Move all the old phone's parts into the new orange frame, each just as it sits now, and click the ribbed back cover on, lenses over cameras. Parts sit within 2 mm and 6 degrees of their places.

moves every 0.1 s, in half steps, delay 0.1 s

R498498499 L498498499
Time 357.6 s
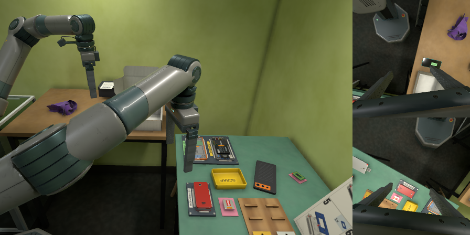C530 R508612385500600500462500592128e451566326 L415602477500600500462500592128e338550509

R498496499 L498496499
R498488499e502494507 L498488499e506492500
R497478497e503484505 L499478498e504482499
R497466497e503470505 L499466498e504468499
R497454497e503460505 L497454497e504458499
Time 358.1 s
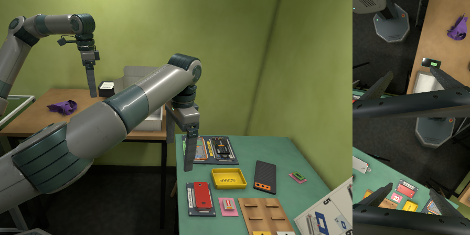C530 R508611385500600500462500592128e451564326 L415601477500600500462500592128e338548509

R499442498e502452509 L498442499e504450499
R498432499e500446513 L498432499e505444497
R498434499e501446511 L498434499e507444498
R498434499e501446511 L499436498e507442498
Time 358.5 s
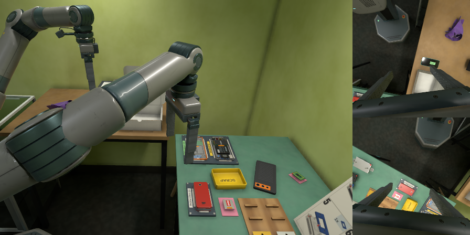C530 R508602385500600500462500592128e451556326 L415592477500600500462500592128e338539509

R498438499e502446507 L499440498e506444500
R498440499e502444507 L499440498e506442500
R498440499e503444505 L498440499e504442499
R496440499e502444507 L496438499e504442499
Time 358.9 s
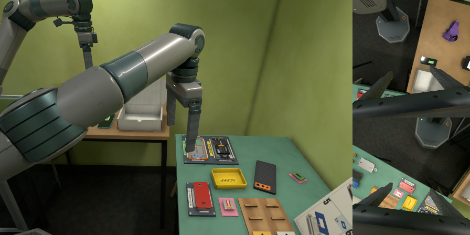C530 R508592385500600500462500592128e451546326 L415582477500600500462500592128e338530509

R497440497e503446505 L496440499e504444499
R497442497e503448505 L496442499e506446500
R499442498e502448507 L498442499e506446500
R498444499e502448507 L499442498e506446500
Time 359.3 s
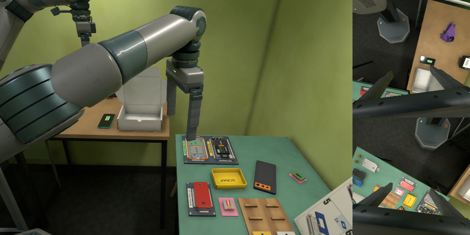C530 R508583385500600500462500592128e451537326 L415573477500600500462500592128e338521509

R498444499e502448507 L499444498e506446500
R498442499e502448507 L499442498e506444500
R499440498e502446507 L498440499e506444500
R499442498e503446505 L498442499e506444500
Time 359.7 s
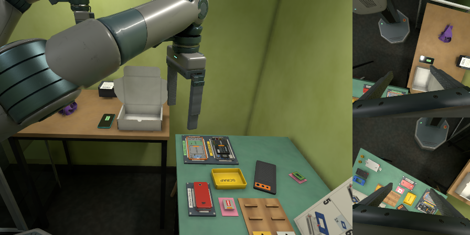C530 R508574385500600500462500592128e451528326 L415564477500600500462500592128e338512509

R496440499e502446507 L498440499e506442500
R496440499e502446507 L499442498e506444500
R496440499e502446507 L499442498e506444500
R499442498e502448507 L497442497e506444500
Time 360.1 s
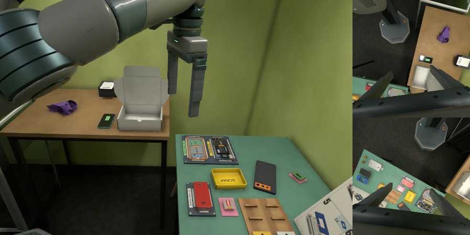C530 R508565385500600500462500592128e451519326 L415555477500600500462500592128e338503509

R499440498e502448507 L496440499e506444500
R499442498e502448507 L496440499e504444499
R496442499e502448507 L498442499e506444500
R496446499e503448505 L498446499e506446502
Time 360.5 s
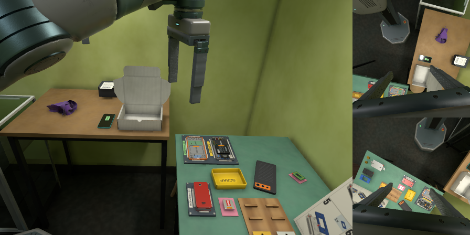C530 R508556385500600500462500592128e451510326 L415546477500600500462500592128e338494509

R496452499e506450502 L499454498e505448504
R499462498e506460502 L499464498e505456504
R499476498e505474504 L499474498
Re503490505
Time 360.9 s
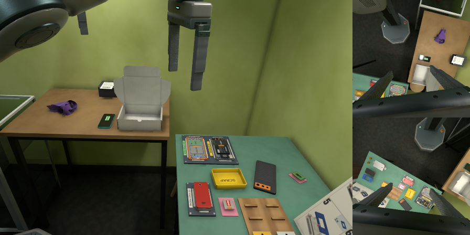C530 R508549385500600500462500592128e451503325 L415540477500600500462500592128e338487509

L498492499
hold
R496496499
hold
hold
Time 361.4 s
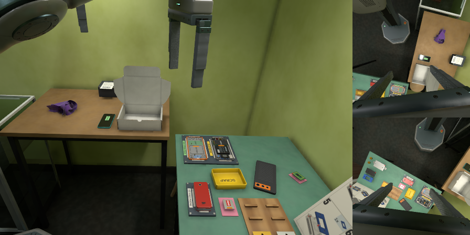C530 R508549385500600500462500592128e451502325 L415539477500600500462500592128e338486509

hold
B501499501
B506497504
B514493508
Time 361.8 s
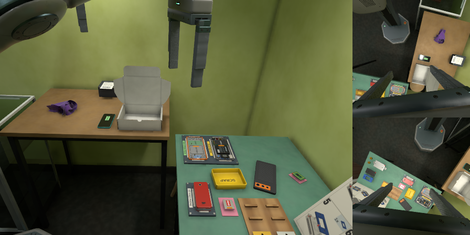C530 R508548385500600500461500592128e452502326 L415538477500600500461500592128e338486509

B522489513
B529485517
B536482521
B543479525
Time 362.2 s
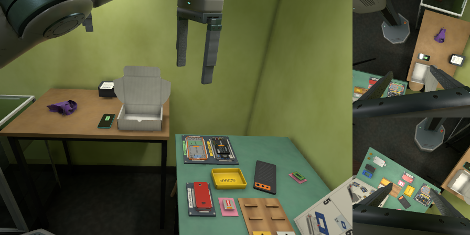C530 R518548392500600500458500591128e466503331 L422539480500600500458500591128e345486509

B548477528
B552475531
B555474533
B557473534
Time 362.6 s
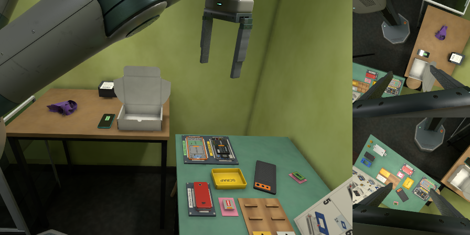C530 R538548407500600500451500587128e493502343 L435538487500600500451500587128e356486510

B558472535
B558472535
B557472534
B555473532
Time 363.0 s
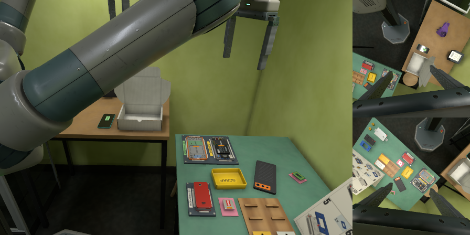C530 R561549428500600500442500582128e521502359 L450539496500600500442500582128e368486511

B552475531
B548477528
B542480525
B535483521
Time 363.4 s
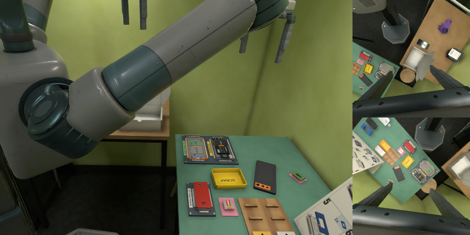C530 R578549447500600500436500576128e544502374 L462539506500600500435500576128e379486514

B528486518
B521489513
B514493508
hold
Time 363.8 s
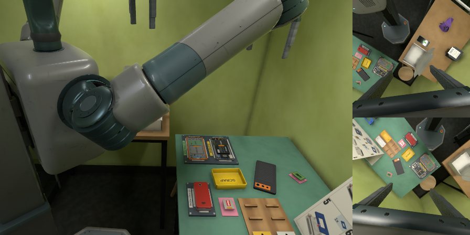C530 R587548458500600500432500573128e554502382 L468538512500600500432500573128e383486515

hold
hold
hold
hold
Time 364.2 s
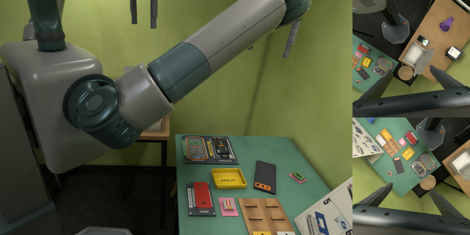C530 R587548458500600500432500573128e554502382 L468538512500600500432500573128e384486515

hold
hold
hold
hold
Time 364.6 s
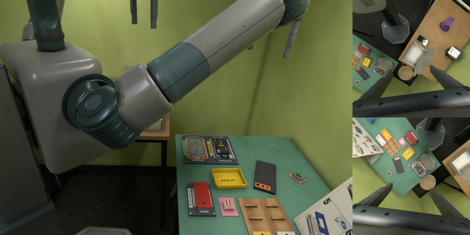C530 R587549459500600500432500573128e554502382 L468539512500600500432500573128e384486516

E500502
E497519
R498500499 E493548
E488583
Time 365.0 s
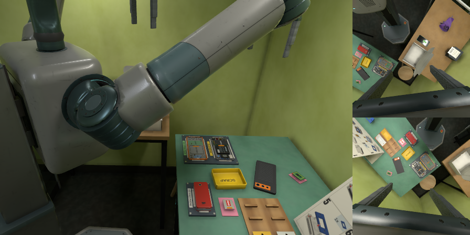C530 R587548458500600500432500573128e554502382 L468538512500600500432500573128e384486516

E484611
E482622
E484613
E488585
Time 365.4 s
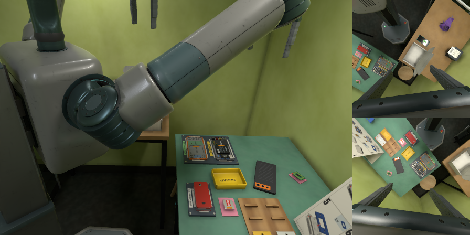C530 R587549458500600500432500573128e554502382 L468538512500600500432500573128e384486516

hold
hold
hold
hold
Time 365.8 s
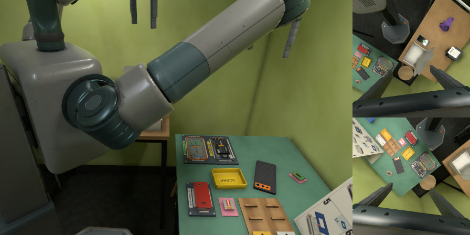C530 R587549458500600500432500573128e554502382 L468538512500600500432500573128e384486515

hold
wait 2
R494518499500512500460
R489540503500528500460
R480576507500550500460
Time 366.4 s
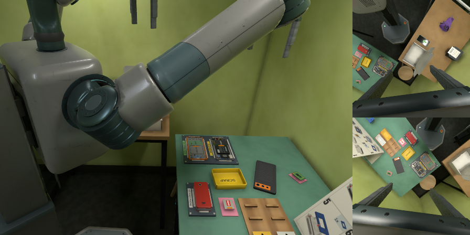C530 R587550459500600500434500575110e555503382 L468538512500600500432500573128e384486516

R475604511500566500481
R469624512500578500500e520526491
R468632514500582500500
R466634514502584501500
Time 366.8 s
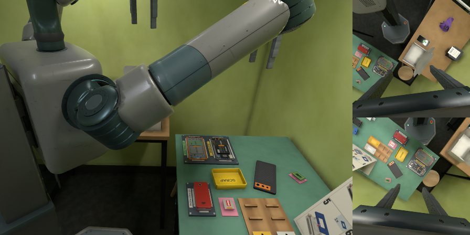C530 R583566460500600499463501593076e558506379 L468538512500600500432500573128e384486516

R466634514502584501500
R466634514502586501500
R467636513500586500500e519548519
R467636513500586500500e519552523
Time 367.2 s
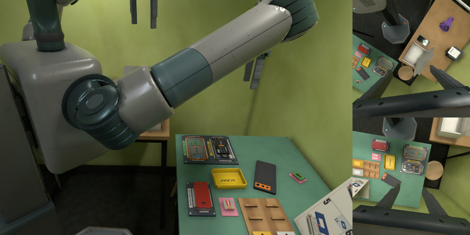C530 R578587463500600500508500600076e560511380 L468538512500600500432500573128e384486516

R467636513500586500500e519556527
R467636513503584499500e522566529
R466636514503584499500e518566532
R466638514503584499500e519576535
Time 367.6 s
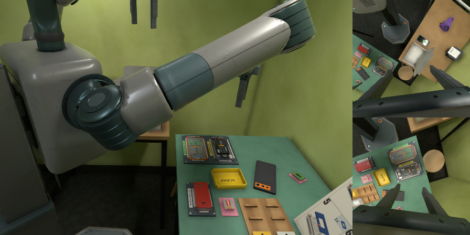C530 R573609465500600499552501586076e564520384 L468538512500600500432500573128e384486515

R466638514500586500500e517584538
R467638515500586500500
R467638515500586500500e512594538
R467638515503586499500
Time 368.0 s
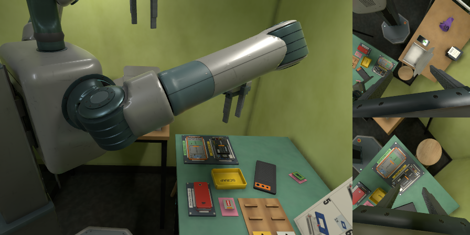C530 R568631468500600499584501553076e566532390 L468538512500600500432500573128e384486515

R467636513503582499500
R472616511503570499500e501580538 L499498497
R479592508500556500500e502574524
R486558503500534500500e503560514
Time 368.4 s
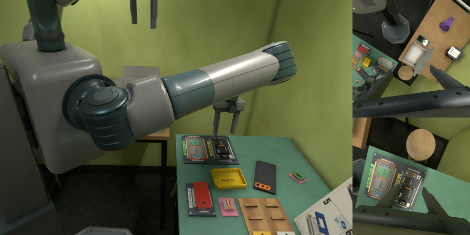C530 R564651471500600500599500514076e566545396 L468538512500600500432500573128e384486515

R493532500500518500500
hold
hold
hold
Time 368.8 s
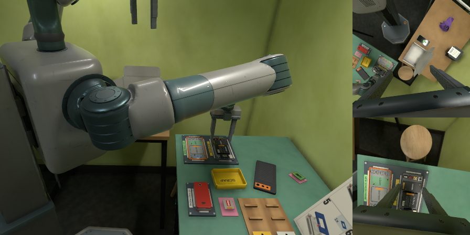C530 R563657471500600500600500502076e566549396 L468539512500600500432500573128e384486516

hold
hold
hold
R498496496
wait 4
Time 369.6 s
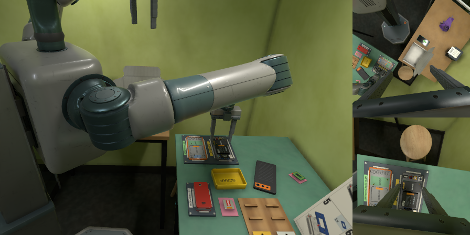C530 R563657471500600500600500502076e567549396 L468539512500600500432500573128e384486516

R498498499
R499498502
hold
R499500502
R498512499
R498522499
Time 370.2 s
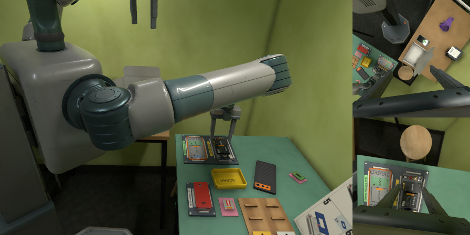C530 R562657471500600500600500502076e566549396 L468539512500600500432500573128e384486516

R499524497
R499518497
hold
hold
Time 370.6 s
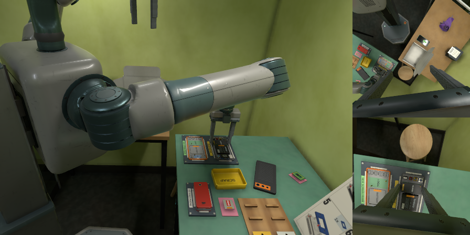C530 R563661471500600500600500502076e566551397 L468539512500600500432500573128e384486516

R498500499
R498500499503500499492
hold
R499498497
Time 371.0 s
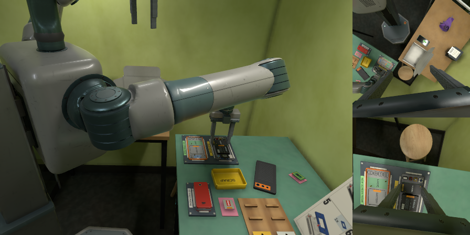C530 R562661471500600500600500502070e566551397 L468539512500600500432500573128e384486516

R499492497500500500500
R499484497
R498476499
R503472499
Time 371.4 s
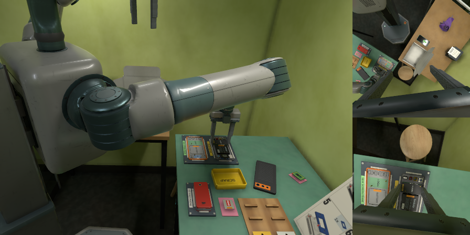C530 R562659471500600500600500502070e567550396 L468539512500600500432500573128e384486516

R519472500
R538474502
R570480504
R596486506
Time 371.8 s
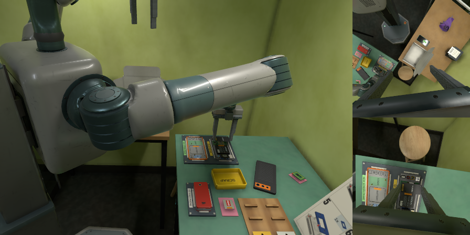C530 R567655472500600500600500502070e567549395 L468538512500600500432500573128e384486516

R614496508
R619506508
R601514507
R579520505
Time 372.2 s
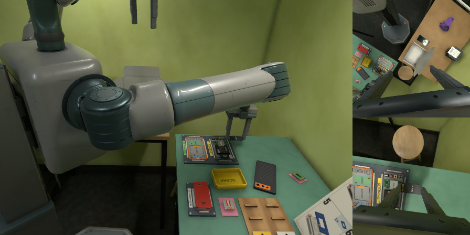C530 R585656474499600500600501502070e567555396 L468539512500600500432500573128e384486515

R547518503
R523512500
hold
hold
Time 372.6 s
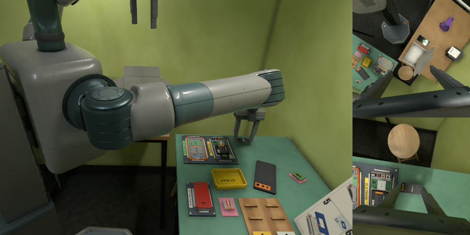C530 R591658474500600500600500503070e566559398 L468539512500600500432500573128e384486515

hold
R499510497
R500520496
R500528496
R499526497
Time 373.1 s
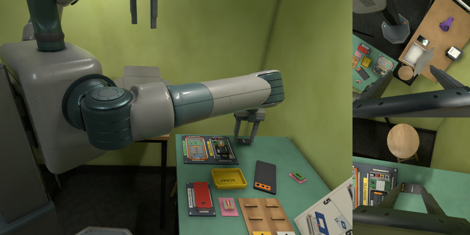C530 R591660474500600500600500502070e566561398 L468539512500600500432500573128e384486515

R498520499
R498512499
hold
R499500497500500500507
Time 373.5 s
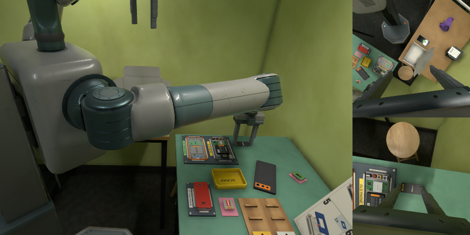C530 R591664474500600500600500502070e566563399 L468539512500600500432500573128e384486515

R499500497
hold
hold
R498494499
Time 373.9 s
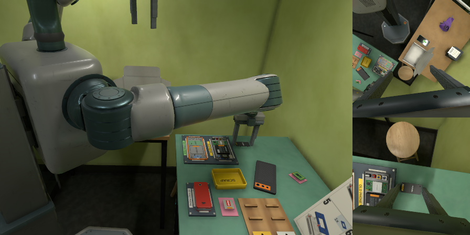C530 R591664474500600500600500502077e566563399 L468539512500600500432500573128e384486515

R498472499
R495450497e501466498 Le508502502
R481442489
R457450474
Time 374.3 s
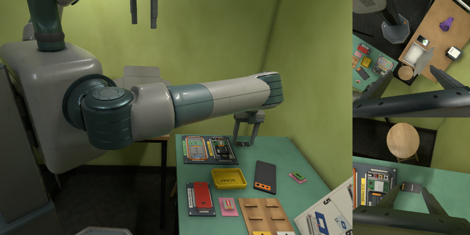C530 R591659474500600500600500503077e566559398 L468539512500600500432500573128e384486516

R428466457
R403476444500500500489
R386490434
R382500432
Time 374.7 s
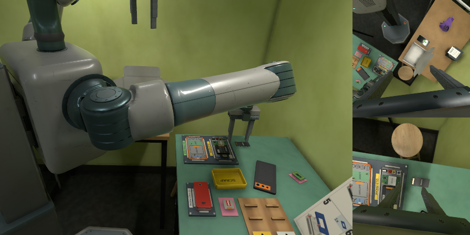C530 R578655467501600500600499502066e569550390 L468539512500600500432500573128e384486516

R396510440
R417518452
R448518471e507514485
R473514484e507526488
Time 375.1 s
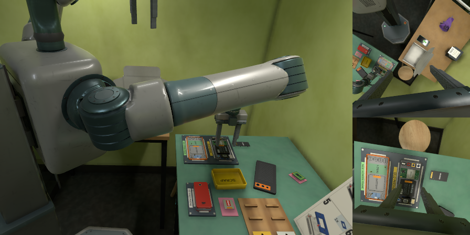C530 R564657459501600501600499502066e571547385 L468538512500600500432500573128e384486516

Re506526490
hold
hold
hold
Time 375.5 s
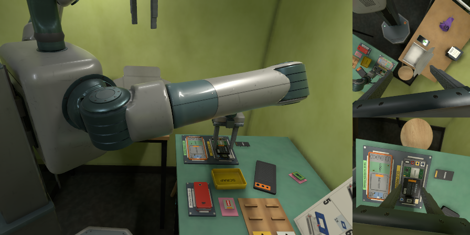C530 R563658458500600500600500502066e572550383 L468539512500600500432500573128e384486516

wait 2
R498508499
R498516499
R498520499
hold
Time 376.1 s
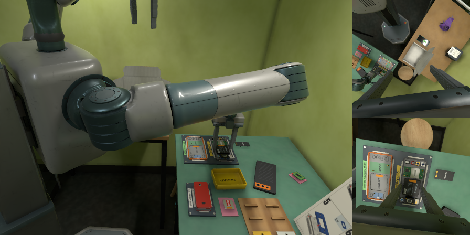C530 R563659458500600500600500502066e572551384 L468538512500600500432500573128e384486516

R500508500
hold
hold
hold
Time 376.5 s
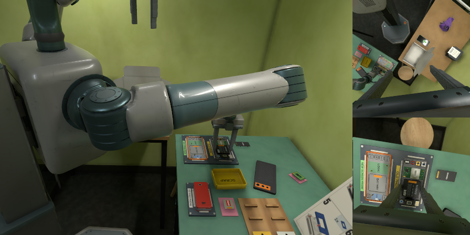C530 R563661458500600500600500502066e572552384 L468539512500600500432500573128e384486516

R499498497500500500490
hold
hold
hold
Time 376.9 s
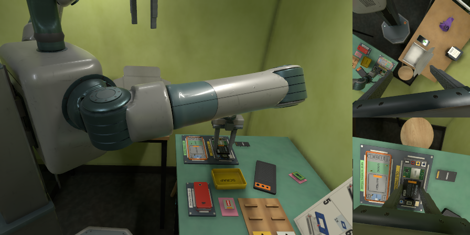C530 R563661458500600500600500502058e572552384 L468539512500600500432500573128e384486516

R498488499
R498472499500500500497
R492458490
R478456478
R458460454
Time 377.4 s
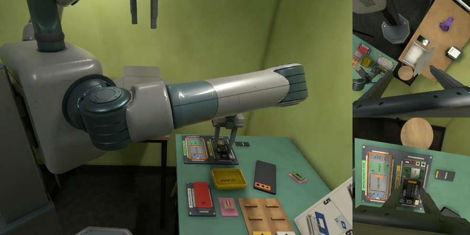C530 R563657458500600500600500502058e572549382 L468539512500600500432500573128e384486516

R436468431e508466456
R422476416e508468451
R410486409e507472453
R408494405e507484457
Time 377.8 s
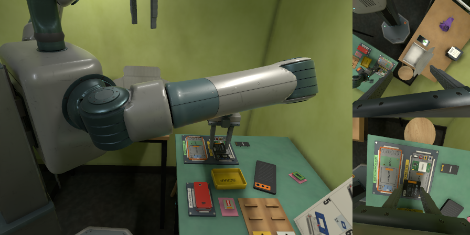C530 R553653448500600500600500502058e573543375 L468538512500600500432500573128e384486516

R406500404e511508451
R406506404e513530452
R407516402
R415522412
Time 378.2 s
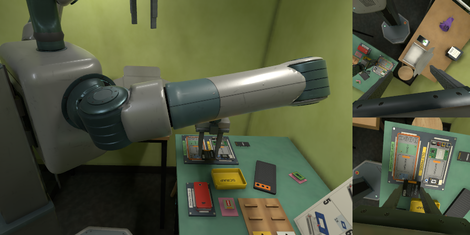C530 R539653433501600500600499502058e575545367 L468539512500600500432500573128e384486516

R429528427
R451526450
R471520471
R487512487
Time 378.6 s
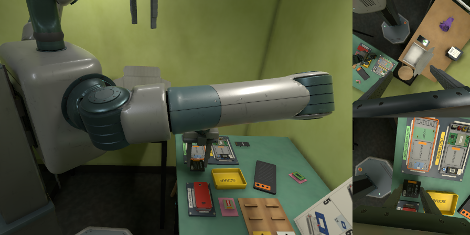C530 R529657422500600500600500502058e576550364 L468538512500600500432500573128e384486516

hold
hold
hold
hold
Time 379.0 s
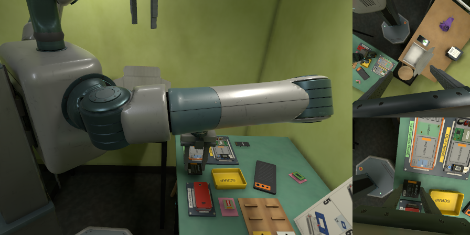C530 R528658421500600500600500502058e576551364 L468539512500600500432500573128e384486516

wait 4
R497510501
R497520501e500510512
R498526499
R498524499
R501518498
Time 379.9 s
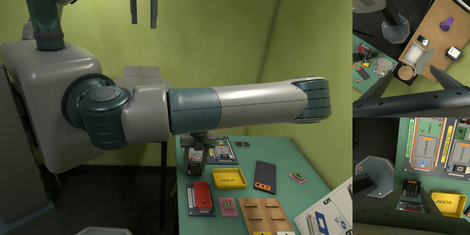C530 R527661422500600500600500503058e576553366 L468538512500600500432500573128e384486516

R501514498
hold
R498504499500500500508
hold
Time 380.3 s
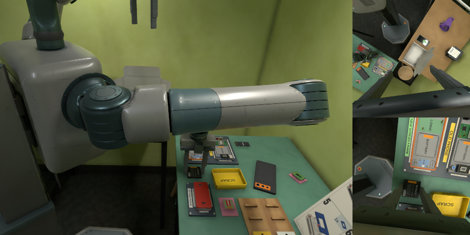C530 R528664422500600500600500503059e576554366 L468539512500600500432500573128e384486516

hold
R498498499
R498494499
R499472497
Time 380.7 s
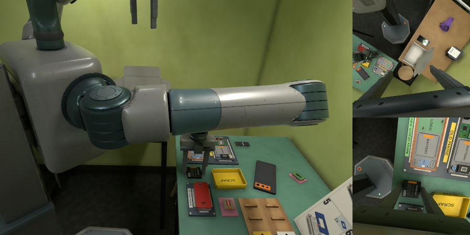C530 R527664422500600500600500503066e576555366 L468539512500600500432500573128e384486516

R500450500
R510440515504500500500
R523446535510500499500e499464483
R544456563516500500500e499472483
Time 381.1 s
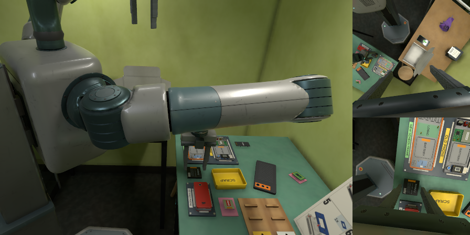C530 R529656424500600502600500503066e576550364 L468539512500600500432500573128e384486516

R561466585521500501469e499482486
R572474601525500501500e499494495
R575480608526500499500
R576486611528500500500
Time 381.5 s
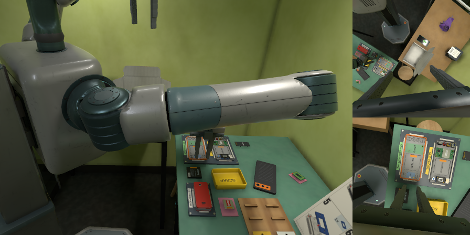C530 R539652438499599513600500502035e576547362 L468538512500600500432500573128e384486516

R577492609528500500500
R579498610528500500500e501526514
R579504610529500499500e500528519
R579508610529500499500e500536523
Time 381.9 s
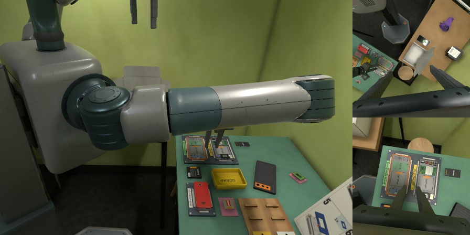C530 R551651455499596527600501503035e576551364 L468539512500600500432500573128e384486516

R573516607529500499500e499540529
R562524591524500498500
R548528571519500500500
R530522544513502498500
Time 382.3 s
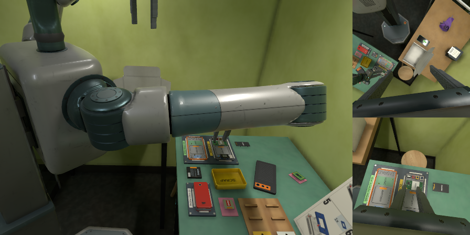C530 R562655471499592539600500503035e576556368 L468539512500600500432500573128e384486516

R514516523
hold
R500502500503500499500
hold
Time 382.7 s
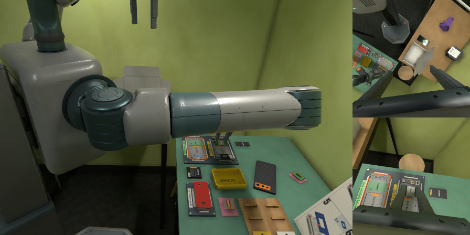C530 R564657474499591542600500502035e576559369 L468538512500600500432500573128e384486515

hold
hold
R499508497
R499516497
R499520497
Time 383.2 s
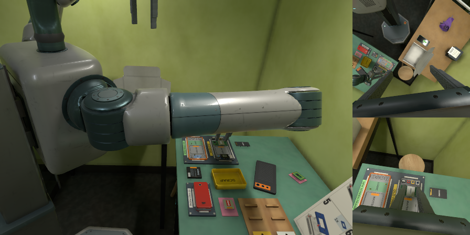C530 R564657473499590543600500502035e576560369 L468538512500600500432500573128e384486515

R498514499
R498508499
hold
hold
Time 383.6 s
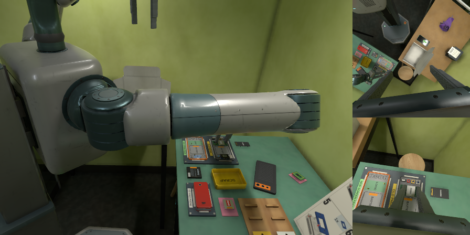C530 R564660473499590543600500502035e576561369 L468539512500600500432500573128e384486516

hold
R498498499500500500493
hold
hold
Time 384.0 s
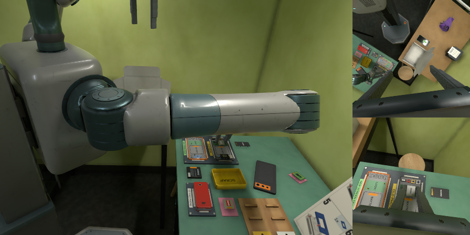C530 R564660473499591543600500502030e576561369 L468538512500600500432500573128e384486515

R498498499500500500497
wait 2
R498494499
R498488499
R498480499
R499474497
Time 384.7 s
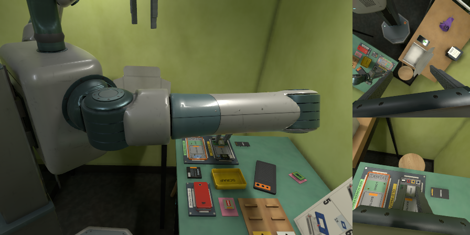C530 R564659473499591542600500502029e576561369 L468539512500600500432500573128e384486515

R499474490
R499478478
R499484460
R499490439
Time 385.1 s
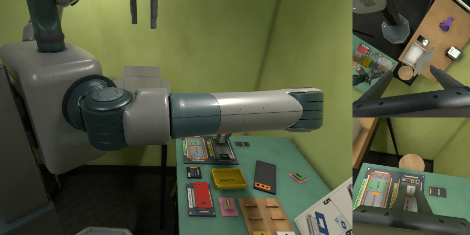C530 R564656471499590543600500502029e576559366 L468539512500600500432500573128e384486515

R500496430e506492439
R500502434
R500504453
R499506474
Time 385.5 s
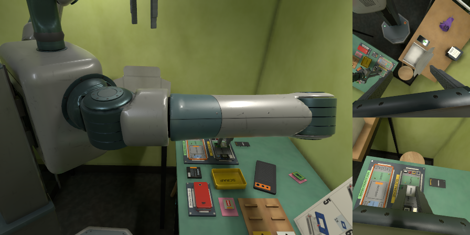C530 R564656461499590543600500502029e577558357 L468538512500600500432500573128e384486516

R497504489
hold
hold
hold
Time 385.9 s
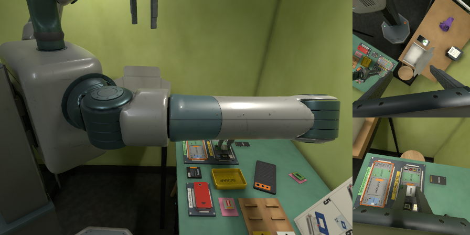C530 R564656460499591542600500502029e577558355 L468539512500600500432500573128e384486516

R498508499
R498516499
R498520499
R498516499
hold
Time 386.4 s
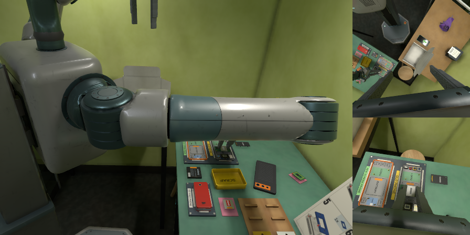C530 R564659460499591542600500502029e577560356 L468539512500600500432500573128e384486516

R498502499500500500505
hold
hold
hold
R498496499
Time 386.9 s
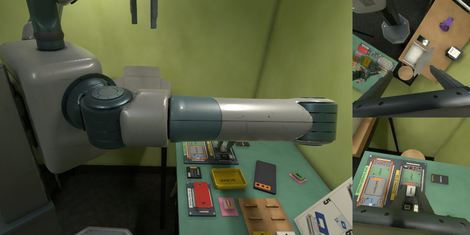C530 R564660460499591542600500502034e577560356 L468538512500600500432500573128e384486516

R498482499
R499468497500498500500
R499466495498488496500
R496476491494474494500
R493488484490454489500e498476515
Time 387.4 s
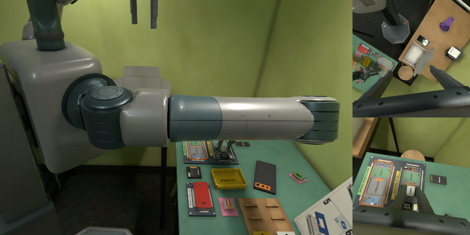C530 R564656460498591542600499505034e577558355 L468538512500600500432500573128e384486516

R493496480486436485494
R494498475484424484500
R493500473482420483500
R494500471481418481500
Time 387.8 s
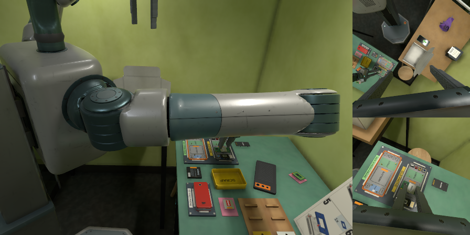C530 R564655457493594534593493537028e577555358 L468539512500600500432500573128e384486515

R494500471481418481500
R496500472482418480500e496490537
R496502472482418483500e495488539
R498502473482418483500
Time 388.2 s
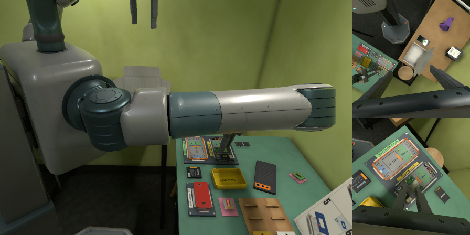C530 R563656452491597520567491574028e576553362 L468538512500600500432500573128e384486516

R499504471482418483500
R499504471482418480500
R500504472482420480500
R501504475484432484500
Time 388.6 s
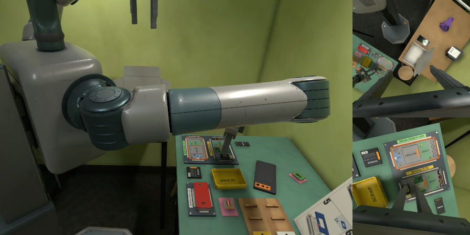C530 R563657448494600508527494596028e575551368 L468539512500600500432500573128e384486516

R501504482488446488500
R500504488492468493500
R500504493
hold
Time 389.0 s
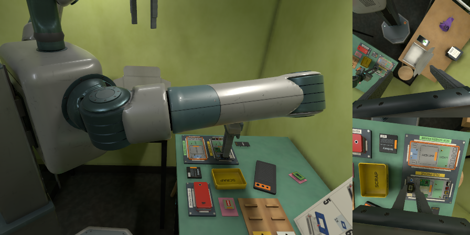C530 R563657446499600500499500600028e575551370 L468539512500600500432500573128e384486516

hold
R498500499
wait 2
R498508499
R497516498e498506511
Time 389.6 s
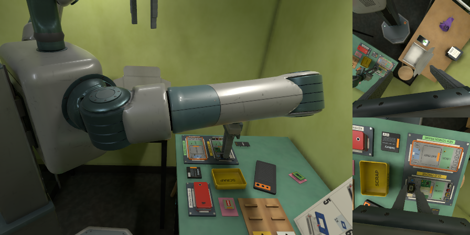C530 R563658445500600500498500600028e575551371 L468539512500600500432500573128e384486516

R498518496
R498514499
hold
hold
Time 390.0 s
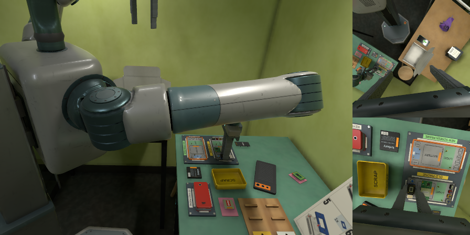C530 R563661445500600500498500600028e575552372 L468539512500600500432500573128e384486516

R499500497
R499498497500498500492
hold
R498498499
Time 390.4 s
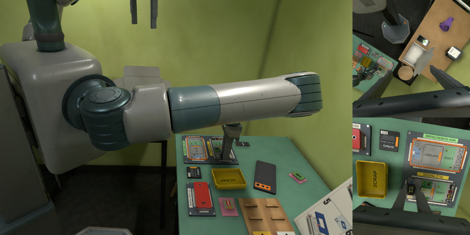C530 R563661445500600500498500600024e575552372 L468538512500600500432500573128e384486516

hold
R498498499500500500495
R498492499
R498484499
R498476499
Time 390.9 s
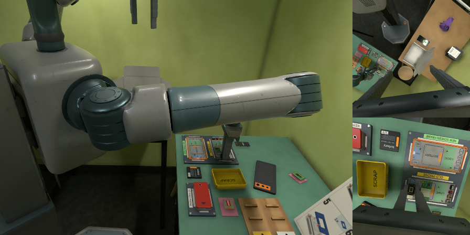C530 R563660445500600500497500600024e575552372 L468539512500600500432500573128e384486516

R497474498
R479478497
R457484498
R425488497
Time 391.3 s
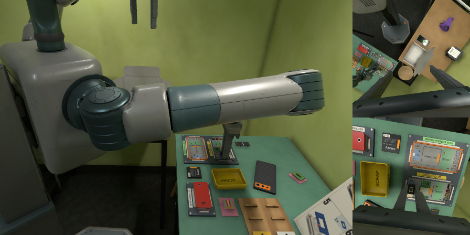C530 R561657445500600500497500600024e575550371 L468538512500600500432500573128e384486516

R397492497
R378496497
R374500497e487496553
R390504497e487496548
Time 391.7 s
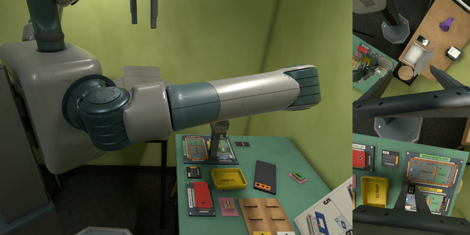C530 R544657445500600500497500600024e573548376 L468538512500600500432500573128e384486516

R414506495
R446506496
R472504497
hold
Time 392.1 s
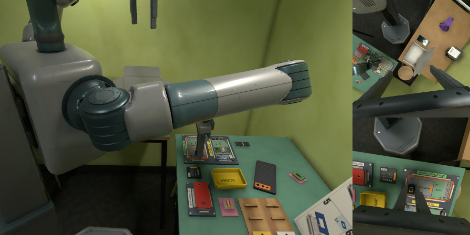C530 R533658445500600500497500600024e572548382 L468539512500600500432500573128e384487515

R497502498
hold
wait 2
R499508497
R499516497
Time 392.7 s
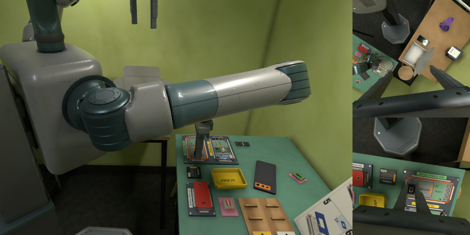C530 R533658445500600500497500600024e572549382 L468539512500600500432500573128e384486515

R499520497
R501516498
hold
R498504499
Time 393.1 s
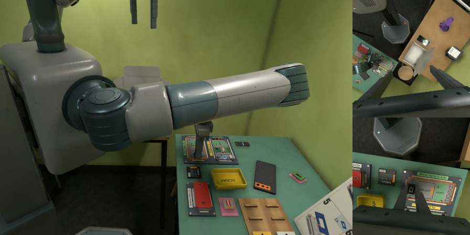C530 R533661445500600500497500600024e572551382 L468539512500600500432500573128e384486515

hold
hold
R498500499501500498510
R499500497501500498505
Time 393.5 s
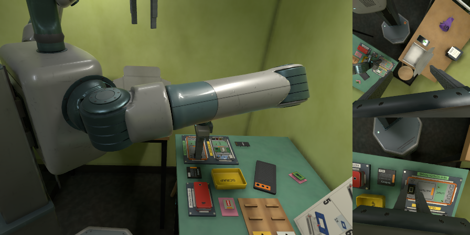C530 R533661445500600500497500600034e572551382 L468539512500600500432500573128e384486515

hold
hold
R498490499
R498474499
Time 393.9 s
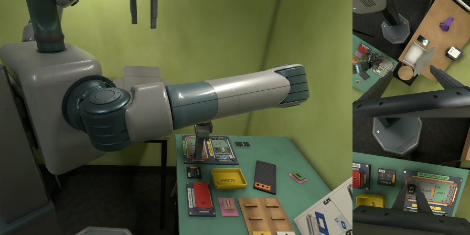C530 R533661444500600500497500600029e572551382 L468539512500600500432500573128e384487515

R509464501
R526468499
R554480500
R584490499
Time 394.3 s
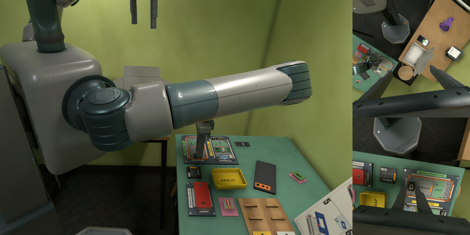C530 R536657445500600500497500600029e572548380 L468539512500600500432500573128e384486515

R607494501500500500495e511498458
R618496501
R621498500
R621502500
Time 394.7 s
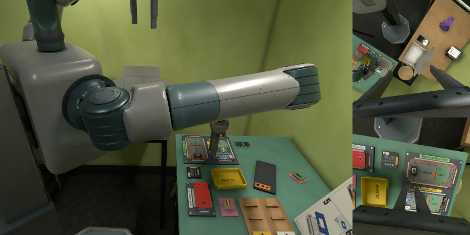C530 R554656445500600500497500600024e574548373 L468539512500600500432500573128e384486516

R609504500
R591504501
R563506500
R535506500
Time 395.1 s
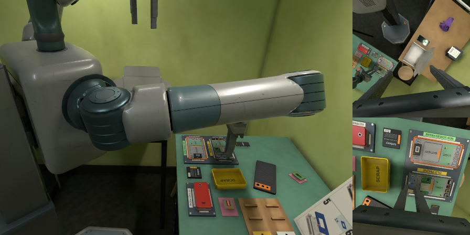C530 R569657446500600500497500600024e575551370 L468539512500600500432500573128e384486516

hold
hold
hold
hold
R499508497
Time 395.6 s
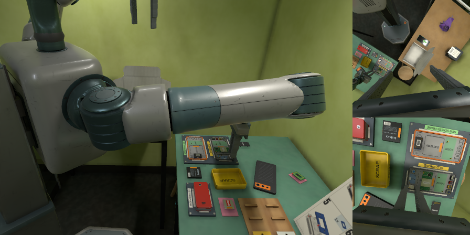C530 R571658446500600500497500600024e575551370 L468538512500600500432500573128e384486516

R498516496
R498520496
R498514499
R498508499
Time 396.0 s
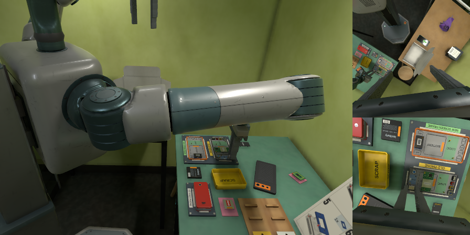C530 R571661445500600500497500600024e575553370 L468539512500600500432500573128e384486516

R498502499
hold
hold
R498498499500502500495
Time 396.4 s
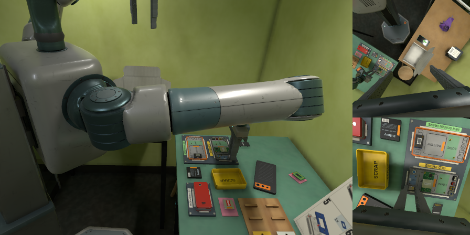C530 R571661445500600500497500600024e575553370 L468539512500600500432500573128e384486516

hold
R498498499500500500497
hold
R498490499
R498474499500500500496e498482503
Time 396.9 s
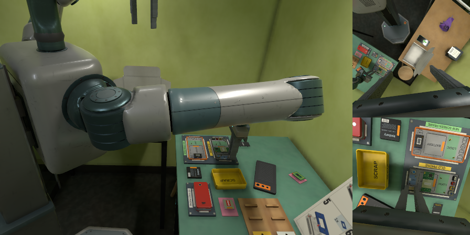C530 R571661445500600500497500600020e575553370 L468539512500600500432500573128e384486516

R489464498500500500508
R469468498
R439478496
R409490497
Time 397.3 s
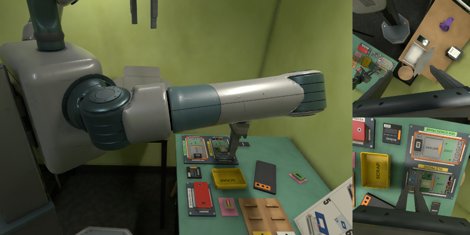C530 R568657445500600500498500600020e575549370 L468538512500600500432500573128e384486516

R387496498
R374500497
R381504496
R400506496e491500539
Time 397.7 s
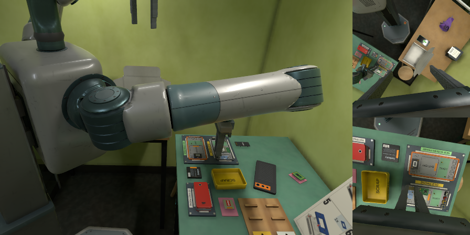C530 R550656445501600500497500600020e574548374 L468539512500600500432500573128e384486516

R430508496e492504533
R460506497e495502520
R482504499
hold
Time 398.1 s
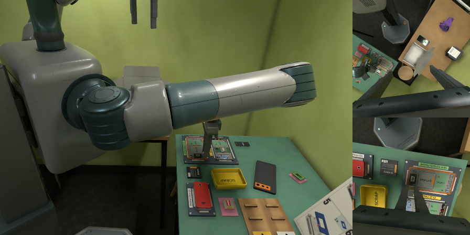C530 R541658445500600500497500600020e573548378 L468539512500600500432500573128e384486516

hold
hold
R499508497
R501516498
R501520498
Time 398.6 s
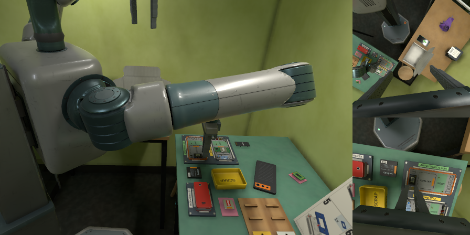C530 R541659445500600500497500600020e573549378 L468538512500600500432500573128e384486516

R500516500
hold
R498504499
hold
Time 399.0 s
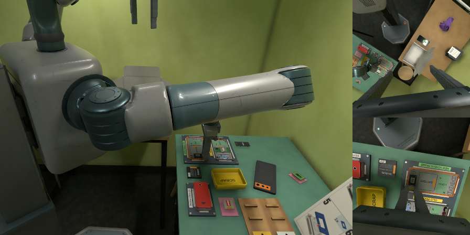C530 R541661445500600500497500600020e573550379 L468538512500600500432500573128e384486516

hold
hold
R499500497500502500510
R499500497500502500505
R498496499
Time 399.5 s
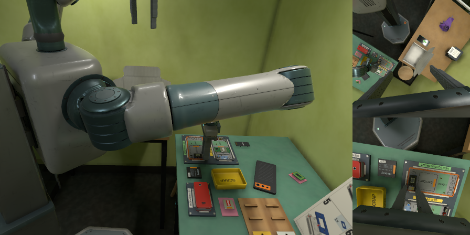C530 R541661445500600500498500600026e573551379 L468539512500600500432500573128e384486516

R498482499
R501468498
R513466498
R529472499
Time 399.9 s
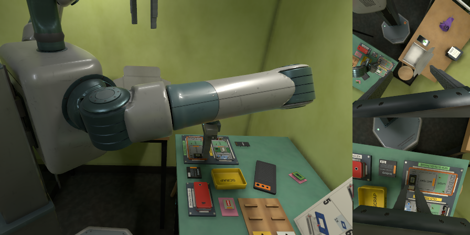C530 R542658445500600500498500600025e573549378 L468539512500600500432500573128e384486516

R554486500
R572494501500498500492
R571502498e505504480
R559506498
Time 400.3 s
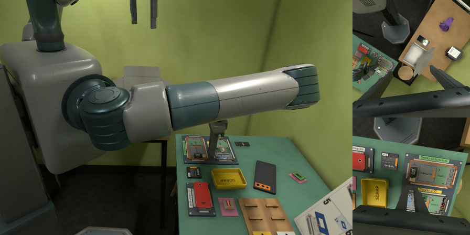C530 R551656445500600500498500600017e574548374 L468539512500600500432500573128e384486516

R536508498
R517506499
hold
hold
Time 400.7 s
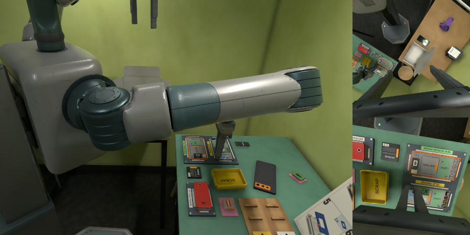C530 R556658445500600500497500600017e574549373 L468539512500600500432500573128e384486516

hold
R498508499
R498516499
R498520499
R498516499
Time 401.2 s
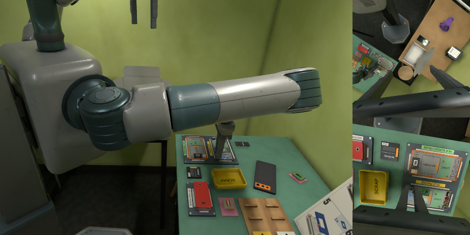C530 R556660445500600500497500600017e574550373 L468538512500600500432500573128e384486516

hold
hold
hold
R498498499500500500493
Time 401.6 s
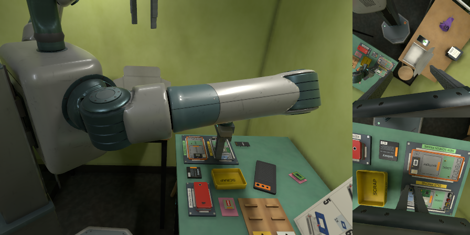C530 R556661445500600500497500600017e574551374 L468539512500600500432500573128e384486516

hold
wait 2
R498496499
R499482497
R497466498
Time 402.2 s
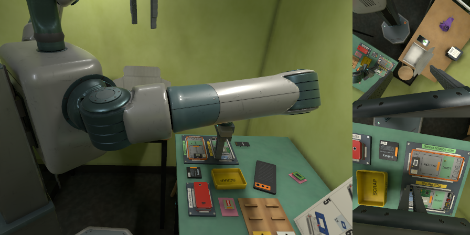C530 R556661445500600500497500600011e574551374 L468539512500600500432500573128e384486516

R480464498
R457474498
R424486499
R396494498e490490540
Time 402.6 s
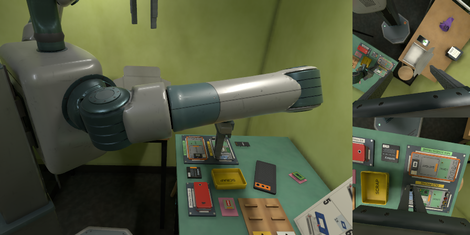C530 R552656445500600500498500600011e574548374 L468538512500600500432500573128e384486516

R378498497e485492556
R375502495
R391506495
R414508495
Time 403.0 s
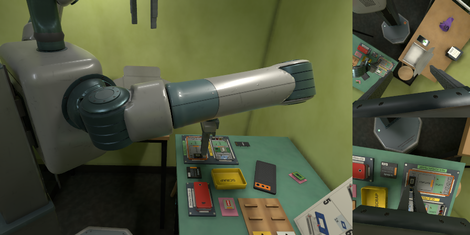C530 R534656445501600500498500600011e572547383 L468538512500600500432500573128e384486516

R446508496
R473506498
hold
hold
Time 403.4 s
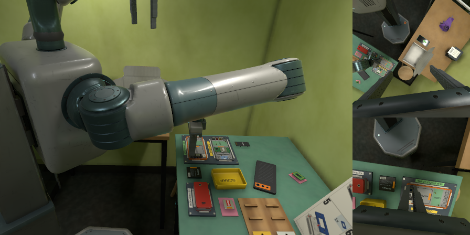C530 R526658445500600500498500600011e571548386 L468539512500600500432500573128e384486516

hold
hold
R498508499
R497516498
R497520498
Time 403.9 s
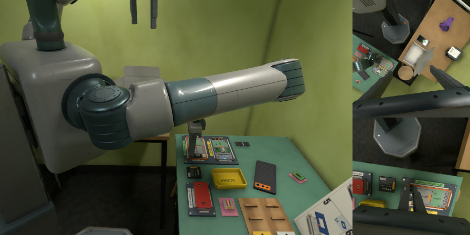C530 R526658445500600500498500600011e571549386 L468539512500600500432500573128e384486516

R499516497
hold
hold
hold
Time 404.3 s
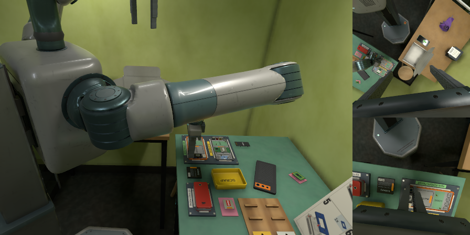C530 R525661445500600500498500600011e571551387 L468539512500600500432500573128e384486516

R499500497500500500505
hold
hold
hold
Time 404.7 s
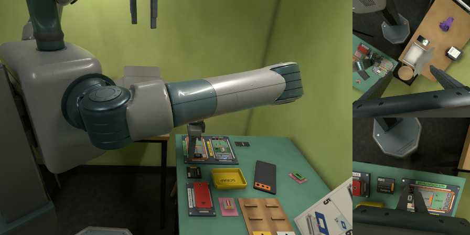C530 R526661444500600500498500600016e571551387 L468539512500600500432500573128e384486516

R498496499
R498482499
R502468501
R516466512
R536474529e498482499
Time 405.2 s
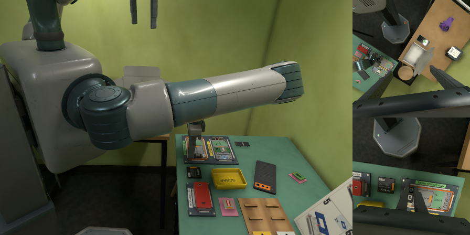C530 R526659445500600500497500600016e571549386 L468539512500600500432500573128e384486516

R565486551e497492505
R588492571e496500511
R604496583e494514522
R610496589e491520530
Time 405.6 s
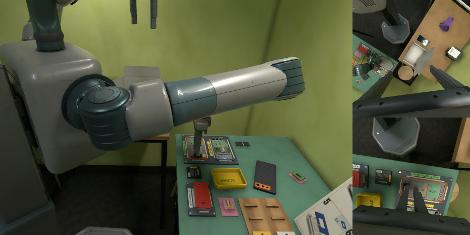C530 R536656453500600499498501600016e570548387 L468539512500600500432500573128e384486516

R613498591e489526538
R614500589e485530545
R614502589e481536551
R611502587e477540558
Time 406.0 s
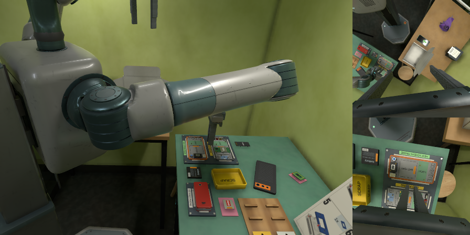C530 R553656467499600499497501600016e568552393 L468539512500600500432500573128e384486516

R594504573
R574504556
R545506534
R523506516
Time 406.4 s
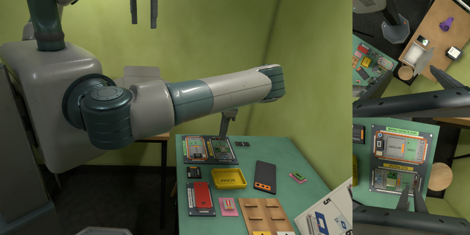C530 R568657479499600499497501600016e565557401 L468539512500600500432500573128e384486516

hold
hold
hold
hold
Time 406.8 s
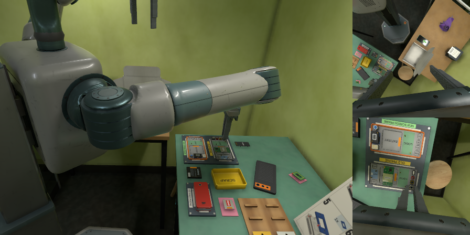C530 R570658480500600500497500600016e565558401 L468539512500600500432500573128e384486516

hold
hold
R500498496
hold
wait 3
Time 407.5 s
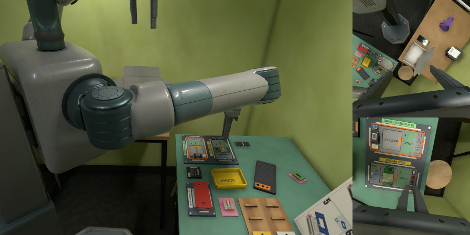C530 R570658480500600500497500600016e565558401 L468539512500600500432500573128e384486516

R498506499
R498514499
R498518499
R499514497
R501508498
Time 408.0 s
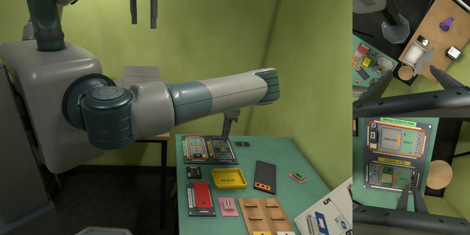C530 R570660480500600500497500600016e564560402 L468539512500600500432500573128e384486516

hold
hold
hold
R499498497502500501496
hold
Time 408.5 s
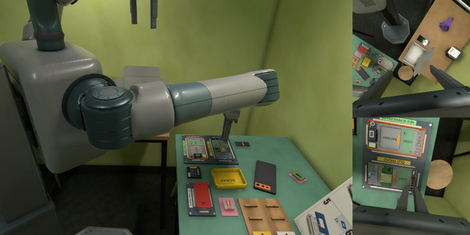C530 R570661480500600500497500600016e564560402 L468539512500600500432500573128e384486516

hold
R498498499500500500497
R498496499
R498480499
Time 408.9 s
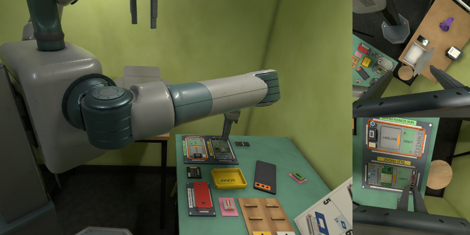C530 R570661480500600500498500600014e565560401 L468539512500600500432500573128e384486516

R495466497
R479464497
R456474495
R423486496
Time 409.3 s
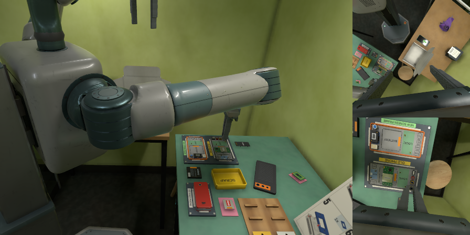C530 R569657480500600500498500600014e565557401 L468539512500600500432500573128e384486516

R397494497
R378498497e486480524
R375500498
R391504495
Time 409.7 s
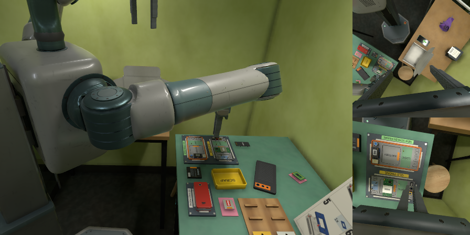C530 R553656480500600500497500600014e563553403 L468539512500600500432500573128e384486516

R414506495
R448506497
R473506498
hold
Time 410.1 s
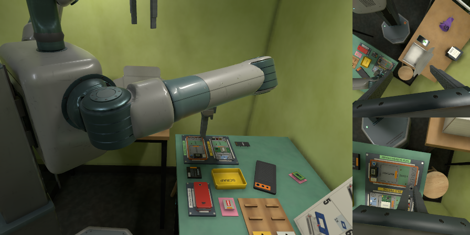C530 R541657480500600500498500600014e562553406 L468539512500600500432500573128e384486516

hold
hold
R499498497
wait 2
R499508497
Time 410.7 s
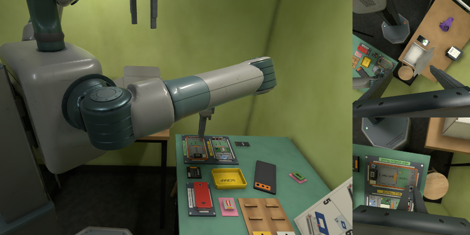C530 R540658480500600500498500600014e562553406 L468539512500600500432500573128e384486516

R501516498
R501520498
R501516498
hold
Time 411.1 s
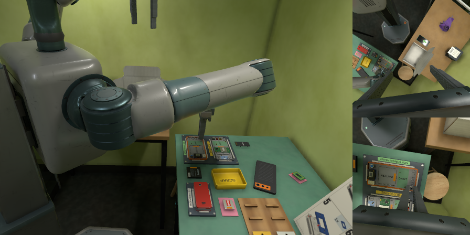C530 R540661480500600500498500600014e562555406 L468539512500600500432500573128e384486516

hold
hold
hold
R499500497500500500504
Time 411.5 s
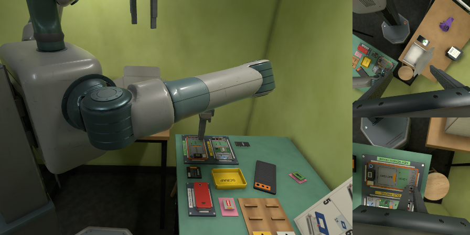C530 R540661480500600500498500600014e562555406 L468539512500600500432500573128e384486516

hold
R499496497
R499482497
R502468497
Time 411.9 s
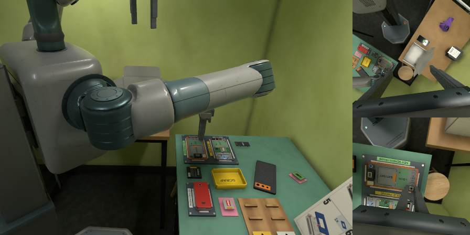C530 R540661480500600500497500600018e562555406 L468539512500600500432500573128e384486516

R515466498
R533474499
R558484500
R580492499
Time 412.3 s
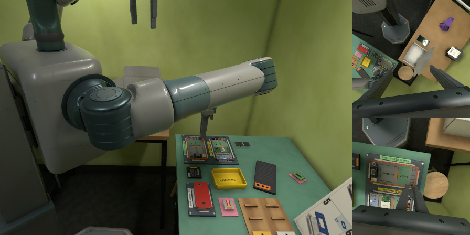C530 R544657480500600500497500600018e563553405 L468539512500600500432500573128e384486516

R596498499
R599502499
R585504498
R567506498
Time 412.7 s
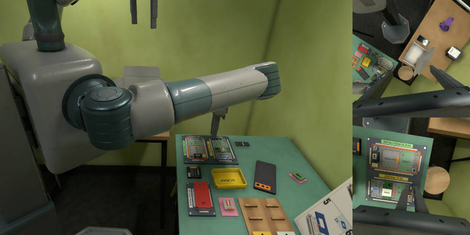C530 R559657480499600500498500600018e564556402 L468539512500600500432500573128e384486516

R542506497e500510500
R520506498
hold
R501502498501500498500
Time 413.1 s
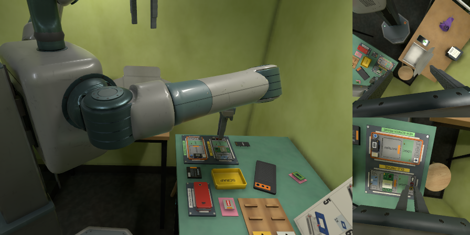C530 R564658480499600500497500600018e565557401 L468538512500600500432500573128e384486516

hold
hold
hold
R499506497
R499514497
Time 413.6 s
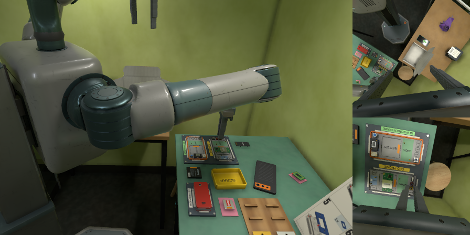C530 R564658480500600500498500600018e565557401 L468539512500600500432500573128e384486516

R499518497
R498514499
R498508499
hold
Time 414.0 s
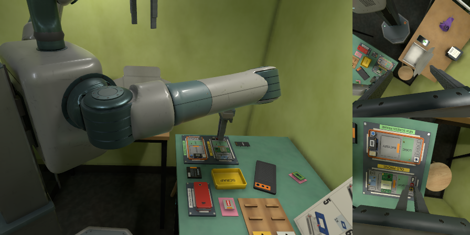C530 R564661480500600500498500600018e564559402 L468539512500600500432500573128e384486516

hold
R499498497500500500493
hold
hold
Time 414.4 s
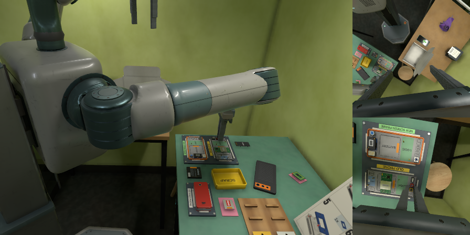C530 R564661480500600500498500600012e564559402 L468539512500600500432500573128e384486516

R499498497500500500497
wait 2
R499494497
R499480497
R497466498
R480464498
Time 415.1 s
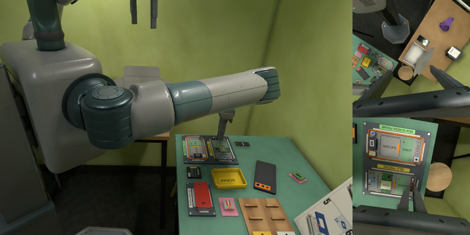C530 R564659480500600500498500600011e565558401 L468539512500600500432500573128e384486516

R457474498
R423486496
R397494497
R378498497e481482531
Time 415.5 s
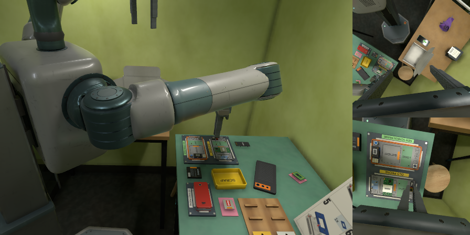C530 R555656480500600500498500600011e564554402 L468539512500600500432500573128e384486516

R374502497
R390506497
R414506495
R446508496
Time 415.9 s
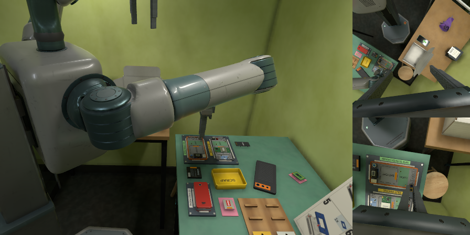C530 R537657480500600500498500600011e561552407 L468539512500600500432500573128e384486516

hold
R490504497
hold
hold
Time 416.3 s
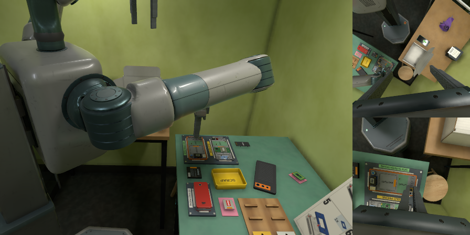C530 R534658479500600500498500600011e560552408 L468539512500600500432500573128e384486516

hold
R499506497
R499516497
R499520497
R501516498
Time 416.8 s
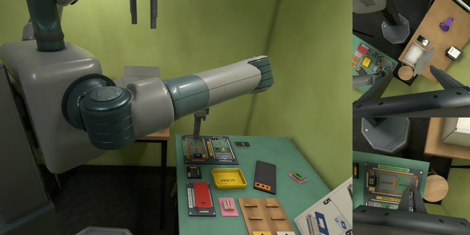C530 R534660479500600500497500600011e560554408 L468539512500600500432500573128e384486516

hold
R499504497
hold
hold
hold
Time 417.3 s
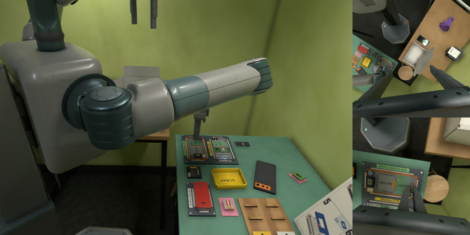C530 R534661479500600500498500600011e560554408 L468539512500600500432500573128e384486516

R499500497500502500505
hold
hold
hold
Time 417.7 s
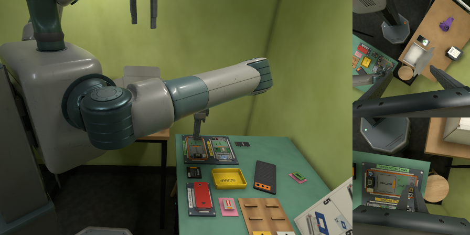C530 R534661479500600500498500600016e560554408 L468539512500600500432500573128e384486516

R500496500
R501482498
R503468499
R515464498
R534472497
R564484499
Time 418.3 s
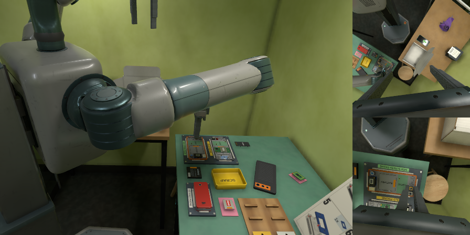C530 R535657480500600500498500600016e561552407 L468539512500600500432500573128e384486516

R587492499
R603498499
R606502498
R592504499e508516486
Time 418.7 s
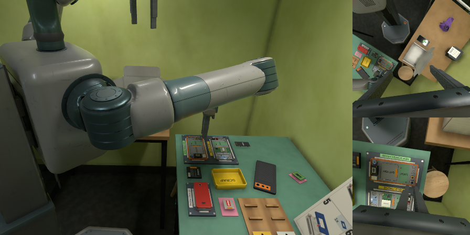C530 R548656480500600500498500600016e563554403 L468539512500600500432500573128e384486516

R571506498
R543506498
R522506499
hold
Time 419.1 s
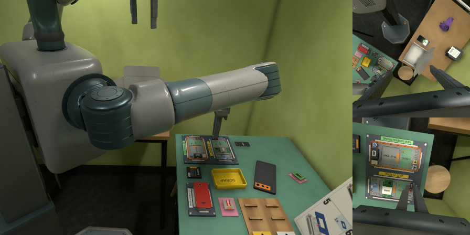C530 R559657480499600500498500600016e564556402 L468539512500600500432500573128e384486516

hold
hold
hold
R499506497
R500516496
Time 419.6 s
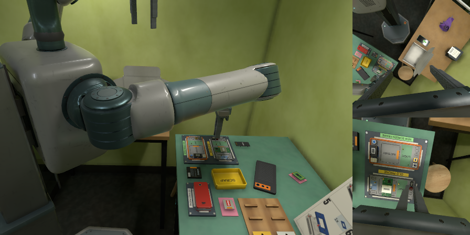C530 R559658480500600500498500600016e564556402 L468539512500600500432500573128e384486516

R500518496
R501516498
hold
hold
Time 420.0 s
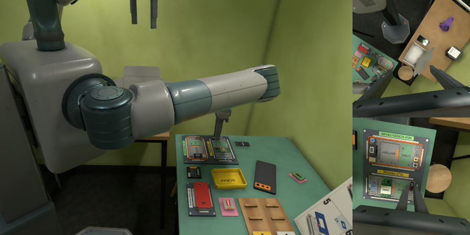C530 R560661480500600500498500600016e564558402 L468539512500600500432500573128e384486516

hold
R498498496500498500493
hold
hold
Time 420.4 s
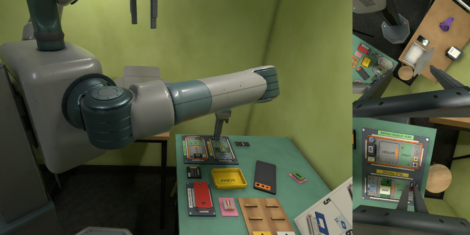C530 R560661480500600500498500600010e564558402 L468539512500600500432500573128e384486516

hold
R499496497
R499482497
R497466498
R480464498
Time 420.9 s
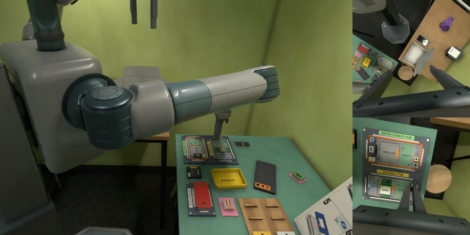C530 R560660480500600500497500600010e564557402 L468539512500600500432500573128e384486516

R457472498
R425486497
R397494497
R378500497e479486534
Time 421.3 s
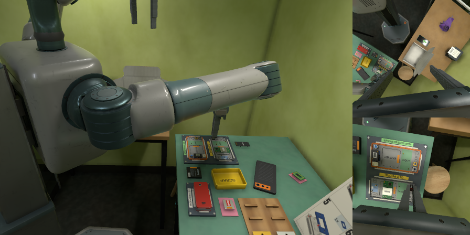C530 R553656480500600500498500600010e564554403 L468539512500600500432500573128e384486516

R374502497e475488541
R391504495e477488535
R414506495
R448508497
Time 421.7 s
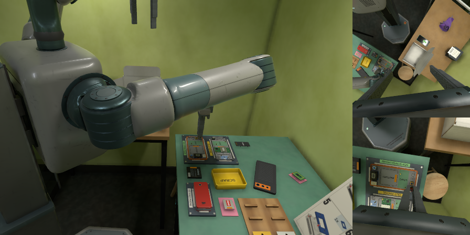C530 R534657480500600500498500600010e560551408 L468539512500600500432500573128e384486516

R474506496
hold
hold
hold
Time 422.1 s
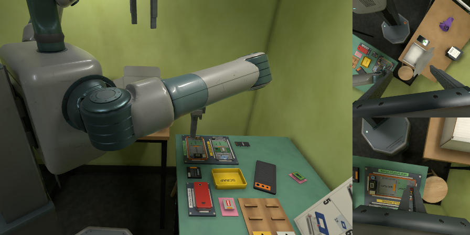C530 R530658479500600500498500600010e559551410 L468539512500600500432500573128e384486515

hold
R499508497
R499516497
R499520497
R499516497
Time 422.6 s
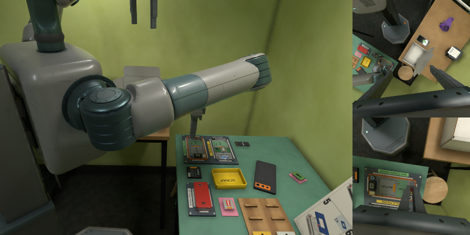C530 R530659479500600500497500600010e559553410 L468539512500600500432500573128e384486515

hold
hold
hold
R500500500
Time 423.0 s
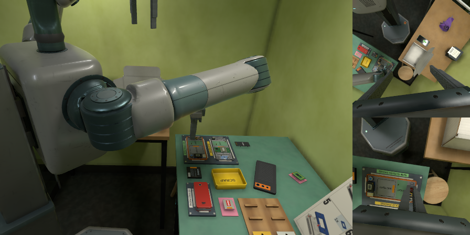C530 R530661479500600500498500600010e559554410 L468539512500600500432500573128e384486515

hold
hold
R499500497503500499504
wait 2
R499498497500500500500
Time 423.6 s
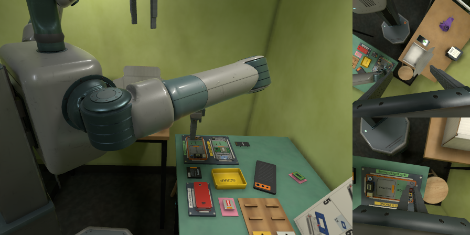C530 R530661479500600501498499600014e559554410 L468539512500600500432500573128e384486515

R499496497
R499482497
R502468497
R517464499
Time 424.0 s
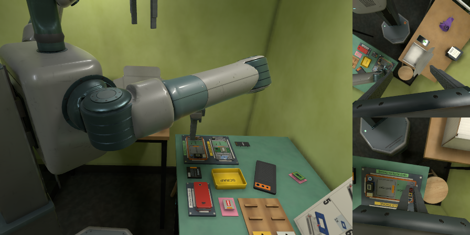C530 R530660479500600500498500600014e559553410 L468539512500600500432500573128e384486515

R536474498
R564486499
R587494499
R603498499
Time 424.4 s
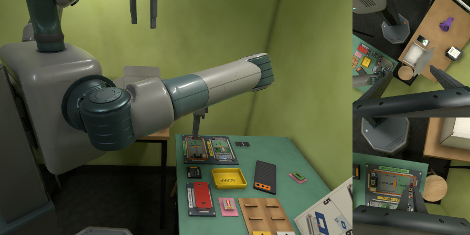C530 R536656480500600500498500600014e561552406 L468539512500600500432500573128e384486515

R606502498
R592504499
R573504499
R545504499
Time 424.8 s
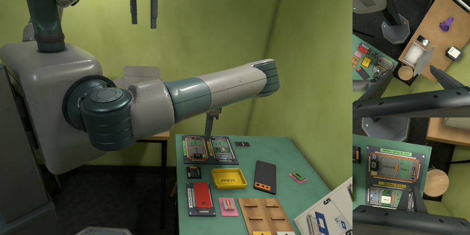C530 R551657480500600500498500600014e564555402 L468539512500600500432500573128e384486515

R522504499
R508504498
hold
hold
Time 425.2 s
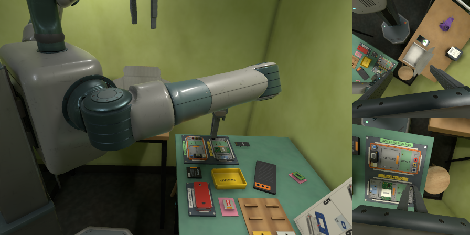C530 R555658480500600500498500600014e564556402 L468539512500600500432500573128e384486515

hold
R499508497
R499516497
R499518497
R499514497
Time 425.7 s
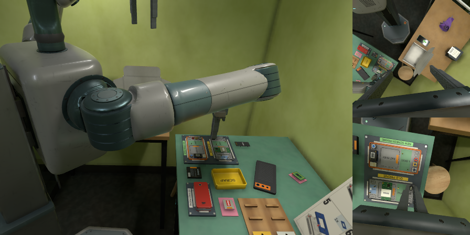C530 R556660480500600500498500600014e564557402 L468539512500600500432500573128e384486515

hold
hold
hold
R499498497500500500495
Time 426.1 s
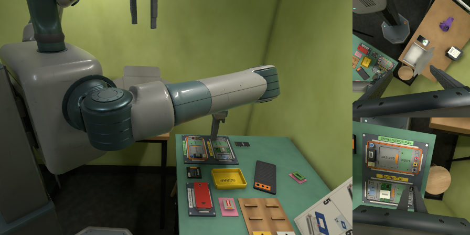C530 R556661480500600500498500600014e564558402 L468539512500600500432500573128e384486515

hold
R499498497500500500497
hold
R499490497e497492505
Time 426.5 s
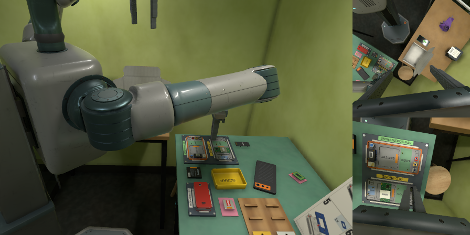C530 R556661480500600500498500600008e564558402 L468539512500600500432500573128e384486515

R499474497
R488464497
R469468498
R439480496
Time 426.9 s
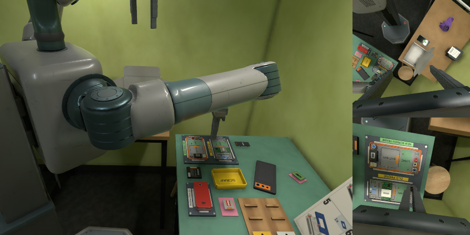C530 R554657480500600500498500600008e564554402 L468539512500600500432500573128e384486516

R410490498
R387496498
R374500497
R381504496
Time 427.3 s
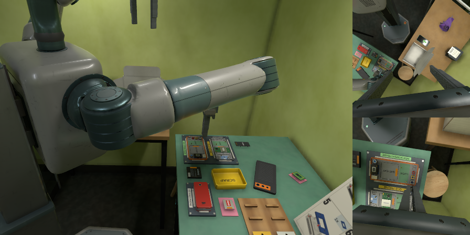C530 R539656480500600500498500600008e562552406 L468539512500600500432500573128e384486516

R400506496
R432506497
R461506495
R483506497
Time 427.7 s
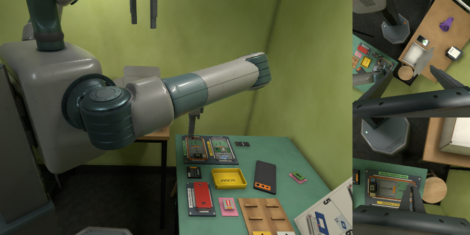C530 R526657479500600500498500600008e559551411 L468539512500600500432500573128e384486516

hold
hold
R499498497
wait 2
R502506497e497502505
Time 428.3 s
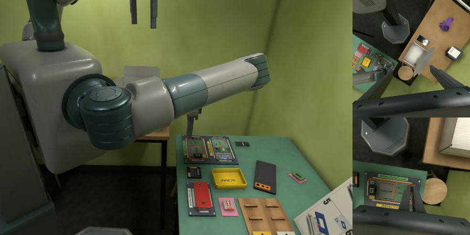C530 R525658479500600500498500600008e559552411 L468539512500600500432500573128e384486516

R502514497
R502518497
R499516497
R499510497
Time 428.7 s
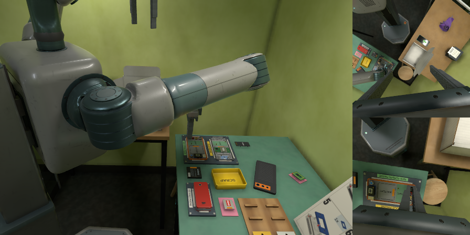C530 R526661479500600500498500600008e558553411 L468539512500600500432500573128e384486516

hold
hold
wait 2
R499500497500500500505
hold
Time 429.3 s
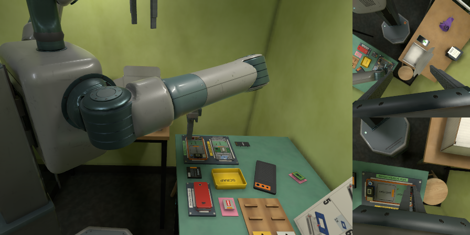C530 R526661479500600500498500600008e558553411 L468539512500600500432500573128e384486516

hold
hold
R501490498
R499474497
R505464496502506501500
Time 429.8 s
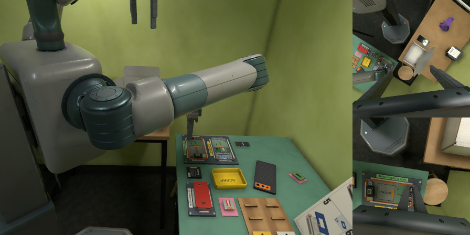C530 R526660479500600500498500600013e558553411 L468539512500600500432500573128e384486516

R513468489504518505500
R530480481508536510500
R545490471512556514500
R560494466516570516522
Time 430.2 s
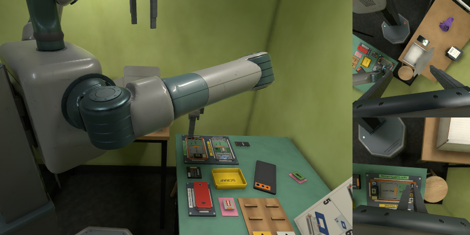C530 R529656477497600504513497599013e562551405 L468539512500600500432500573128e384486516

R565494462518578517500
R568494461518582517500e546508399
R568494461518582517500e542504395
R569496462516582519500e537506396
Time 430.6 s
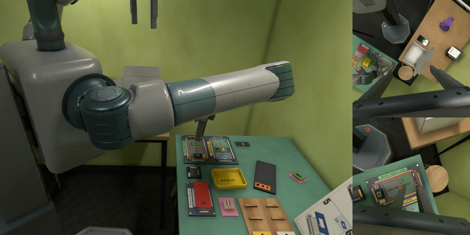C530 R539656472492598516554491584035e570552389 L468538512500600500432500573128e384486516

R569498462518582520500
R571498463518582520500
R571498463519582519500
R571498463517580517500
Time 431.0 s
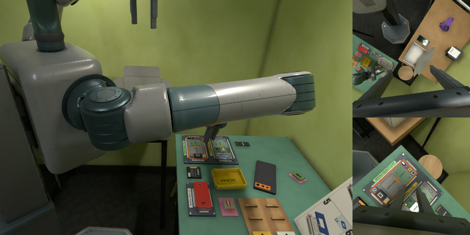C530 R551656466491595529585492552035e575554372 L468539512500600500432500573128e384486516

R572498462518580517500
R567498466516574516500e510516422
R557500471513562513500
R537502480510544511500
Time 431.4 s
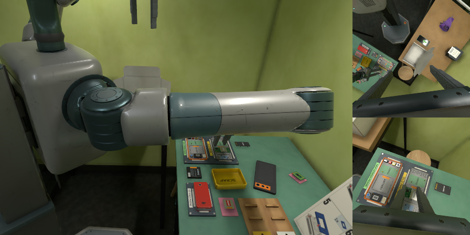C530 R562656461497592540599498513035e577556359 L468539512500600500432500573128e384486515

R521504489
hold
hold
hold
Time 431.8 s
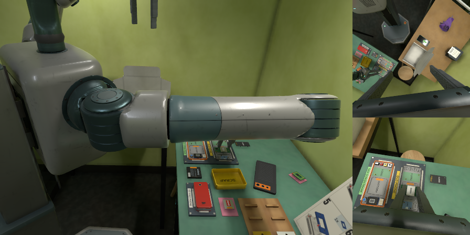C530 R564657460499590543600500502035e577558355 L468538512500600500432500573128e384487515

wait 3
R497498501
hold
hold
R498508499
R498516499
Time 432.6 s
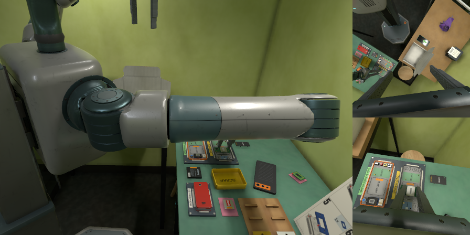C530 R564657460499591542600500502035e577558356 L468538512500600500432500573128e384487515

R498518499
R498514499
hold
hold
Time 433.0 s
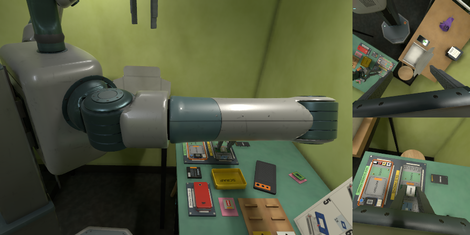C530 R564659460499591542600500502035e577560356 L468539512500600500432500573128e384487515

R497500498
R497500498500500500492
hold
R498498499
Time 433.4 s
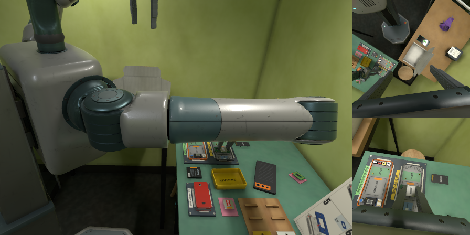C530 R564660460499591542600500502029e577560356 L468538512500600500432500573128e384487515

hold
R498496499500500500497
R498482499
R496468500
R479464508
R455472517
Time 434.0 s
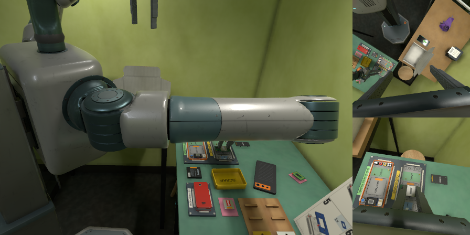C530 R564656460499591543600500502029e577558356 L468539512500600500432500573128e384487515

R423486531e496494554
R395496542
R376500552
R370504553
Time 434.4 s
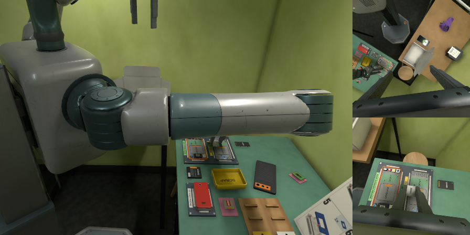C530 R550655466499591542600500502029e576558364 L468538512500600500432500573128e384486516

R389506545e485522587
R414508535e485518572
R447506519
R472506509
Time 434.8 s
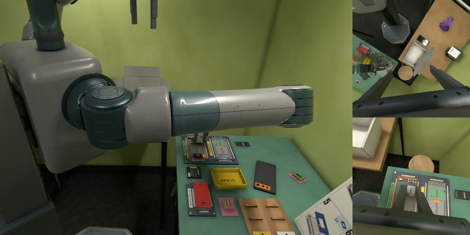C530 R535656472499591542600500502029e574561376 L468539512500600500432500573128e384486516

hold
hold
hold
hold
R498508499
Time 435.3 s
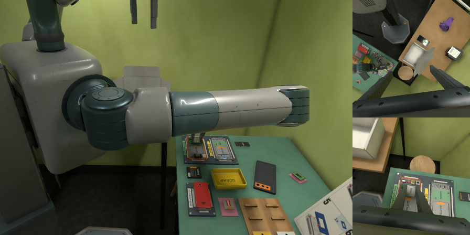C530 R534657473499591542600500502029e574562377 L468538512500600500432500573128e384486516

R499516497
R499520497
R501516498
hold
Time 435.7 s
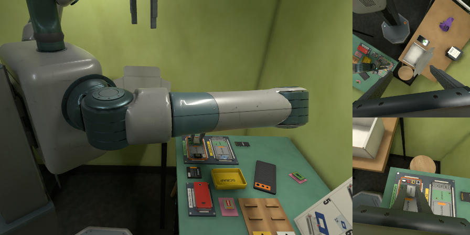C530 R534658473499590543600500502030e574563377 L468538512500600500432500573128e384486516

hold
hold
R499504497
R499496497
hold
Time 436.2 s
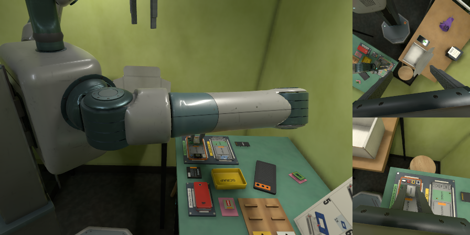C530 R534659473499590543600500502030e574563377 L468539512500600500432500573128e384486516

R501496498
R501504498
R499510497
R499512497
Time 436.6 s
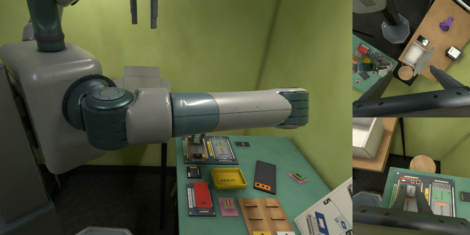C530 R534659473499591542600500502030e574564377 L468538512500600500432500573128e384486516

hold
hold
hold
hold
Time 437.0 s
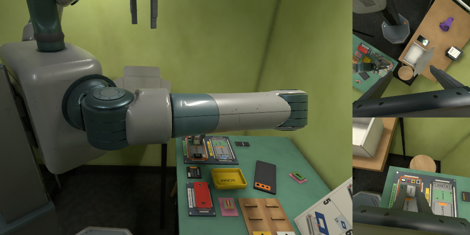C530 R534660473499591542600500502030e574565377 L468539512500600500432500573128e384486516

R498498499500500500510
R498498499500500500505
hold
hold
R499496497
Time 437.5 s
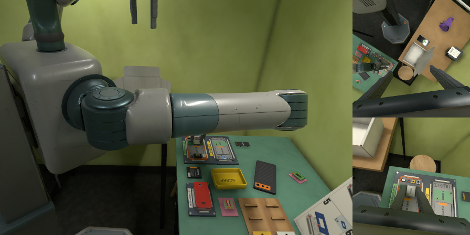C530 R534660473499591542600500502035e574565377 L468539512500600500432500573128e384486516

R499482497
R504466498e501472503
R522456499496500500500
R547456500489500498500
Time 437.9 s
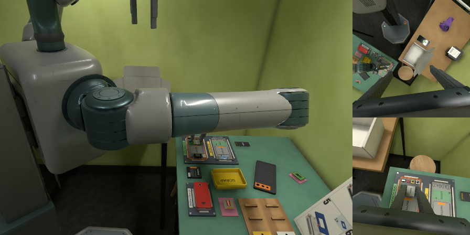C530 R535657473499591542600500502035e574561377 L468538512500600500432500573128e384486516

R583464501480500498500
R615472503475500499540
R635482504471500499540
R643488502469500500540
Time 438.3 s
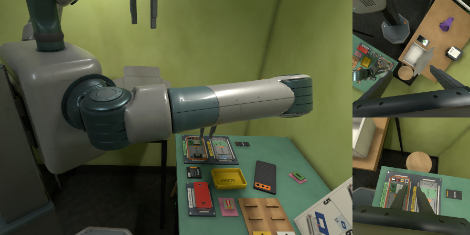C530 R550652473500595531600500502065e574554378 L468539512500600500432500573128e384486516

R645496503468500499512
R646502501468500499500
R646514501468500499500
R641522503469500498500
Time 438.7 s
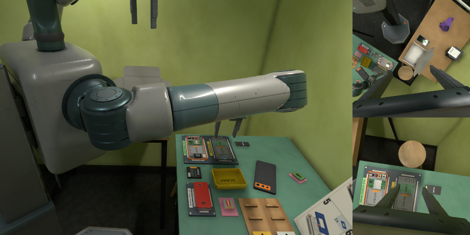C530 R573652474499599514600501502077e572555385 L468538512500600500432500573128e384486516

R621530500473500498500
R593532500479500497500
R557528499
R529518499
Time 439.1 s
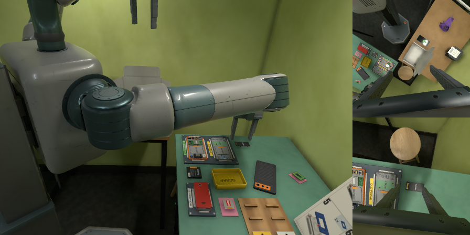C530 R590657474499600501600501502077e567562396 L468539512500600500432500573128e384486516

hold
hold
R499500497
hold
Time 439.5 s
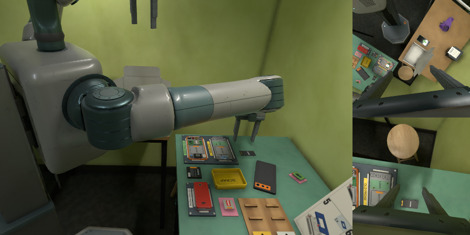C530 R592659474500600500600500502077e567563397 L468538512500600500432500573128e384486516

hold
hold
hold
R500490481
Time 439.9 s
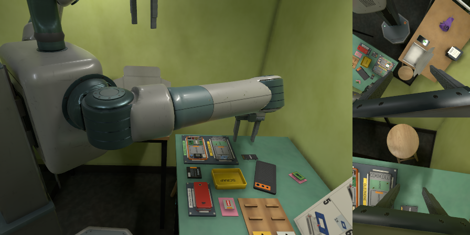C530 R591659474500600500600500502077e567563397 L468539512500600500432500573128e384486516

R501484463500498500500
R504480435500496500500
R506482413
R505490398499494502500e530474411
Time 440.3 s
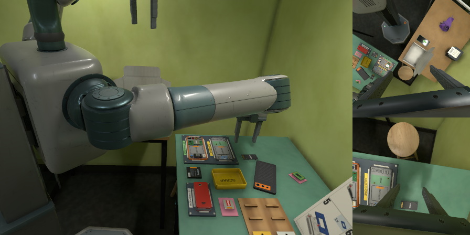C530 R592657467501600500600499504077e570560389 L468539512500600500432500573128e384486516

R507498395
R505506410499494502500
R503514429
R501512456
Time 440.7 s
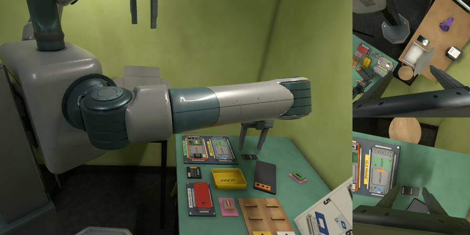C530 R593657452500600500600500507077e574557375 L468538512500600500432500573128e384486516

R500510477
hold
hold
hold
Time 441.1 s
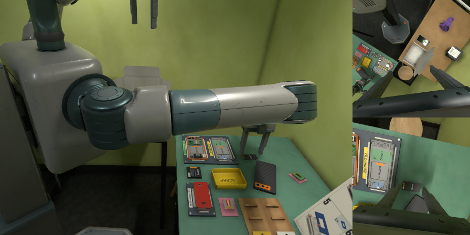C530 R593659450500600500600500507077e575557373 L468539512500600500432500573128e384486516

hold
R498508499
R498520499
R498526499
R498526499
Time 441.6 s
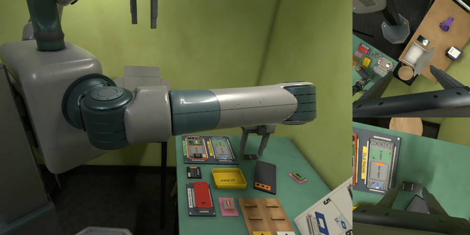C530 R593661450500600500600500507077e575559374 L468538512500600500432500573128e384486516

R499518497
R499512497
hold
hold
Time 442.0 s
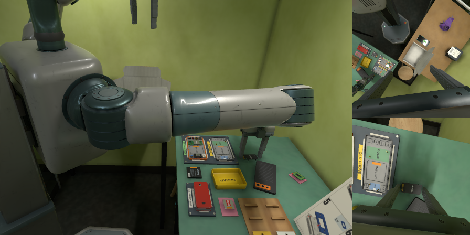C530 R594664449500600500600500507077e575560374 L468538512500600500432500573128e384486516

hold
R497498501501500498491
hold
hold
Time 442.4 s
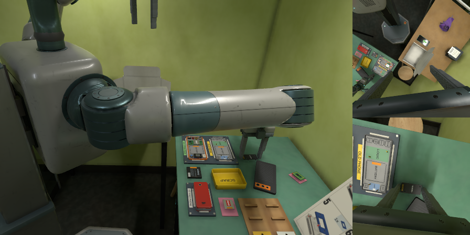C530 R593664450500600500600500507070e575560374 L468538512500600500432500573128e384486516

R498498499500500500500
R499484497
R499460497
R498448499
R498454499
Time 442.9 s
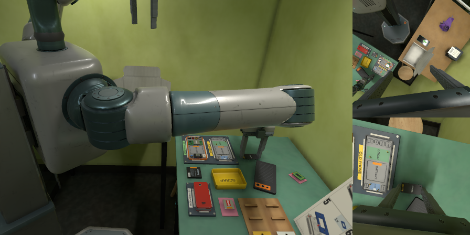C530 R594661449500600500600500507070e575558373 L468539512500600500432500573128e384486516

hold
hold
hold
hold
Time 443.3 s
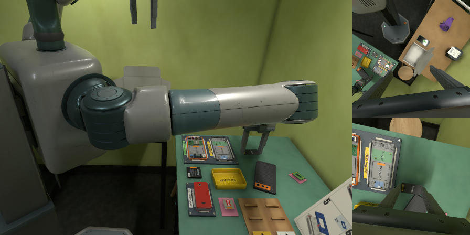C530 R593657450500600500600500507070e575557373 L468539512500600500432500573128e384486516

R498496499
hold
hold
hold
R478486505
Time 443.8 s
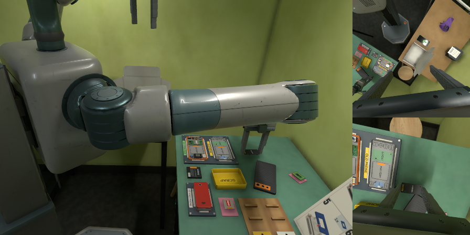C530 R593657450500600500600500507070e575556373 L468538512500600500432500573128e384486516

R455474513
R422466525500502500500
R395468535e490470532
R378474541e487468546
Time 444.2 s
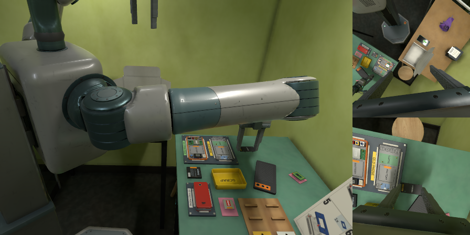C530 R584653453500600500600500506070e574553374 L468538512500600500432500573128e384486516

R369480543500502500500e484474554
R367488544
R367494544500504500500
R367502544
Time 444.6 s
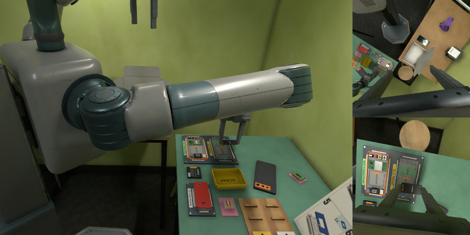C530 R564651460501600500600499505070e572549382 L468539512500600500432500573128e384486516

R368508545
R368516545499502502500
R371522544501502503500e465512586
R388528535
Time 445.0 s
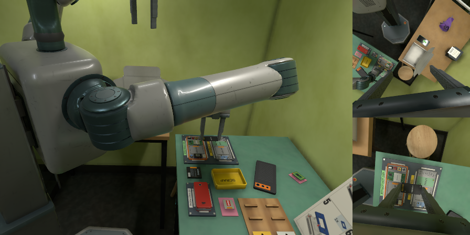C530 R544653467500600500600500503070e568549394 L468539512500600500432500573128e384486516

R414532527502502501500
R447526515
R473518507
hold
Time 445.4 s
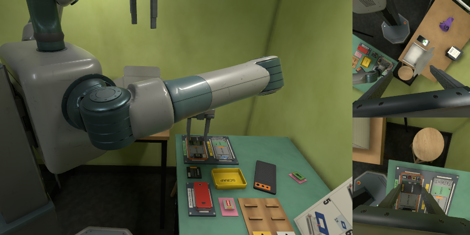C530 R533657471500600500600500503070e564551402 L468539512500600500432500573128e384486516

hold
hold
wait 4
R502498497
hold
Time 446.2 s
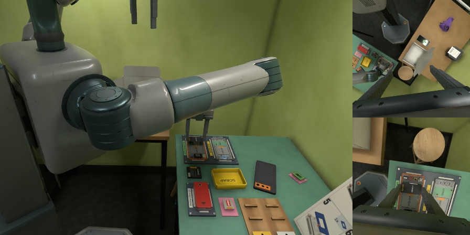C530 R532658471500600500600500503070e564552402 L468539512500600500432500573128e384486516

hold
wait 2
R499506497
R499516497
R499520497
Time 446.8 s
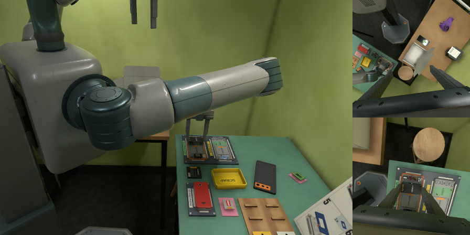C530 R533658471500600500600500503070e564552402 L468539512500600500432500573128e384486516

R499516497
R499508497
hold
hold
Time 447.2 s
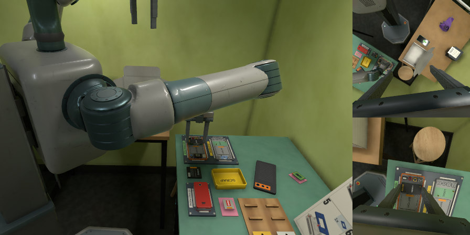C530 R533661471500600500600500503070e564554402 L468539512500600500432500573128e384486516

hold
R499500497500500500507
hold
hold
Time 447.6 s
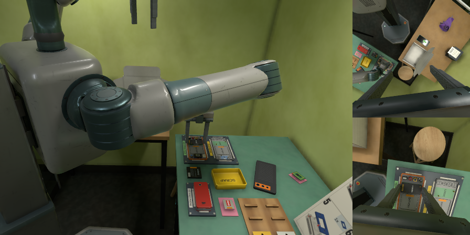C530 R533661471500600500600500503077e564554402 L468539512500600500432500573128e384486516

hold
R498494499
R498480499
R499466495
R497458477
R496458456
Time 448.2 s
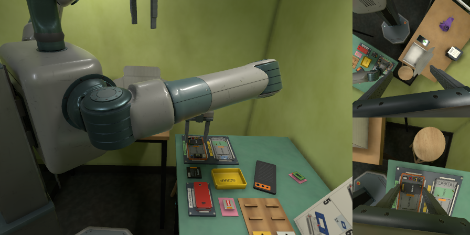C530 R533659471500600500600500503077e564552401 L468539512500600500432500573128e384486516

R493466426
R490472401500500500489e528468430
R488482381e529472420
R486488372
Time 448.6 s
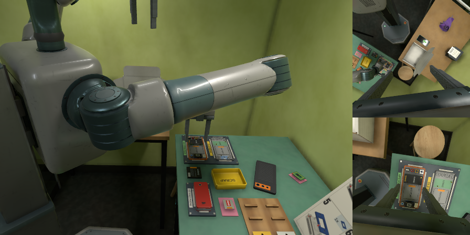C530 R532653460500600501600500503066e568547391 L468539512500600500432500573128e384486516

R485496370
R485502370
R487510371
R486518375e522510413
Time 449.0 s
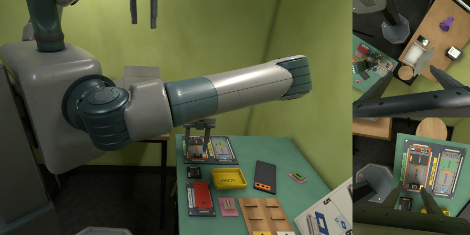C530 R530653440500600501600500503066e573545376 L468539512500600500432500573128e384486516

R488524392e516522426
R489528417e513532443
R491524448e511540458
R496516472e508540472
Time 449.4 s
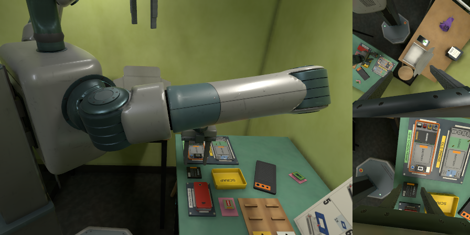C530 R528657423500600501600500502066e576549365 L468538512500600500432500573128e384486516

R497508489
hold
hold
hold
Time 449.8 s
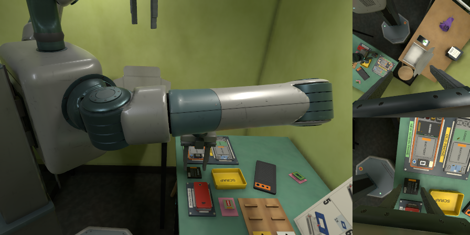C530 R528658421500600500600500502066e576553363 L468539512500600500432500573128e384486516

hold
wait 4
R497510501
R497520501
R497528501
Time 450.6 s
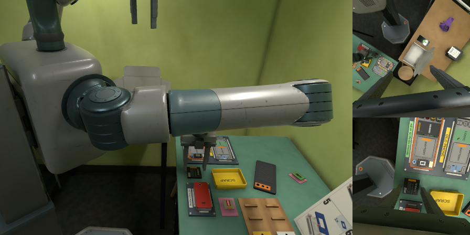C530 R528659422500600500600500502066e576554364 L468538512500600500432500573128e384486516

R498526499
R498520499
R498512499
hold
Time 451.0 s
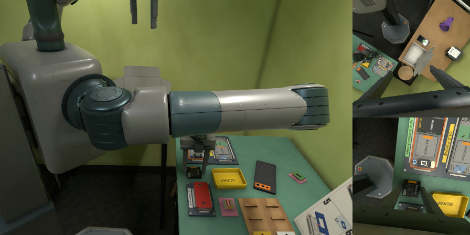C530 R528663422500600500600500503066e576557364 L468539512500600500432500573128e384486516

R499502497
hold
R499500497500500500490
hold
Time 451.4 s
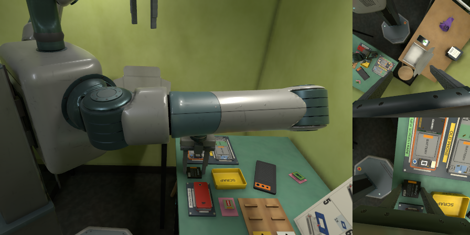C530 R528664422500600500600500502063e576557364 L468539512500600500432500573128e384486516

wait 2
R498494499
R498474499500500500497
R498452499
R498450499
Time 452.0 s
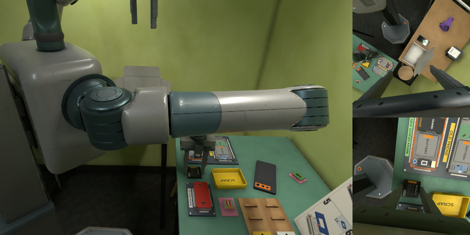C530 R528662422500600500600500502058e576555364 L468539512500600500432500573128e384486516

R498462499
hold
hold
hold
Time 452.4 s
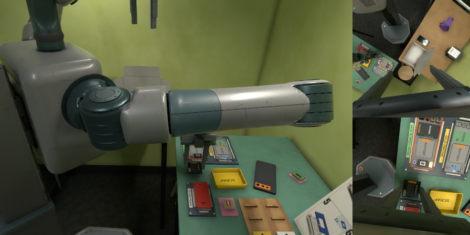C530 R527657422500600500600500503058e576553363 L468538512500600500432500573128e384486516

hold
hold
R501490517e497488517
R503482537e494480534
R508478568
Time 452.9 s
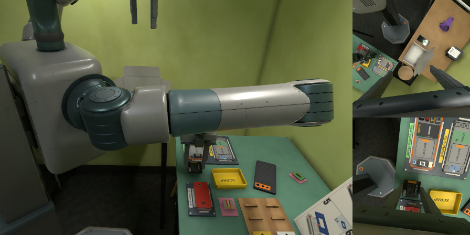C530 R528656423500600500600500502058e576551364 L468539512500600500432500573128e384486516

R511480591
R515488607
R517494612
R515504614e478506587
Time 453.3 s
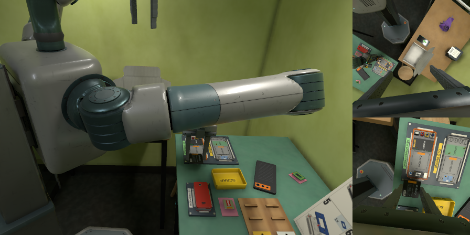C530 R530654436500600500600500503058e574550376 L468539512500600500432500573128e384486516

R515510611
R512516596
R510520573
R506518545
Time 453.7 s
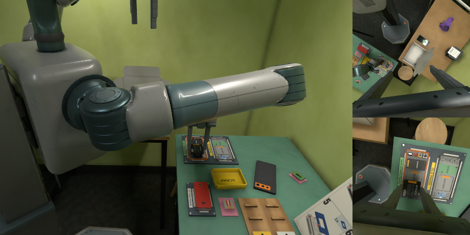C530 R532655453500600499600500503058e570552388 L468539512500600500432500573128e384486515

hold
R501506505
hold
hold
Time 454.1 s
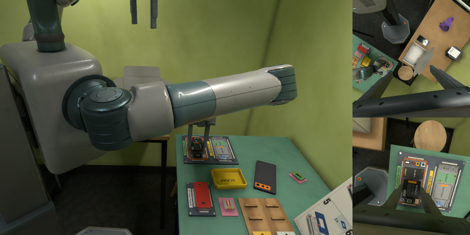C530 R533658458500600500600500503058e569553390 L468539512500600500432500573128e384486515

hold
R499506497
R499516497
R499518497
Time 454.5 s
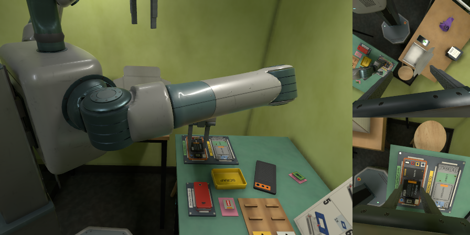C530 R533659458500600500600500502058e569554390 L468539512500600500432500573128e384486515

R498516499
R498508499
hold
hold
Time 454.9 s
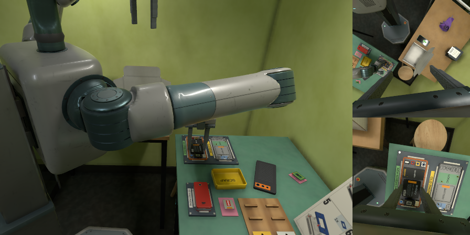C530 R533661458500600500600500503058e569555391 L468539512500600500432500573128e384486515

hold
hold
R499500497500500500508
hold
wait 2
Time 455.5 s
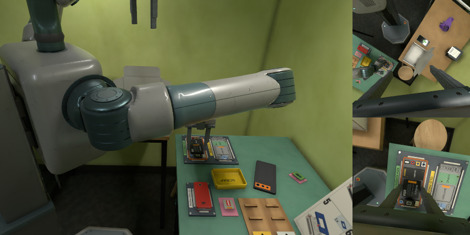C530 R533661457500600500600500503066e569556391 L468539512500600500432500573128e384486515

R498490499
R498474499
R509458493500502500500
R527452481500506500500
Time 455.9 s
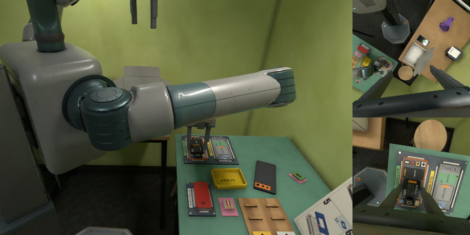C530 R533658458500600500600500502066e570554390 L468539512500600500432500573128e384486515

R557452467500510500500e517468445
R585458451500514500500e523474423
R607466438500518500531e525480408
R618476431500520500500e525488396
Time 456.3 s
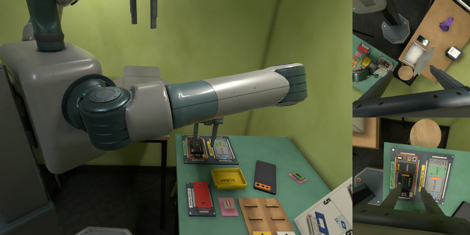C530 R544652452500600500600500496068e573549379 L468538512500600500432500573128e384486516

R623484427500520500500e520494400
R625490428500520500500
R624492430501520498500
R624498430501522498500
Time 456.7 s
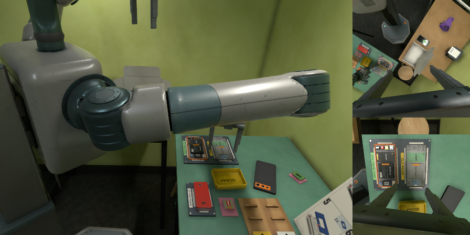C530 R563650441499600500599501485097e576549363 L468539512500600500432500573128e384486516

R624504430499522497500
R625510428498522499500e504514435
R622516429498520499500e502516445
R624524430500520500500e502520454
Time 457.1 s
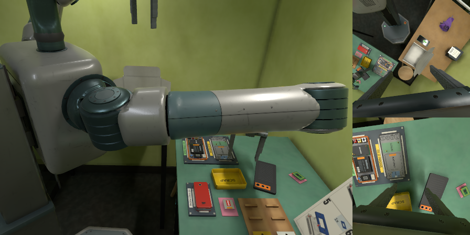C530 R583651430500600500596500474097e577551351 L468538512500600500432500573128e384486516

R612530437501518498500
R593536446501516498500
R563534461499512497500
R534524478
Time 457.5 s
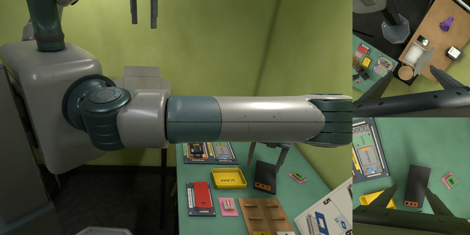C530 R599657421499600500594501465097e577555346 L468538512500600500432500573128e384486516

R514512492
hold
hold
R498498499500500500500
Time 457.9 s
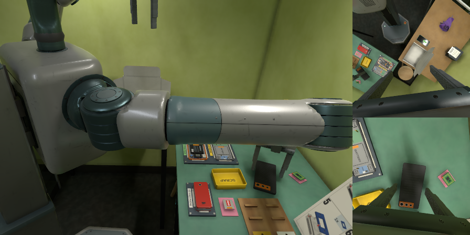C530 R601658420500600500593500464097e577556346 L468538512500600500432500573128e384486516

hold
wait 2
R498510499
R499520497
R499526497
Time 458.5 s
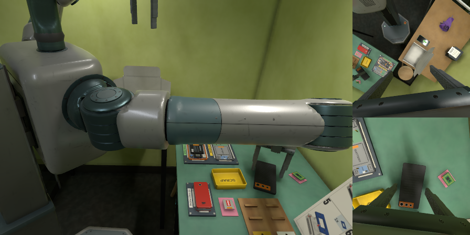C530 R601659420500600500593500464097e577556346 L468538512500600500432500573128e384486516

R498524499
R498518499
R497512501
hold
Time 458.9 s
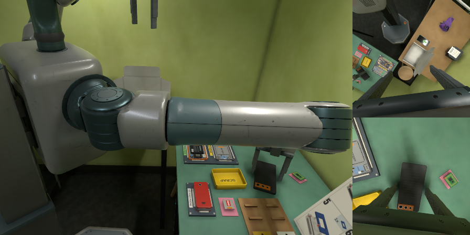C530 R601663420500600500593500464097e577558347 L468538512500600500432500573128e384486516

hold
hold
R498498499500500500481
hold
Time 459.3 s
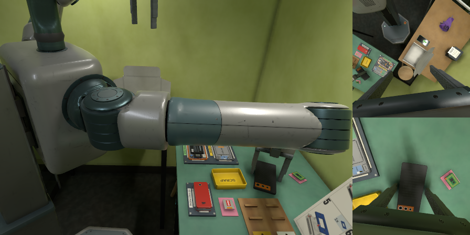C530 R601664420500600500593500464097e577559347 L468538512500600500432500573128e384486516

hold
R498498499500500500494
R498488499
R498468499
R498452499
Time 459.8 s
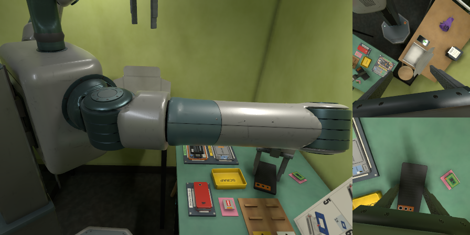C530 R601663420500600500593500464082e577558346 L468538512500600500432500573128e384486516

R496446500
R497456498
hold
hold
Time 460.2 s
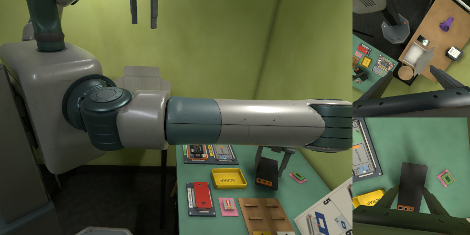C530 R601656420500600500593500464082e577555345 L468538512500600500432500573128e384486516

hold
hold
R487486506500484500500
R473474514500464500500
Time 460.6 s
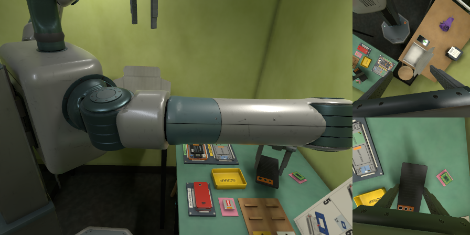C530 R601655420500600500594500465082e577555345 L468539512500600500432500573128e384486516

R454468526500436500500e499480513
R439468536500414500500e499480521
R430474542500400500500e499480532
R427478545500394500500
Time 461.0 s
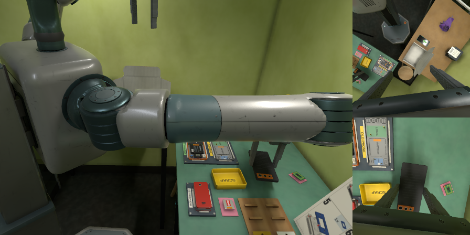C530 R593651425500600500600500504082e577552347 L468538512500600500432500573128e384486516

R425482544500392500500
R425484544500392500500
R423488543500392500500
R425490544500392500500
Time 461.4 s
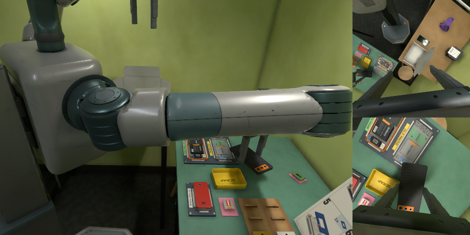C530 R582649432500600500581500559082e577550352 L468538512500600500432500573128e384486516

R425492544499392502500e498496550
R425494544499392502500e497494552
R425496544499392502500
R425498544500392500500
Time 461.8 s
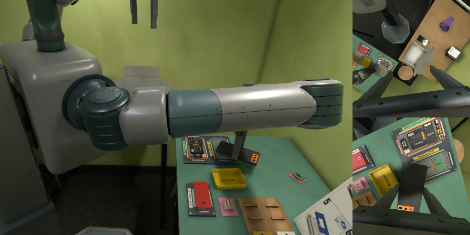C530 R570648439500600500535500594082e576550359 L468538512500600500432500573128e384486516

R425500544500392500500
R425502544502390501500e493506559
R427504545502392501500e491504562
R425506544502392501500
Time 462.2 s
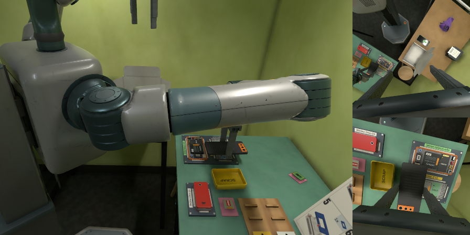C530 R559648446500600500477500597082e575550368 L468538512500600500432500573128e384486516

R425506544500392500500
R425508544500390500500
R425510544500390500500
R425514544500390500500e482510569
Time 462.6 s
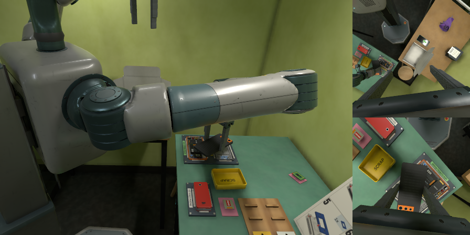C530 R548650453500600500426500568082e573551378 L468539512500600500432500573128e384486516

R425518544500392500500e478514575
R429522541500394500500e476516574
R437526535500410500500e479518562
R451528527503430499500
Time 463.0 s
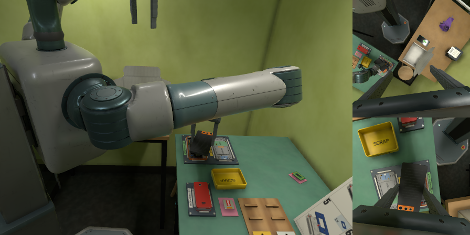C530 R536653460500600499401500517082e570553389 L468538512500600500432500573128e384486516

R470524515503456499500
R484516507
hold
R498502499
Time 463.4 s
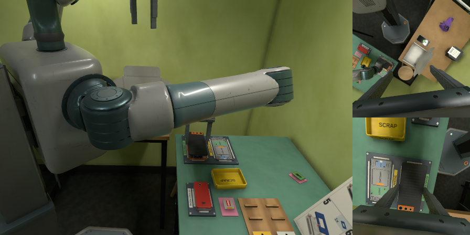C530 R533656462500600500400500498082e569555392 L468539512500600500432500573128e384486516

hold
hold
R501506498
R500514496
R500518496
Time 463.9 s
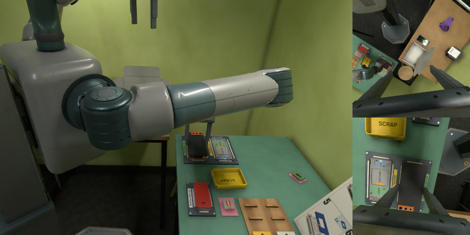C530 R533657462500600500400500498082e569556392 L468539512500600500432500573128e384486516

R500516496
R499514497
R499512497
hold
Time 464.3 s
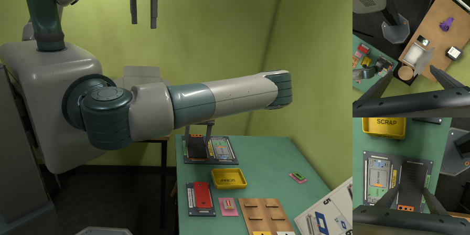C530 R533660462500600500400500498082e569558392 L468539512500600500432500573128e384486516

hold
R499502497500500500500
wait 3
R499506497
R499510497
R499516497
R499520497
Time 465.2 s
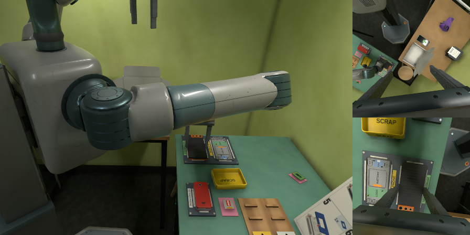C530 R533660462500600500400500498082e569558393 L468538512500600500432500573128e384486516

R499524497
R499528497
hold
hold
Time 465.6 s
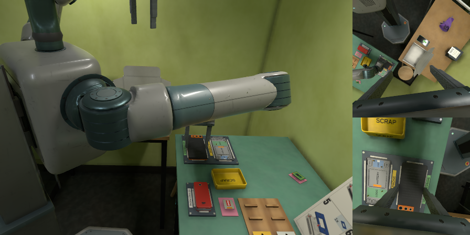C530 R533661462500600500400500498082e569559393 L468538512500600500432500573128e384486516

R499526497
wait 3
R499514497
R499504497
R499496497
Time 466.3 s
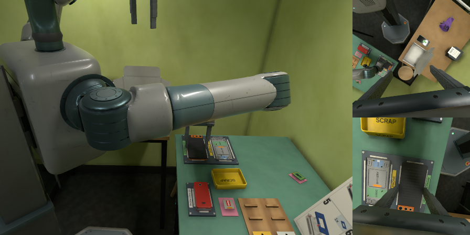C530 R533661462500600500400500498082e569559393 L468539512500600500432500573128e385486516

R499492497
hold
hold
hold
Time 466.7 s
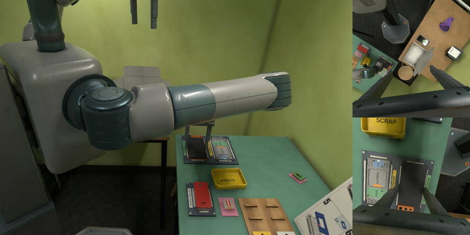C530 R533661462500600500400500498082e569558393 L468539512500600500432500573128e384486516

hold
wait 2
R499498497
R499500497
R499502497
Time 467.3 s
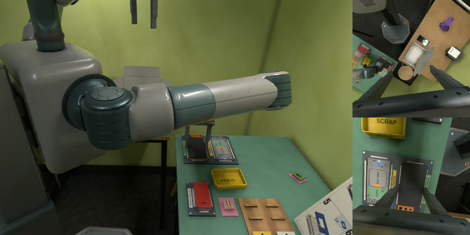C530 R533660461500600500400500498082e569558392 L468538512500600500432500573128e384486516

R499504497500500500515
hold
hold
hold
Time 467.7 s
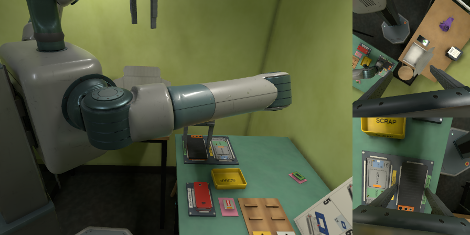C530 R533661461500600500400500498097e569559392 L468538512500600500432500573128e384486516

R499496497
R499478497
R497456498
R489426498e498454499
R478404498e496440500
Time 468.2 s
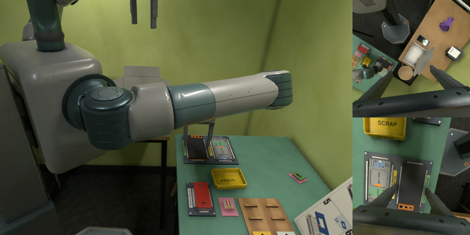C530 R533656461500600500400500498097e569556392 L468539512500600500432500573128e384486516

R471388499e494428499
R467386497e491430499
R472400497
R479424497
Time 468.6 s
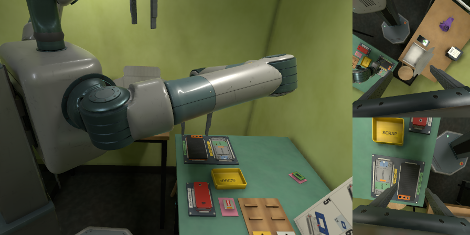C530 R528639461500600500400500498097e568544391 L468539512500600500432500573128e384486516

R486454496
hold
hold
hold
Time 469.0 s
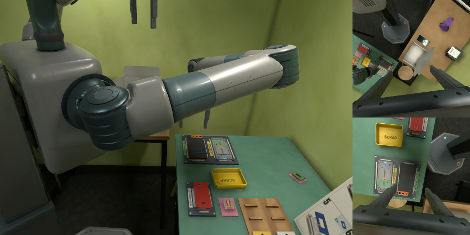C530 R527633461500600500400500498097e567541391 L468539512500600500432500573128e384486516

hold
hold
hold
hold
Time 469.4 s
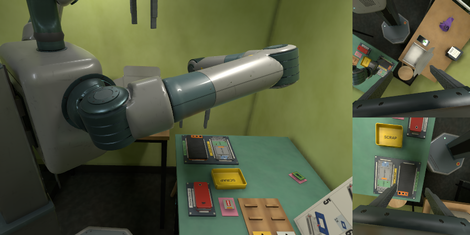C530 R527633461500600500400500498097e567541391 L468539512500600500432500573128e384486516

hold
hold
hold
hold
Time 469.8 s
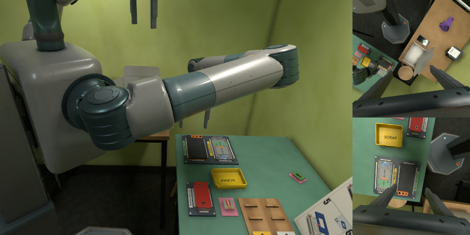C530 R527633461500600500400500498097e567541391 L468539512500600500432500573128e384486516

done
